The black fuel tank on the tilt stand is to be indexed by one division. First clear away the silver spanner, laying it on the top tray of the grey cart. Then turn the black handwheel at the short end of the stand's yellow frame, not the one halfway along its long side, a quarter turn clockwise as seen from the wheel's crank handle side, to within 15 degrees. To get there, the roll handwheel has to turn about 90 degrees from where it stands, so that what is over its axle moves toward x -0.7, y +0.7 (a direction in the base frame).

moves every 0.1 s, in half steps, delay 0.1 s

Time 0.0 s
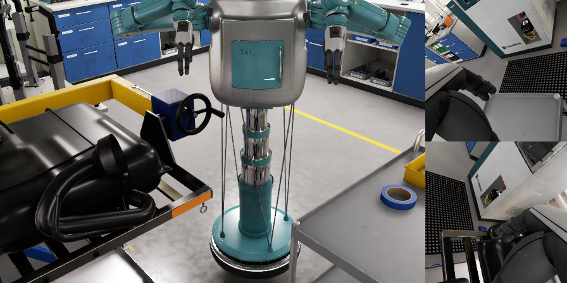C530 R476620587500600500490500400096t515488623i521606624m504606625e418599644 L585622562500600500510500600096t515512623i521394624m504394625e648605614

hold
Rm500498500
Ri498500500m500481499
Ri496500500m500456485
Ri495500500m501444462
Rm502458456
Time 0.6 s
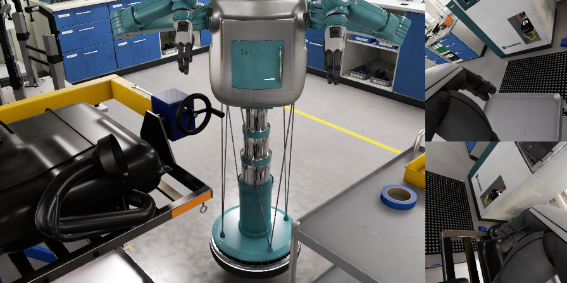C530 R476620587500600500490500400081t515488623i518606624m504562610e418599644 L585622562500600500510500600096t515512623i521394624m504394625e648605614

Ri498500500m502481468
Rm501496486
Rm501499493
Ri499499500m500500495
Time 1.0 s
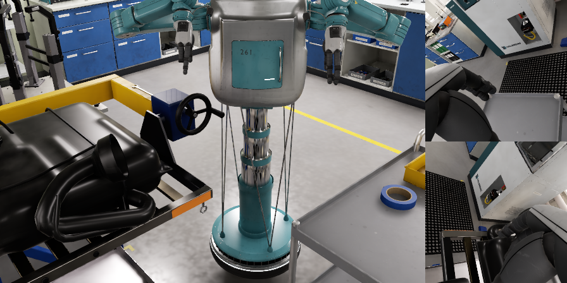C530 R476620587500600500490500400072t515488623i516605624m506544578e418599644 L585622562500600500510500600096t515512623i521394624m504394625e648605614

R496502505500494500500t500506501i499494501
R490506514500484500500t500511501i500489501
R481508522500476500500t500512501i500486498
R476510526498468499500t500511499i500487493
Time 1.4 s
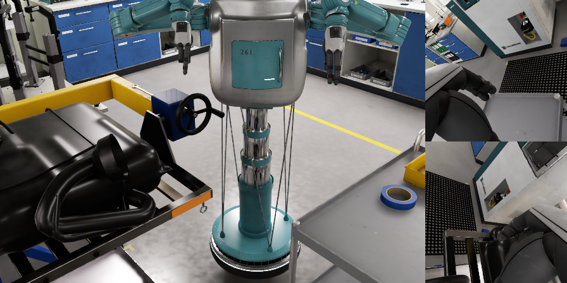C530 R474621590500600500500500400056t515498624i515593625m506544574e415600649 L585623562500600500510500600096t515512623i521394624m504394625e648605614

R473512530501464498500t500511494i500487486
R472512532501462498500t500513486i501488485
R472514532501462498500t500511484i501490490
R472514532501462498500t500509488i501490496
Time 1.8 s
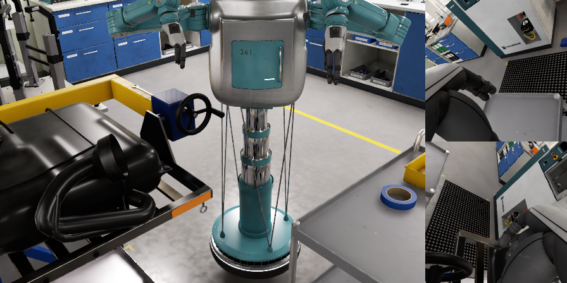C530 R468624596501600500527499404032t516513613i516576609m506544574e409603663 L585622562500600500510500600096t515512623i521394624m504394625e648605614

R472514532500462500500t501510494i501491499
R472512532498462499500t502510498i501494500
R472512532501462498500t501504499i501496500
R472514532501462498500
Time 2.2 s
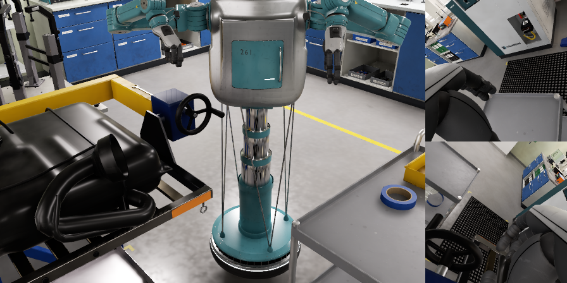C530 R463627603502600500553499415017t517524607i517568608m506544574e406603677 L585622562500600500510500600096t515512623i521394624m504394625e648605614

R473514530500462500500t500499500
R472514532500462500500t500503500
R472514532500462500500
R472514532500460500500t500500499i500499499
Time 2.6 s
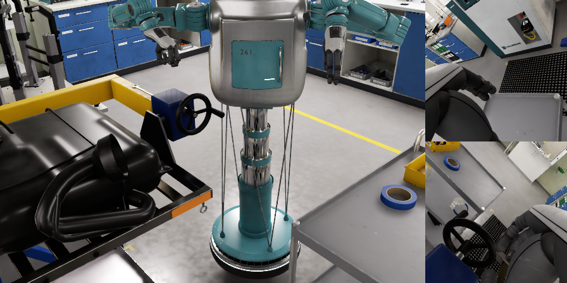C530 R457630610503600500575498433015t517525607i518567608m506544574e406602686 L585622562500600500510500600096t515512623i521394624m504394625e648605614

R472512532501460498500t500502499i500496498m500500498
R472514532501462498500t500502500i499500500m500500501
R472514532500462500500m500500501
R472514532500462500500m500500501
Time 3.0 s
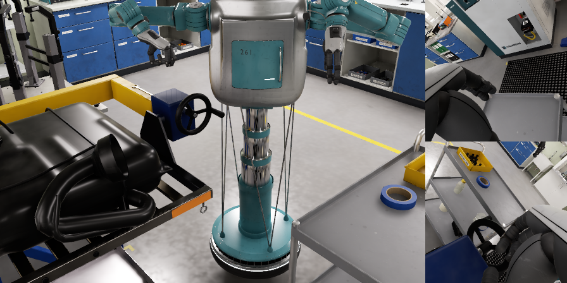C530 R451633617504600500590497457013t517527606i517566608m506543574e406602690 L585622562500600500510500600096t515512623i521394624m504394625e648605614

R473514530500462500500i500501500
R473514530500460500500
R472512532500460500500
R472514532500462500500
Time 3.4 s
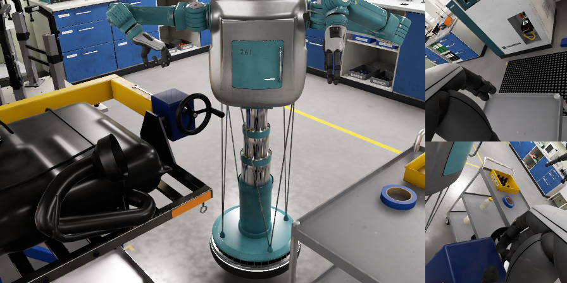C530 R445635624504600501599496485013t517527606i517567608m506544574e406602692 L585622562500600500510500600096t515512623i521394624m504394625e648605614

R472516532500462500500
R473516530500462500500
R473518530500462500500
R473520530500462500500
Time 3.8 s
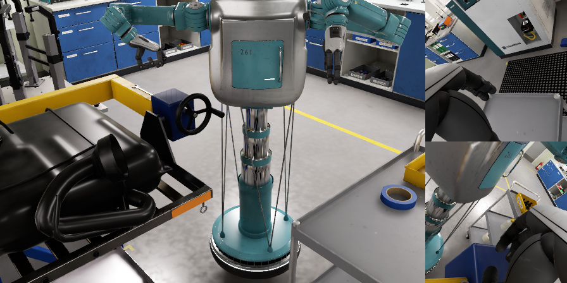C530 R440639631504600502599496513013t517527606i517567608m506544574e406602692 L585622562500600500510500600096t515512623i521394624m504394625e648605614

R475522530500462500500
R475526530500462500500
R475530530500462500500
R475536528500462500500
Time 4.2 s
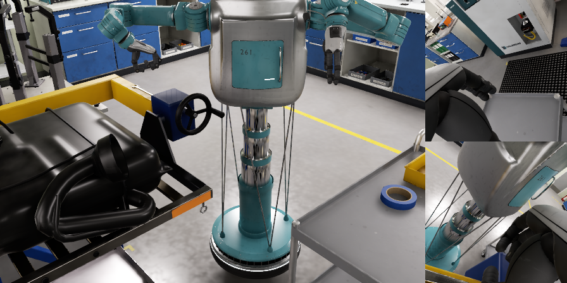C530 R434645637504600502591495540013t517527606i517567608m506544574e406602692 L585622562500600500510500600096t515512623i521394624m504394625e648605614

R478542525500466500500
R482548520500470500500
R488546513500478500500
R494538507500486500500
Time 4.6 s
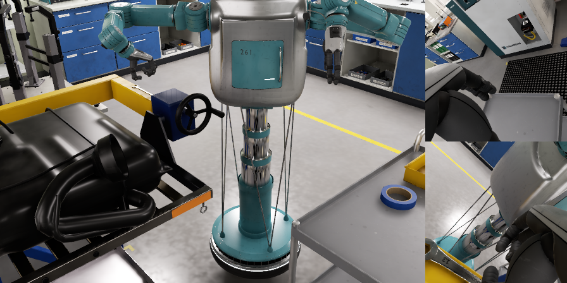C530 R430654642504600503580495559013t517527606i517567608m506544574e406602692 L585622562500600500510500600096t515512623i521394624m504394625e648605614

R497524503500492500500
R499510502
hold
R500500500
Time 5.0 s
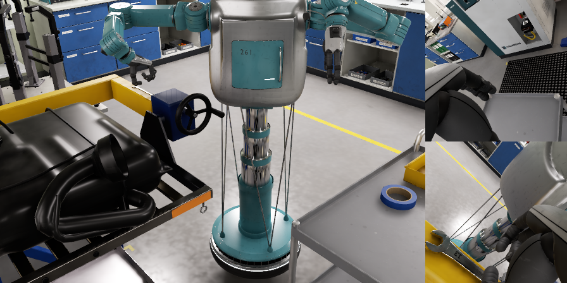C530 R430657642504600503578495562013t517527606i517567608m506544574e406603691 L585622562500600500510500600096t515512623i521394624m504394625e648605614

hold
R498502499
R499506498499500502500
R499510498
R499512498498500501500
R498512499498500501500
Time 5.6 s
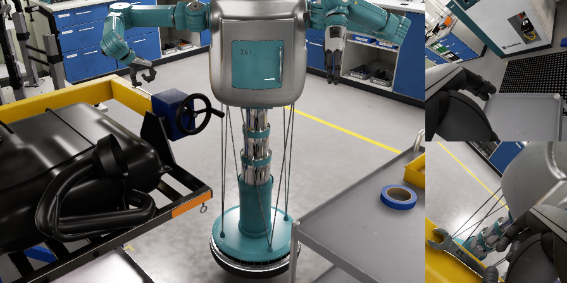C530 R430659642503600503578496562013t517527606i517567608m506544574e406603691 L585622562500600500510500600096t515512623i521394624m504394625e648605614

R498510499
R498510499499498504500
R499510498
R499510498498500501500
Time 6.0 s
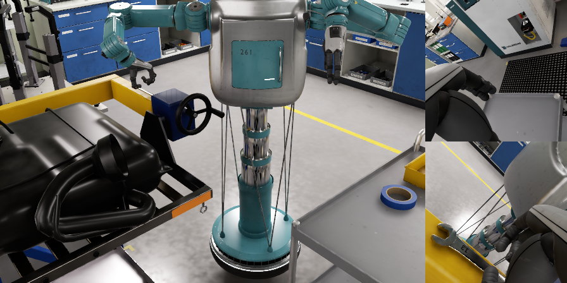C530 R429661642501600502578498563013t517527606i517567608m506544574e406603691 L585622562500600500510500600096t515512623i521394624m504394625e648605614

R499510498498500501500
R498510499
R498510499499500502500
R498512499
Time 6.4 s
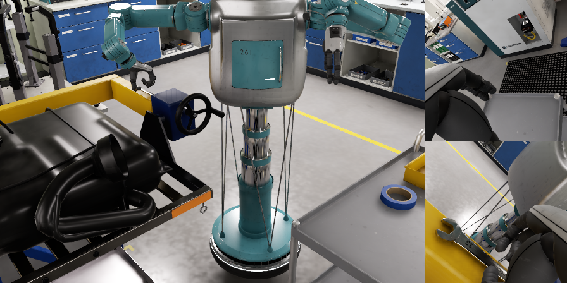C530 R429663641500600501578499563013t517527606i517567608m506544574e406603690 L585622562500600500510500600096t515512623i521394624m504394625e648605614

R500512500
R500510500
R500510500
R500510500
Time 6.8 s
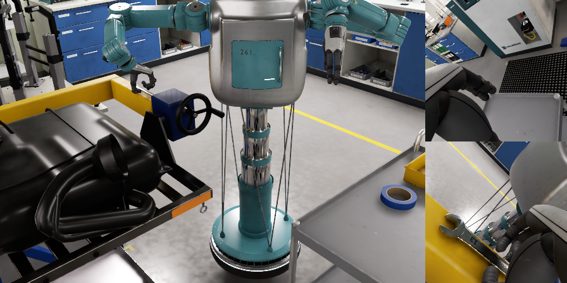C530 R429666641500600501578500563013t517527606i517567607m506544574e406604690 L585622562500600500510500600096t515512623i521394624m504394625e648605614

R500500500
hold
Rt500499500
hold
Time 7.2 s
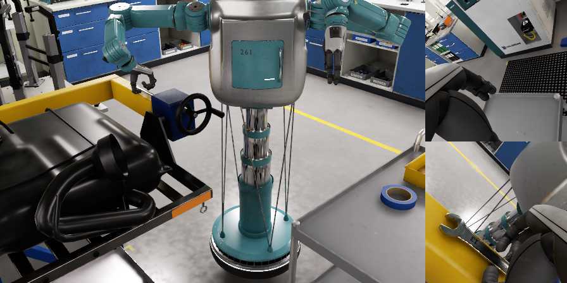C530 R429666641500600500578500563014t517527606i517567607m506544574e406604690 L585623562500600500510500600096t515512623i521394624m504394625e648605613

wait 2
Rt501503500i500497501
Rt501505500i501496500
Ri501495500
Ri500495500
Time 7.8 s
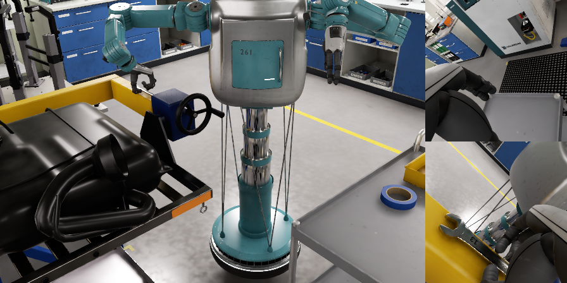C530 R429666641500600500578500563008t518530606i518563607m506544574e406604690 L585622562500600500510500600096t515512623i521394624m504394625e648605614

Rt500502500i500495500
Ri500496500
Rt500502500i501495500
Rt500503500i501495500
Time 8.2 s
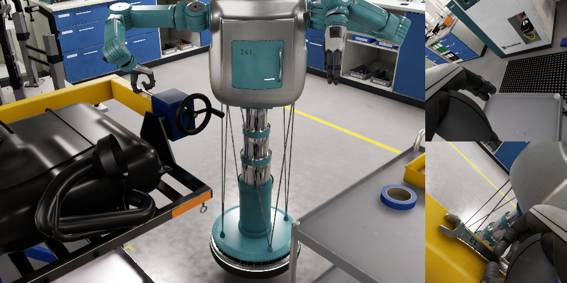C530 R429666641500600500578500563004t518533606i518558608m506543574e406604690 L585622562500600500510500600096t515512623i521394624m504394625e648605614

Rt500501500i500500501
R498502499t500501499i500499499m500500499
Rt500502498i500498498m500500497
Rt500503498i500496498
Rt500503499m500500497
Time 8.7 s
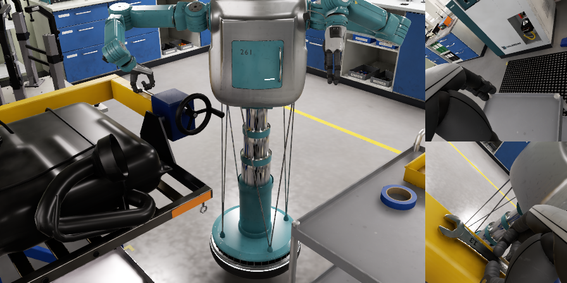C530 R429666641500600500578500563002t518534606i518558607m506544572e406604690 L585622562500600500510500600096t515512623i521394624m504394625e648605614

Rm500500497
Rm500500497
R500500500m500500497
R500496500
R500490500m500500497
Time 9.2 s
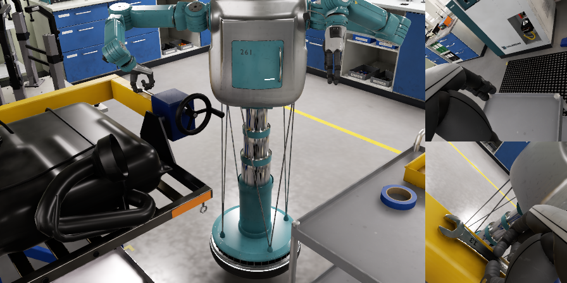C530 R429666641500600500578500563002t518534606i518558608m506544568e406604690 L585622562500600500510500600096t515512623i521394624m504394625e648605613

R500480500
R499470502
R499460502
R500452500
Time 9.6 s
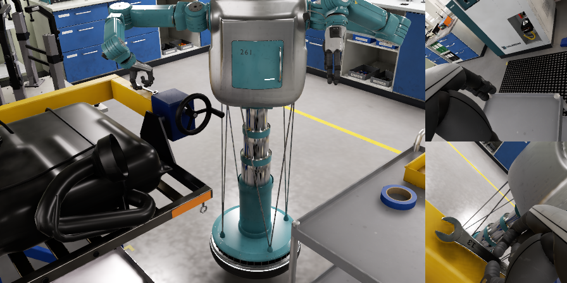C530 R428661641500600500578500563002t518534606i519557607m506544565e406603691 L585622562500600500510500600096t515512623i521394624m504394625e648605614

R511446491500504500500
R524446480500510500500
R543460464500518500500
R557474454500524500500
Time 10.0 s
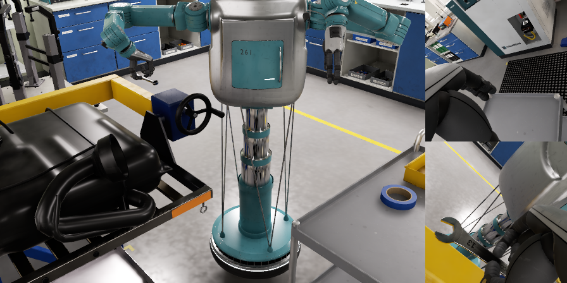C530 R432650639500600500581500559002t517534607i519557607m506544565e406603689 L585622562500600500510500600096t515512623i521394624m504394625e648605613

R562488449500526500500
R562494449499528498500
R565498447499528498500
R565502447498526499500
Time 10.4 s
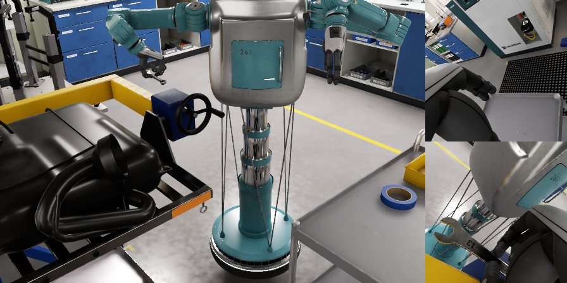C530 R445647628500600500591500542002t517534607i519557607m506544565e406606679 L585622562500600500510500600096t515512623i521394624m504394625e648605614

R562506449500526500500
R557510454500524500500
R547516459498520499500
R538524469498516499500
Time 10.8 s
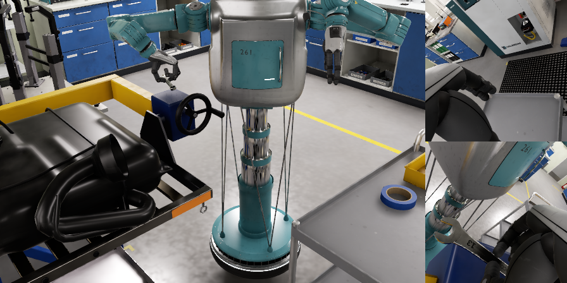C530 R458649617500600500597500525002t517534607i519557607m506544565e407610670 L585623562500600500510500600096t515512623i521394624m504394625e648605614

R524530482498510499500
R511530491
R503526497500502500500
R500518500
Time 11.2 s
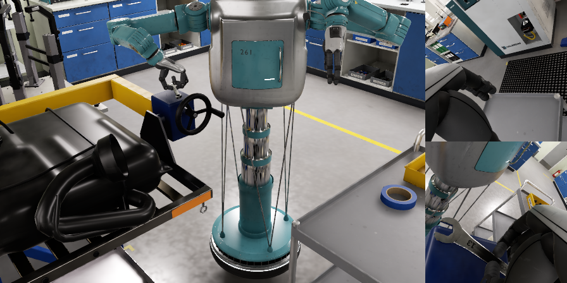C530 R462655613500600500598500519002t517534607i519557607m506544565e408612668 L585622562500600500510500600096t515512623i521394624m504394625e648605614

hold
hold
hold
R500502500
R500506500
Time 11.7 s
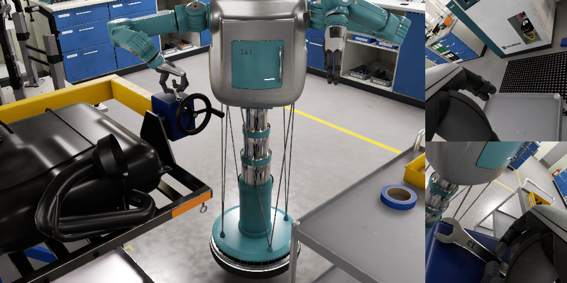C530 R462657613500600500598500518002t517534607i519557607m506544565e408613668 L585622562500600500510500600096t515512623i521394624m504394625e648605614

R500508500
R500508500
R500508500
R500508500t501503498i500498500m500501500
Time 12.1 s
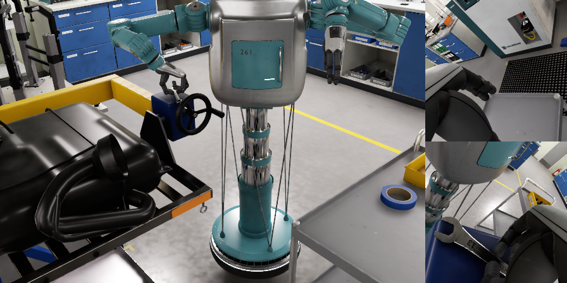C530 R462658613500600500598500518002t517534607i519557607m506544565e408613668 L585622562500600500510500600096t515512623i521394624m504394625e648605614

R500508500
R500508500
R500510500
R500500500
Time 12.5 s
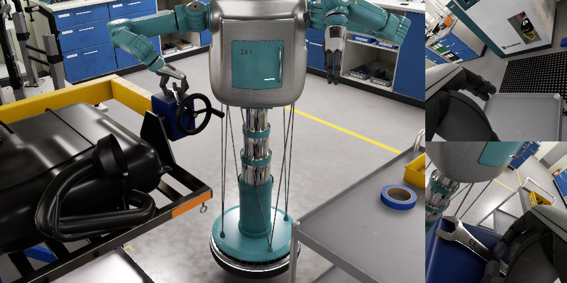C530 R462659613500600500598500518002t518534606i518557608m506544565e408613668 L585622563500600500510500600096t515512623i521394624m504394625e648605614

hold
hold
hold
hold
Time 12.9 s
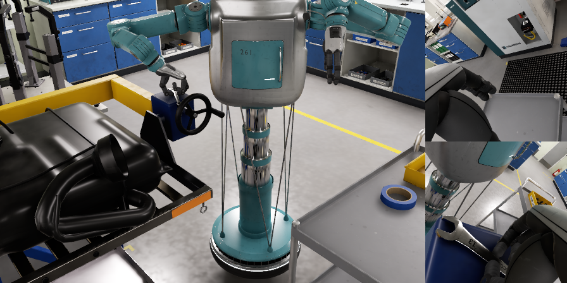C530 R462659613500600500598500518002t518534606i518558608m506545565e408613668 L585622562500600500510500600096t515512623i521394624m504394625e648605613

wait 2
Li499500500m500513500
Li497500500m500539491
Li495500500m501556468
Li495500500m502547454
Lm502524459
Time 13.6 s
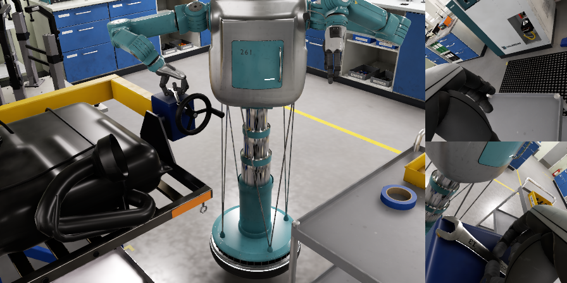C530 R462659613500600500598500518002t518534606i518558608m506545565e408613668 L585622562500600500510500600078t515512623i517395624m505443606e648605614

hold
hold
hold
hold
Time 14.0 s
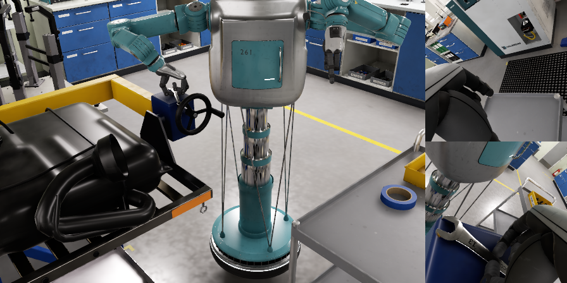C530 R462659613500600500598500518002t518534606i518558608m506545565e408613668 L585622562500600500510500600072t515512623i515395624m506457574e648605614

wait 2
Rt501502499i501497498 L476502510500508500500t500499500i500505501
Rt500501500i500499499 L450506523501516502500t500494502i500512502
Rt500499500i500501500 L427508531501522502500t500489501i500516498
R500500500 L415510536501526502500t500486500i500514494
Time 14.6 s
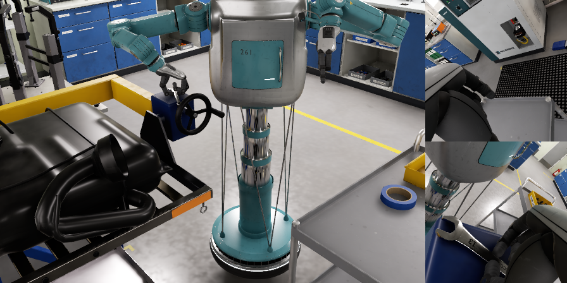C530 R462659613500600500598500518003t518534606i518558608m506545565e408613668 L576623567499600501520500598060t515507624i515407625m506457574e645606611

Rt500498500i500502500 L408512541501530502500t500488498i500512487
Rt500497500i500503500 L403512543503530505500t500491493i501511485
R500498500t500496500i499504500 L403510543503530505500t500489487i501510489
R500494500t499492501i498510500m500499504 L405510542501532504500t500489485i501510495e443502474
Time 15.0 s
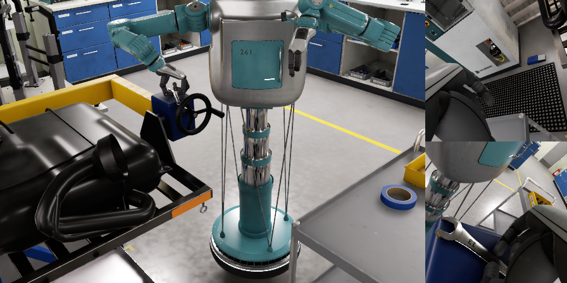C530 R462659613500600500598500518007t518531606i518561608m506545565e408613668 L556626576497600503541499591036t516491618i516423609m506457574e633608604

R500486500t499490501i499512499m500500506 L405510542501532504500t501489488i501509499e442502476
R498474499i499509499m500499507 L405512542503530503500t501489494i501505500e438506476
R496456501t500496500 L403512541503530503500t501491498i501504500e431506479
R489442501m500500503 L403510541501530504500t500497499i500502500
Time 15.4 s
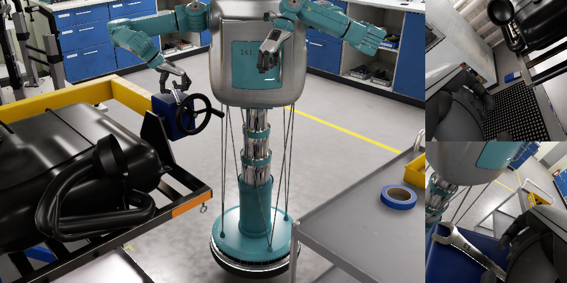C530 R462653613500600500598501518022t517521607i517572607m506543573e408612668 L535628585496600505561498579019t517478607i517431608m506457574e620608599

R469434506 L403510543501530504500t500499500
R443432511 L405512544501530504500
R417448516 L403512541501530504500t500497500
R401468520501500498500 L403510541503532505500t500498499i500503499m500500499
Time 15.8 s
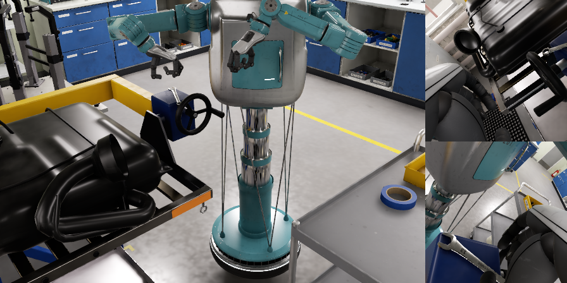C530 R450640615500600500598500518022t517521607i517572607m506544574e407608673 L514631595495600507577500564017t517476607i517433608m506457574e603610597

R394480522 L403510541503532505500t500498500i500501500m500499500
R394486522 L405512542501530504500t500498499i500502499
R403490521 L405514542501530504500t501499500i500499500m500500501e429490509
R416492518 L403518541501530504500e435466511
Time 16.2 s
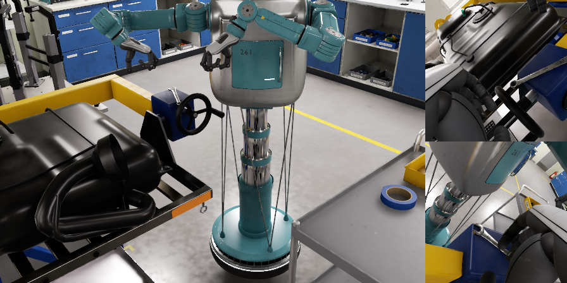C530 R429637620501600500598499518022t517521607i517572607m506544574e406605680 L494633604494599510590501544013t517473606i517434607m506456574e587610599

R434494513 L404524538501528504500e434456515
R452496509 L408534532501526504500e434460519
R476498506 L412548525501522504500e437470524
L420558517501518504500e434494527
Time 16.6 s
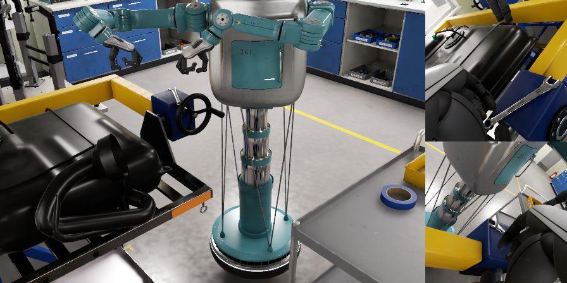C530 R418635623501600500598499518022t517521607i517572607m506544574e406605681 L474641612495599512597502526014t518473606i517433608m506457575e572602603

R500500500 L437558509501514502500e443518526
L454556502501508502500e457532521
L468544497499504502500
R501500498 L480532498499504502500
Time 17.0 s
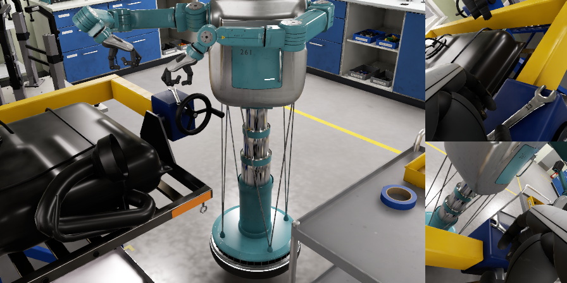C530 R418635623501600500598500518022t517521607i517572607m506544574e406604681 L463652613494599513598503519014t518473606i517433608m506457575e562606608

L492518500
hold
hold
L500500500
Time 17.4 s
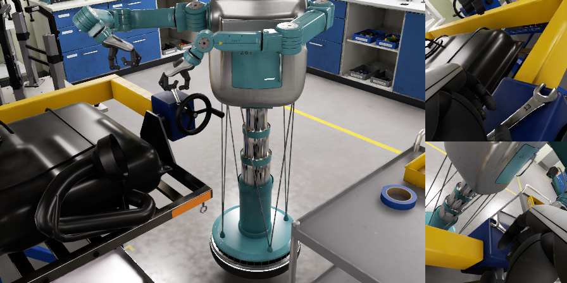C530 R418636623500600500598500518022t517521607i517572607m506544574e406605681 L462654613494599513598504518014t518473606i517433608m506457575e561608609

hold
L500504500500498500500
L500510500500496500500
L500512500500494500500
L499512502
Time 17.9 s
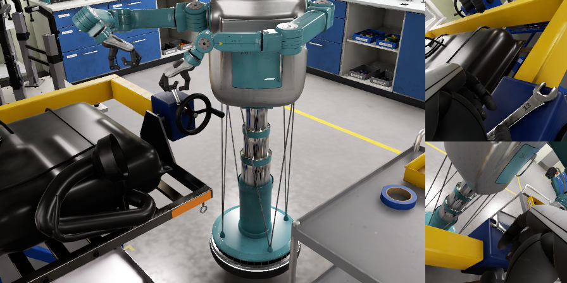C530 R418636623500600500598500518022t517521607i517572607m506544574e406605681 L462655613494599513598504520014t518473606i517433608m506457575e561609609

L500512500500496500500
L500512500
L500510500500498500500
L500510500500498500500
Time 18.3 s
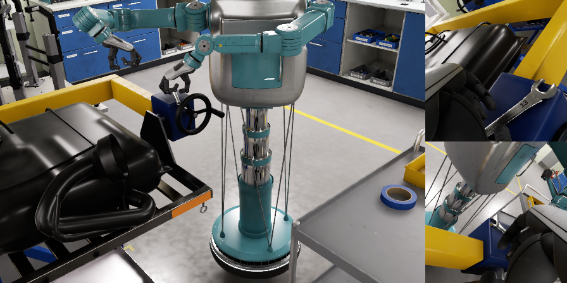C530 R418636623500600500598500518022t517521607i517572607m506544574e406605681 L461658613494599513597504522014t518473606i517433608m506457575e561610609

L500512500
L500512500
L500512500
L500500500
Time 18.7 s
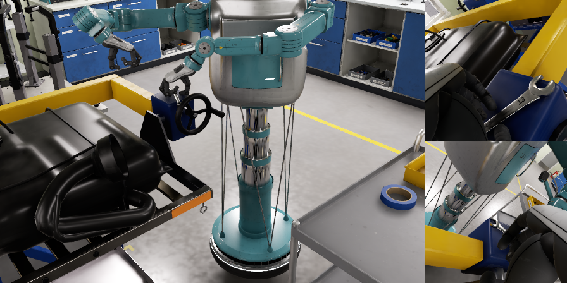C530 R418635623500600500598500518022t517521607i517572607m506544574e406605681 L462660613493599513597504523013t518473605i517433608m506457575e561611609

hold
Lt499500501
hold
hold
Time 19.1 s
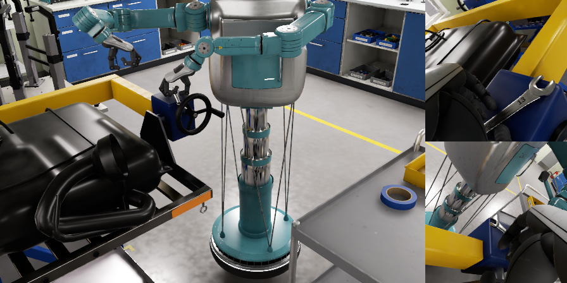C530 R418636623500600500598500518022t517521607i517572607m506544574e406605681 L461659613494599513597503523013t517473606i517433608m506457575e561611609

hold
Lt500495500i500505500
hold
hold
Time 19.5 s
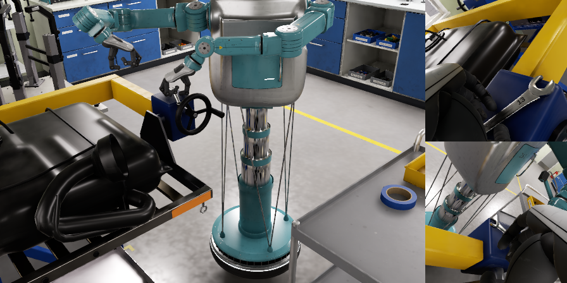C530 R418636623500600500598500518022t517521607i517572607m506544574e406605681 L462659613494599513597503523008t517470606i518436608m506457575e561611609

Li501505500
Li501505500
Lt501499500i501505500
Lt500497500i500505500
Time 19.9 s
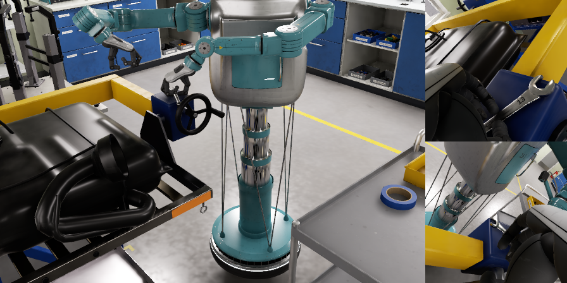C530 R418636623500600500598500518022t517521607i517572607m506544574e406605681 L462659613493599513597504523003t517467606i519442608m506457575e561611609

Lt500497500i500505500
Lt500500499i500501499m500500499
Lt501498498i501503497m500500497
hold
Lt500496499i500504499m500500497
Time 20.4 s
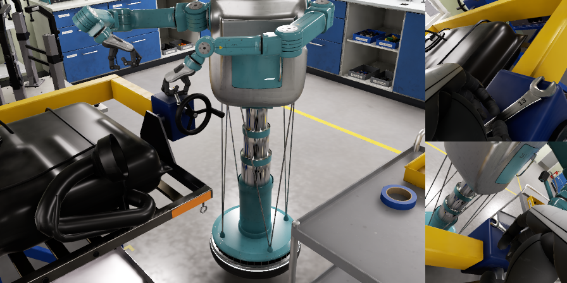C530 R418636623500600500598500518022t517521607i517572607m506544574e406605681 L461659613493599513597504523003t518467606i519443608m506457573e561611609

Lt500497499m500500497
Li501504498m500500497
Li501504498m500500497
L500498500
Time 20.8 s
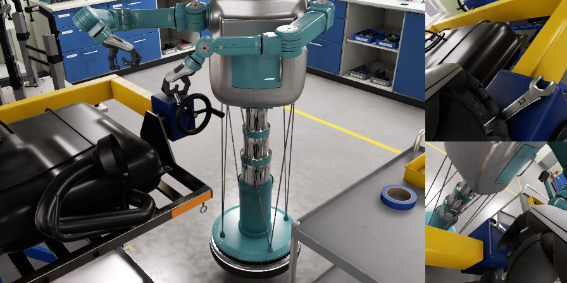C530 R418636623500600500598500518022t517521607i517572607m506544574e406605681 L461659613493599513597504523002t518467606i518442608m506456569e561611609

L500494500m500500497
L500488500
L502482501
L502476501
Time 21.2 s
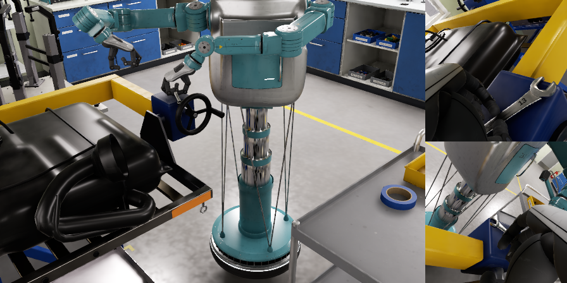C530 R418636623500600500598500518022t517521607i517572607m506544574e406605681 L462658613494599513597503523002t518467607i519443608m506456566e561610609

L502474501
L502478501
hold
hold
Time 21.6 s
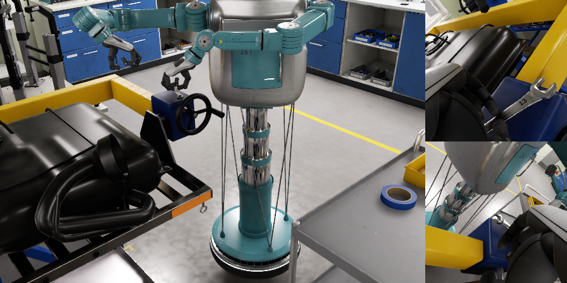C530 R418636623500600500598500518022t517521607i517572607m506544574e406605681 L462653614493599513597504523002t518467607i519443608m506457566e561607609

hold
L501490504
L504476509
L505462512500498500500
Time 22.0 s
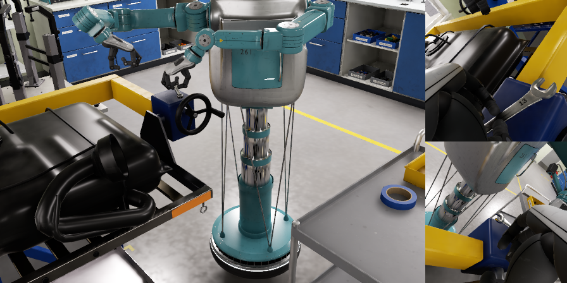C530 R418636623500600500598500518022t517521607i517572607m506544574e406605681 L462652614493599513597504523002t518467607i519443608m506457566e562606608

L508454515500496500500
L518442516500494500500e517452492
Re500500500 L534438512500488500500e532432488
L563448497500480500500e560432479
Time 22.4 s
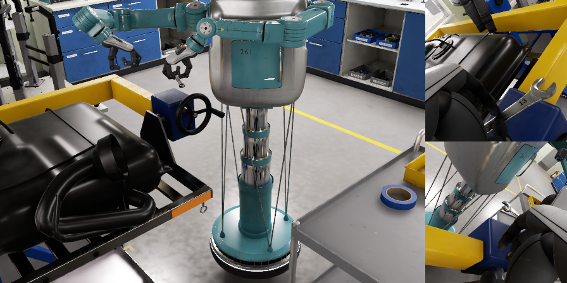C530 R418636623501600500598499518022t517521607i517572607m506544574e406605681 L465641617493599512596504527002t518467607i519443608m506457566e566596607

L586464483500472500500
L600482470500466500500
L602496462500466500500
L601504458498466499500e591502480
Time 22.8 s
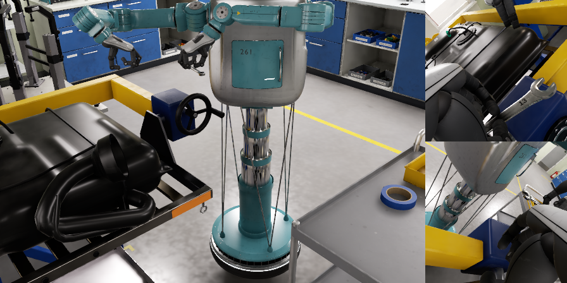C530 R418636623501600500598499518022t517521607i517572607m506544574e406605681 L483634613490599510588505546002t518467607i519443608m506457566e584589601

L602508456498464499500e589506486
L602512456500464500500e590504492
L600516453500466500500e588504498
L596522452499466498500e581508502
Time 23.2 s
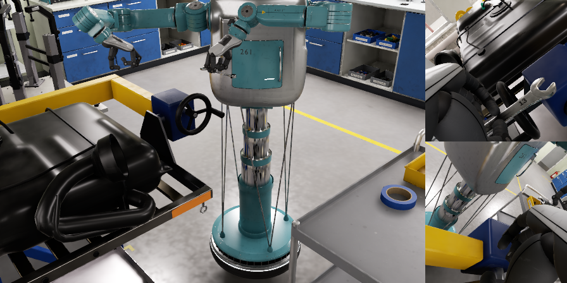C530 R418636623501600500598499518022t517521607i517572607m506544574e406605681 L505636603487599506574506568002t518467607i519443608m506457566e603590599

L593526449499466498500e577514505
L589532448498468499500e576516509
L588536446500468500500
L586538445500468500500
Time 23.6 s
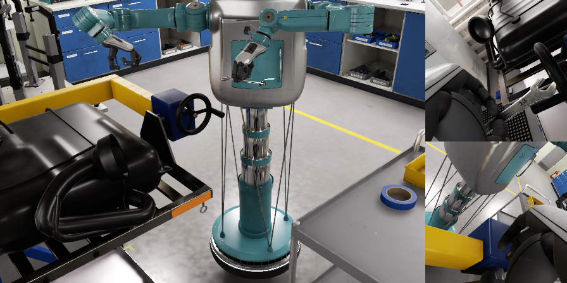C530 R418635623501600500598499518022t517521607i517572607m506544574e406605681 L524642592486599501555507583002t518467607i519443608m506457566e620594600

L584542445498468499500
L582546444498470499500
L580546444498470499500e548524520
L578548443498470499500
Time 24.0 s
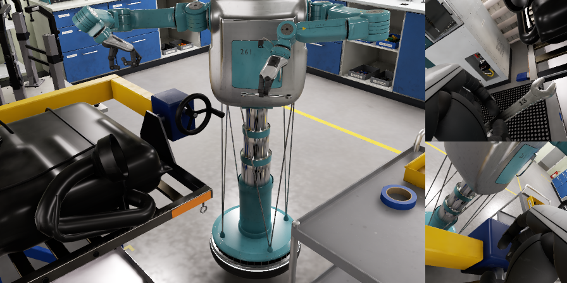C530 R418636623501600500598499518022t517521607i517572607m506544574e406605681 L542651579485599497534507594002t518467607i519443608m506457566e633600604

L574550442498470499500
L573554441498470499500
L573556441498472499500
L572558443498472501500e523524515
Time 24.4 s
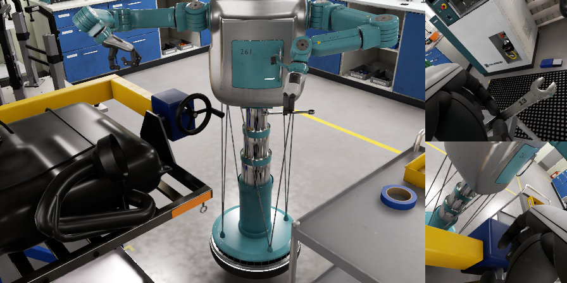C530 R418636623501600500598500518022t517521607i517572607m506544574e406604681 L558663566487599493513508599002t518467607i519443608m506457566e640607608

L570558443498472501500e519524514
L568560442500474500500e515530513
L568562444500476500500e508528508
L567566446498476499500
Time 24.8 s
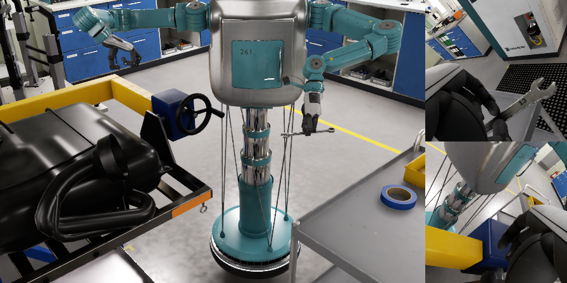C530 R418635623501600500598500518022t517521607i517572607m506544574e406605681 L573676554488599490493509599002t518467607i519443608m506457566e644613611

L565566446498478499500
L562570449498478501500
L562574451498480501500
L557578454498482499500e482534497
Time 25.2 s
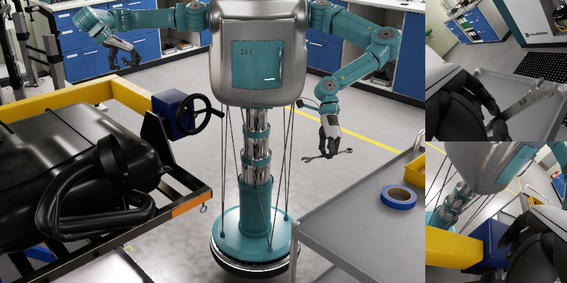C530 R418636623500600500598500518022t517521607i517572607m506544574e406605681 L587691542489599488477510597002t518467607i519443608m506457566e643620611

L554580455498486499500e476536495
L547584459498488499500e470542496
L543586464500492500500e464548496
L535582470500496500500e460546495
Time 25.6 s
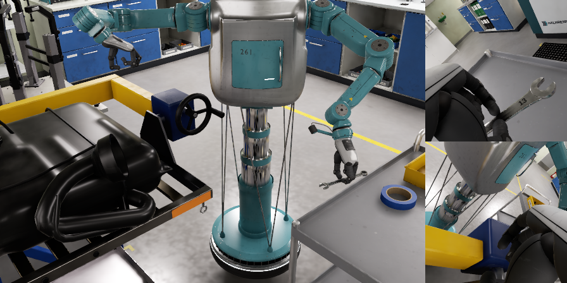C530 R418636623500600500598500518022t517521607i517572607m506544574e406605681 L598708533491599486467510594002t518467607i519443608m506457566e636629610

L527574477e459544497
L519562483e461540499
L514550485e463534500
L511538489498498499500e467528499
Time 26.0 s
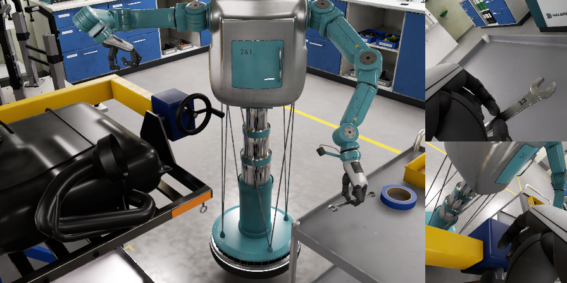C530 R418635623500600500598500518022t517521607i517572607m506544574e406604681 L604723528491599486466510594002t518467607i519443608m506457566e628637610

L506528493
L504514495
hold
hold
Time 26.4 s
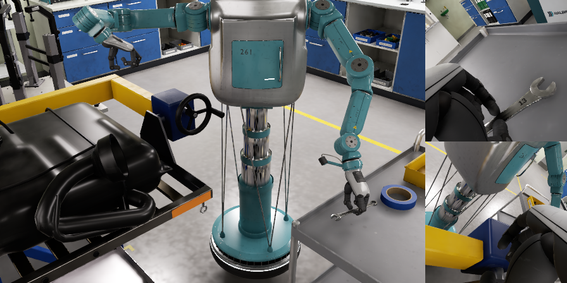C530 R418636623500600500598500518022t517521607i517572607m506544574e406605681 L605729526491599486465510593002t518467607i519443608m506457566e624640610

hold
L500502500
L500506500
L500510500
L500510500
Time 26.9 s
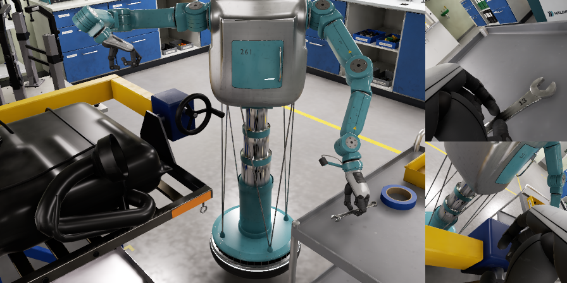C530 R418636623500600500598500518022t517521607i517572607m506544574e406605681 L606729526491599485465511593002t518467607i519443608m506457566e623641610

L498510501
L500512500
L500512500
L500512500
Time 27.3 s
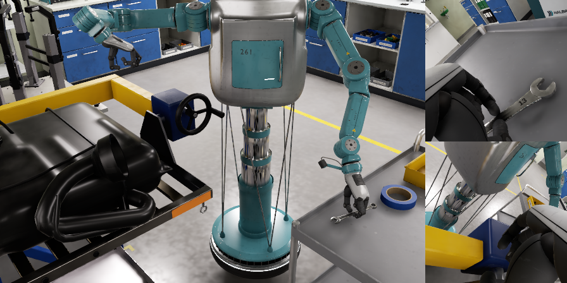C530 R418636623500600500598500518022t517521607i517572607m506544574e406605681 L606732526491599485465511593002t518467607i519443608m506457566e621643611

L500510500
L500510500
L500510500
L500512500
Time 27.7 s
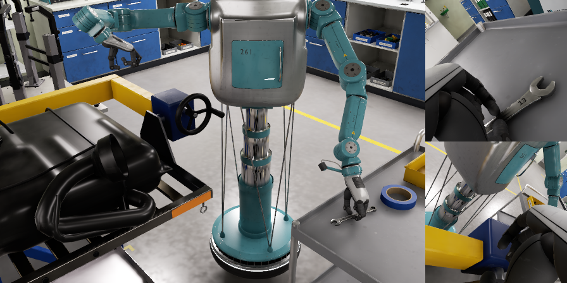C530 R418636623500600500598500518022t517521607i517572607m506544574e406605681 L605734526491598485465511593002t518466606i519443608m506457566e618645611

L500500500
hold
hold
hold
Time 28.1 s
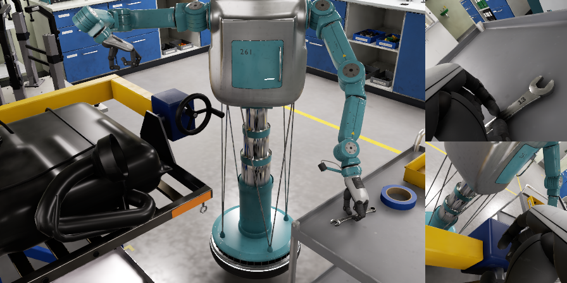C530 R418636623500600500598500518022t517521607i517572607m506544574e406605681 L605734526491599485465511593002t518466606i519443608m506457566e618645611

L499500502t499498499m500499499
hold
Li500503499
Lt500499500i500501500m500501501
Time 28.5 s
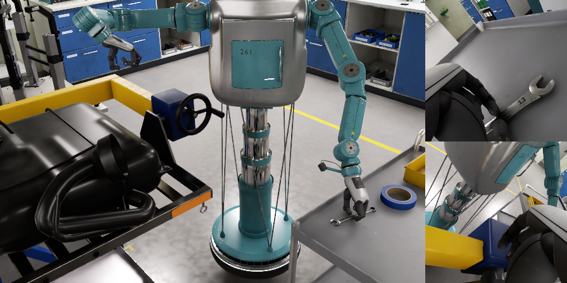C530 R418636623500600500598500518022t517521607i517572607m506544574e406605681 L605734526491599485465511593002t518466606i518442608m506456565e618645611

Lt500501500i500499500
Lt500502500i500498500
Lt500503500i500497500
Lt500504500i499494500m500500501
Lt500508501i499490499m500500504
Lt499511501i498487499m500500506
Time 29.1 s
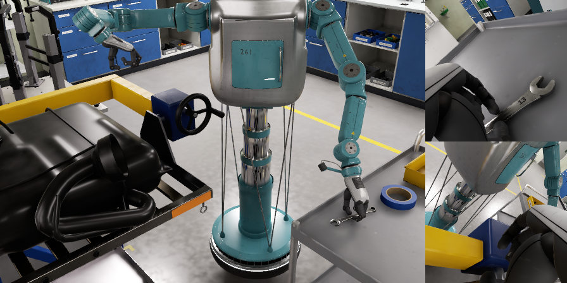C530 R418636623500600500598500518022t517521607i517572607m506544574e406605681 L605734526491599485465511593008t518470606i518438608m506457567e618645611

Lt499508500m500500506
Lt499508501i499495500
Lt499505500m500500502
Lt499504500
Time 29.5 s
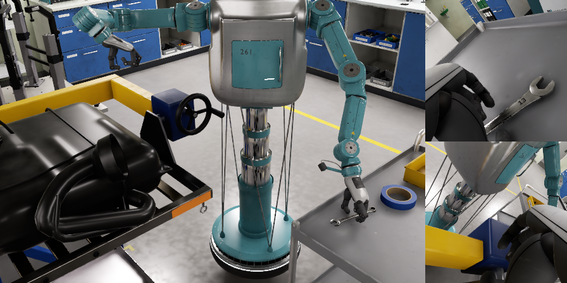C530 R418636623500600500598500518022t517521607i517572607m506544574e406605681 L605734526491599485465511593023t517480607i516427608m506457573e619645611

Lm500500501
Lt501502500
L500500500t501501500
hold
L500494500t501500500
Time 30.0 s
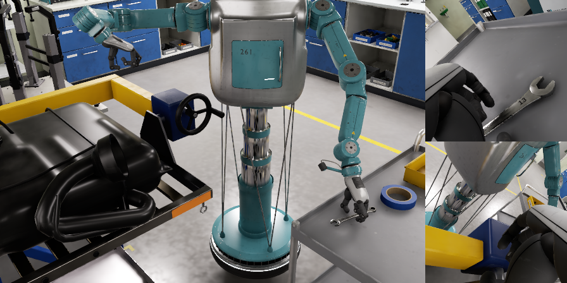C530 R418636623500600500598500518022t517521607i517572607m506544574e406605681 L605734526491599486465510593025t517482606i516427608m506457574e619645611

L499484502
L501470504t500498500
L500452508t499498500
L492436512499504502500
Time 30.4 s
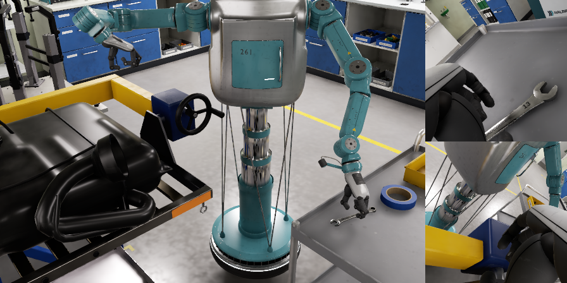C530 R418636623501600500598500518022t517521607i517572607m506544574e406605681 L605728527491599485465511593024t517481606i516427608m506457574e626640611

L473426523502510501500
L452426532504518501500e550444499
L433432539506524502500
L423442545508528502500
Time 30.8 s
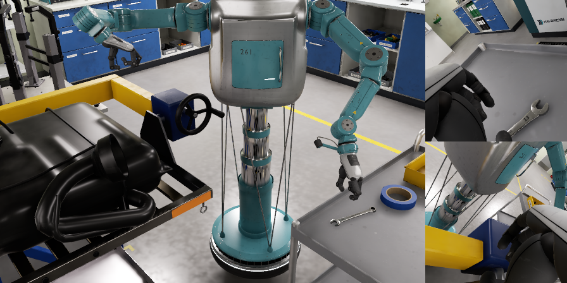C530 R418636623501600500598500518022t517521607i517572607m506544574e406605681 L596712534489599488476509597024t517480606i516427608m506457574e637630611

L417448545508530502500
L413450544507530504500e501468490
L412454546507530504500e497468489
L410456546506532502500e489472487
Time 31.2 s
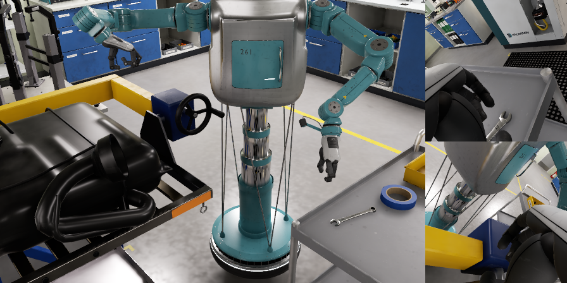C530 R418635623500600500598500518022t517521607i517572607m506544574e406605681 L578701544485599495498504600024t517480606i516427608m506457574e638623609

L410458546506532502500e482474483
L410458546508532502500
L412460546508532502500
L410458546506532502500
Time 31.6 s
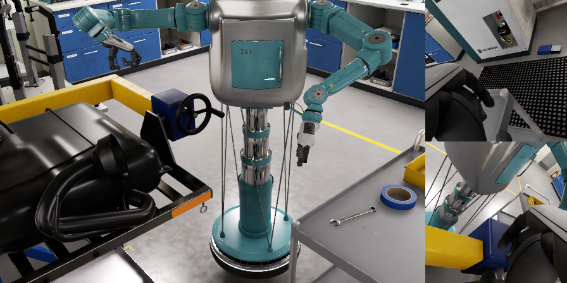C530 R418636623500600500598500518022t517521607i517572607m506544574e406605681 L559692555484599504522500598024t517480606i516427608m506457574e634618606

L411458544505532504500e464474480
L411458544507532504500e456470477
L410458546508532502500e452470478
L410458546506532502500e448472479
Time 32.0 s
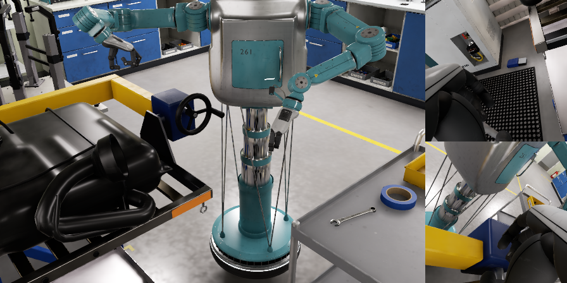C530 R418636623500600500598500518022t517521607i517572607m506544574e406605681 L540683565485598512544496590024t517480606i516427608m506457574e625612601

L410458546506532502500
L410458546508532502500
L410456546507532504500
L417460543505530504500
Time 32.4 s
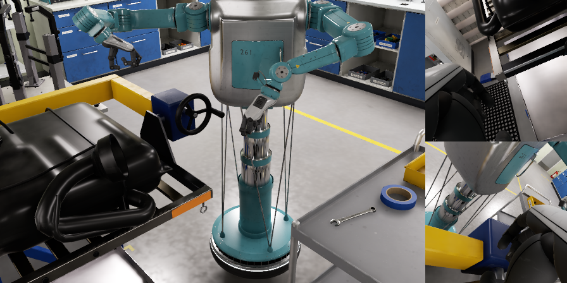C530 R418636623500600500598500518022t517521607i517572607m506544574e406605681 L521674575487597520564493576024t517480606i516427608m506457574e613607598

L431464539506526502500
L446470530504522501500e457484496
L462478523503516503500
L477486514502510501500
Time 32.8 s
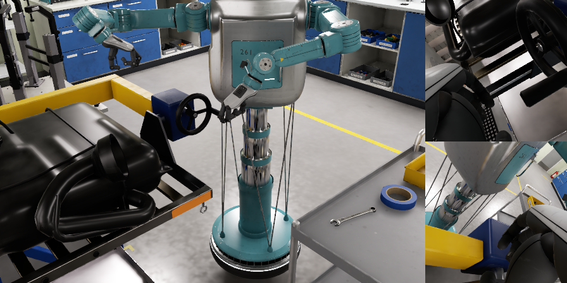C530 R418636623500600500598500518022t517521607i517572607m506544574e406605681 L509668582490596525576492565024t517480606i516427608m506457574e604604597

L490494507
L498498501
hold
hold
L491502510t500497500i500504500
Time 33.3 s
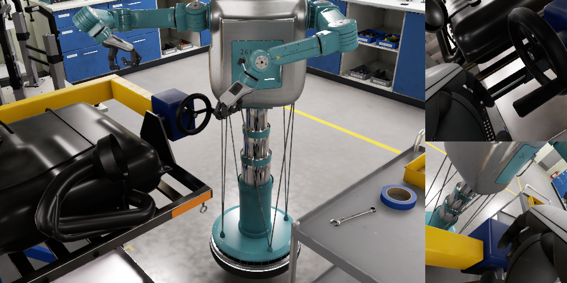C530 R418636623500600500598500518022t517521607i517572607m506544574e406605681 L508667583490596525577491563024t517480606i516427608m506457574e602604597

L481502524t500496500i500505500
L472502534
L469502537t501496500i501505500
L474502532i501505500
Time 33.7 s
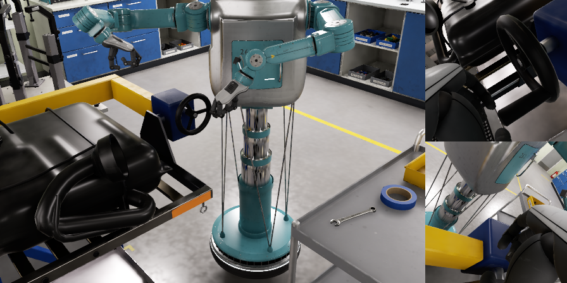C530 R418636623500600500598500518022t517521607i517572607m506544574e406605681 L503667590490596525577491563017t517476606i517432608m506457574e598604597

L480502526i500505500
L489504516t500498500i500505500
L496508507t500497500i501505500
L499510502t500496500i500501500
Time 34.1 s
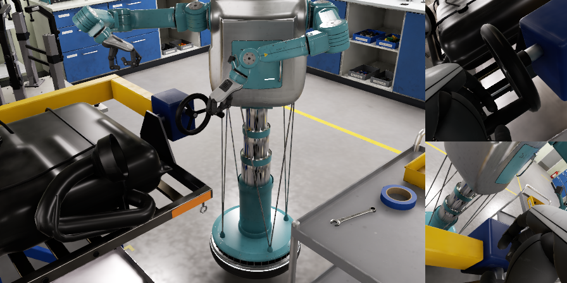C530 R418636623500600500598500518022t517521607i517572607m506544574e406605681 L500668593490596525577491563011t517473606i518437608m506457574e595605597

L501512502t500496500
L501510504t500496500i500500499
L501510504t500496500
hold
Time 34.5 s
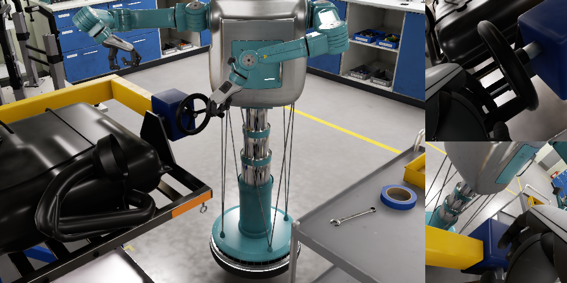C530 R418636623500600500598500518022t517521607i517572607m506544574e406605681 L499669594490596525577492563007t518468607i518436608m507457573e595606597

Lt500497500
hold
Lt500499499i500503499
Lt501493496i502509496m500500499
Lt502488492i503515492m500500497e510532501
L501506502t502486492i503515492e515570504
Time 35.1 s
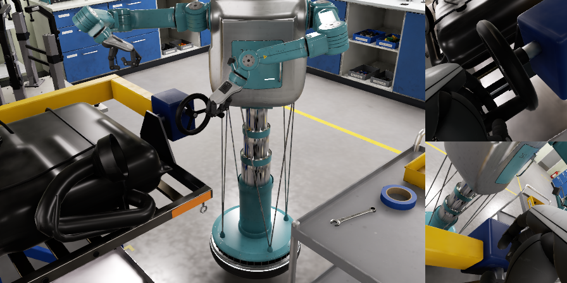C530 R418636623501600500598499518022t517521607i517572607m506544574e406605681 L499670594490596525577491563004t518466606i518438607m507456571e595608597

Li503516492m500500497e512590510
Lm500500497e506592516
Lm500500497e498592522
Li493516489m500500497e492588529
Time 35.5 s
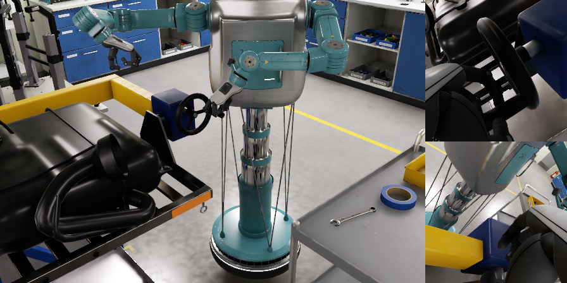C530 R418636622501600500598499518022t517521607i517572607m506544574e406605681 L500670593490596525576491564003t520466605i529439609m507456567e596626600

Le486586534
Lt502486493m500500497e480582540
L502502499500502500500e475576545
Le470570548
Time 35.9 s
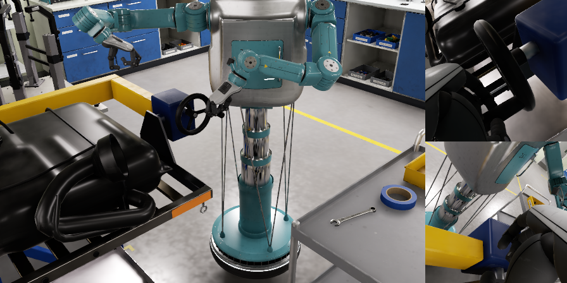C530 R418636623501600500598499518022t517521607i517572607m506544574e406604681 L499670594490596526577491563002t517464605i518438608m507456564e592643608

Li503515491m500499499e463566552
Le458560555
Le458550555
L502506501496500505500
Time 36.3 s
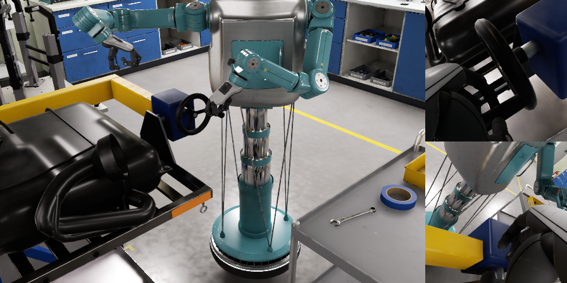C530 R418636623500600500598500518022t517521607i517572607m506544574e406605681 L499670594490596526577491563003t519465605i523438608m507455563e583655620

L502510501491500510500i498516489
L500518500486500515500e537520508
L500526500484502520500e546526515
L498532499481502524500
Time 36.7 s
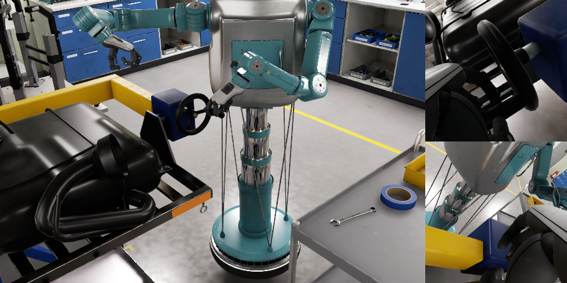C530 R418635623500600500598500518022t517521607i517572607m506544574e406605681 L499671593479596517577506563003t520465604i525439607m507455563e588660623

L494536498478502527500
L493536496477502529500t501486495
L491536495478502527500
L488536492476502526500
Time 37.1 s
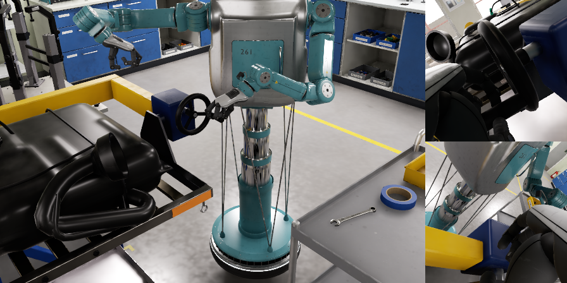C530 R418635623500600500598500518022t517521607i517572607m506544574e406605681 L497676592460591501573532560004t520466605i525439607m507455562e596668631

L486534490475502528500
L484532489477502529500
L481530486478502527500
L479528486475500528500
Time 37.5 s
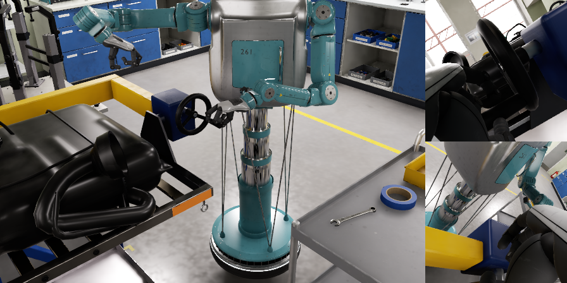C530 R418635623500600500598500518022t517521607i517572607m506544574e406605681 L495681590441580486564556552004t520466605i525440607m507455562e601673639

L477526485475500528500
L476522483477502529500t502485493i496515491
L476520483477502529500
L474518480475502528500
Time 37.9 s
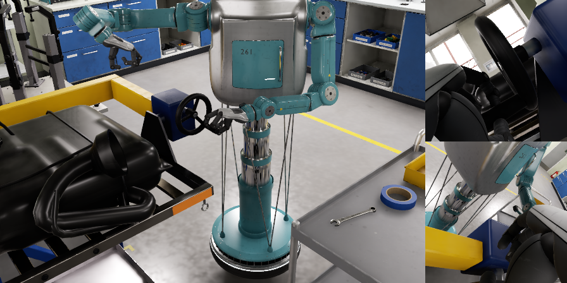C530 R418635623500600500598500518022t517521607i517572607m506544574e406605681 L491683587426562473549577541004t520467605i522441606m507455562e602674642

L475514478475500528500t503484493i499513493
L475512476477500529500
L474508476478500527500
L475504478480500526500i501512494m500500501
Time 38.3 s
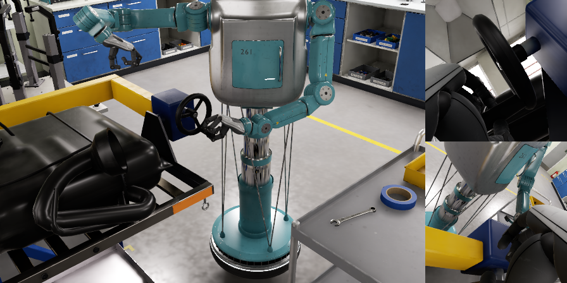C530 R418635623500600500598500518022t517521607i517572607m506544574e406605681 L486685583415539464532591526004t520467606i519441606m507455561e595672638

L479502480483502522500e444476472
L480500482487502517500e447474473
L483498485490500514500
hold
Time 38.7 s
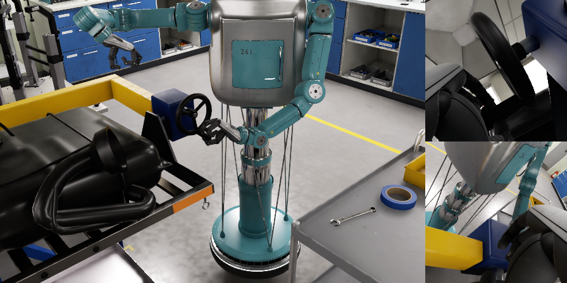C530 R418635623500600500598500518022t517521607i517572607m506544574e406605681 L483685581411524460519597515004t520467606i519441606m507455561e586668635

hold
hold
L498496493t502491496i501506497m500500501
L504494495t500500499i500501500
L505494495t500501500i500499500e511496489
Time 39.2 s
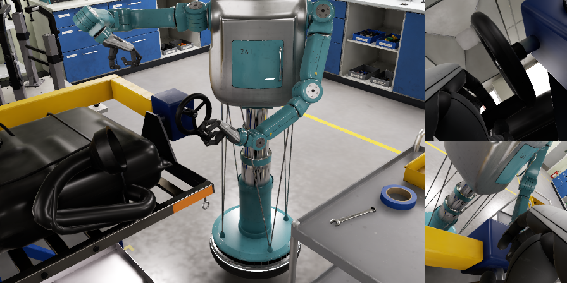C530 R418636623500600500598500518022t517521607i517572607m506544574e406605681 L483685581411523460519597515005t520467606i518440606m507455561e586668635

L507494496t500502500i500499500e512494487
L509494496t500502500i500498499e511496489
L509494498t499502500i500498499e510498493
Lt498507500i499491501m500501505
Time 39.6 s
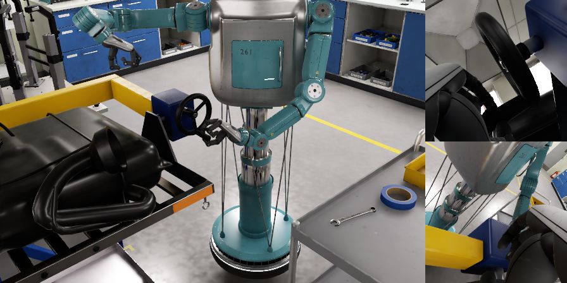C530 R418635623500600500598500518022t517521607i517572607m506544574e406605681 L485684580411523460518597515010t520471607i518438606m507455562e588667633

L504498499t496511499i498488501m500501506
L508500494t495512498i498490501m500501506
L515500483t498506499i499494501m500500506
L523500471t500501500m500500506
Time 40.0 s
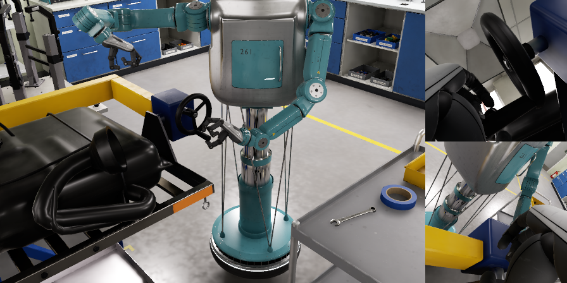C530 R418636623500600500598500518022t517521607i517572607m506544574e406605681 L487684579411522461518597515026t516482606i517427607m507456569e589667632

L533500465t501499500
L549492466m499500503
L562480472t500499500
L564472487
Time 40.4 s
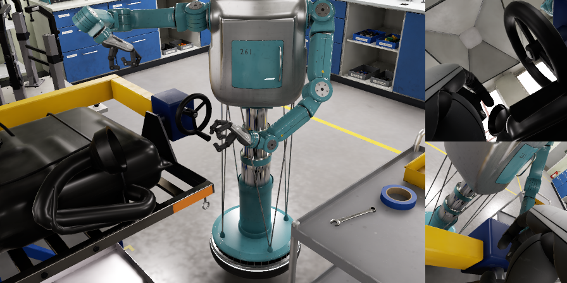C530 R418636623501600500598499518022t517521607i517572607m506544574e406605681 L496682572411523461518597515025t517481606i516426608m506456574e597666628

L556472501
L543476508
L529482506
L516490502
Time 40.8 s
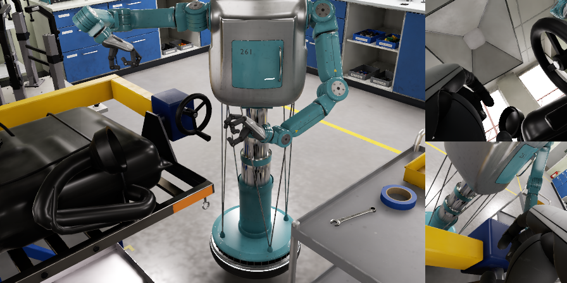C530 R418636623501600500598500518022t517521607i517572607m506544574e406605681 L506676572411523461518597515025t517481606i516426608m506456574e609666629

hold
hold
hold
hold
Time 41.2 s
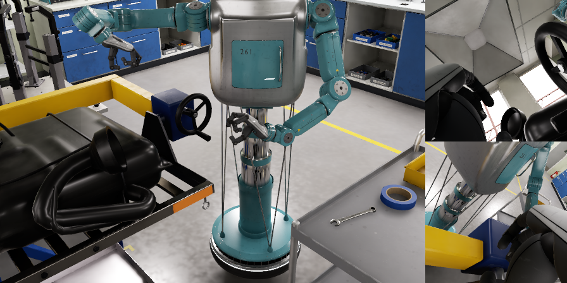C530 R418636623500600500598500518022t517521607i517572607m506544574e406605681 L507676572411523461518597515025t517481606i516426608m506456574e610666629

hold
hold
hold
hold
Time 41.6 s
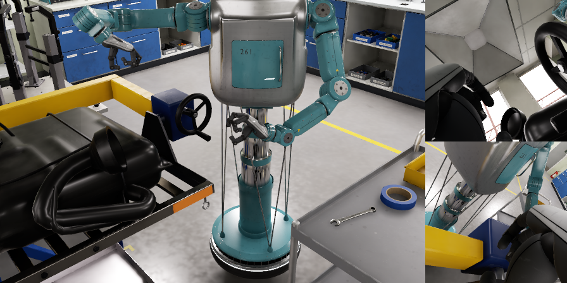C530 R418636623500600500598500518022t517521607i517572607m506544574e406605681 L507676572411523461518597515025t517481606i516426608m506456574e610666629

hold
hold
hold
hold
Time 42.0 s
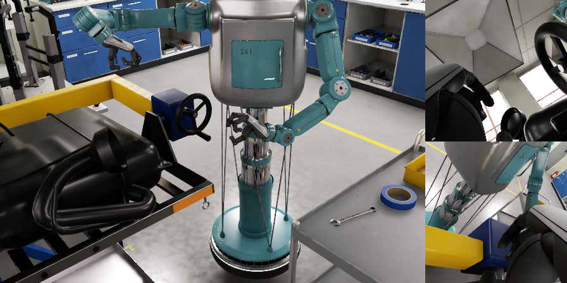C530 R418636623500600500598500518022t517521607i517572607m506544574e406605681 L507676572411523461518597515025t517481606i516426608m506456574e610666629

done
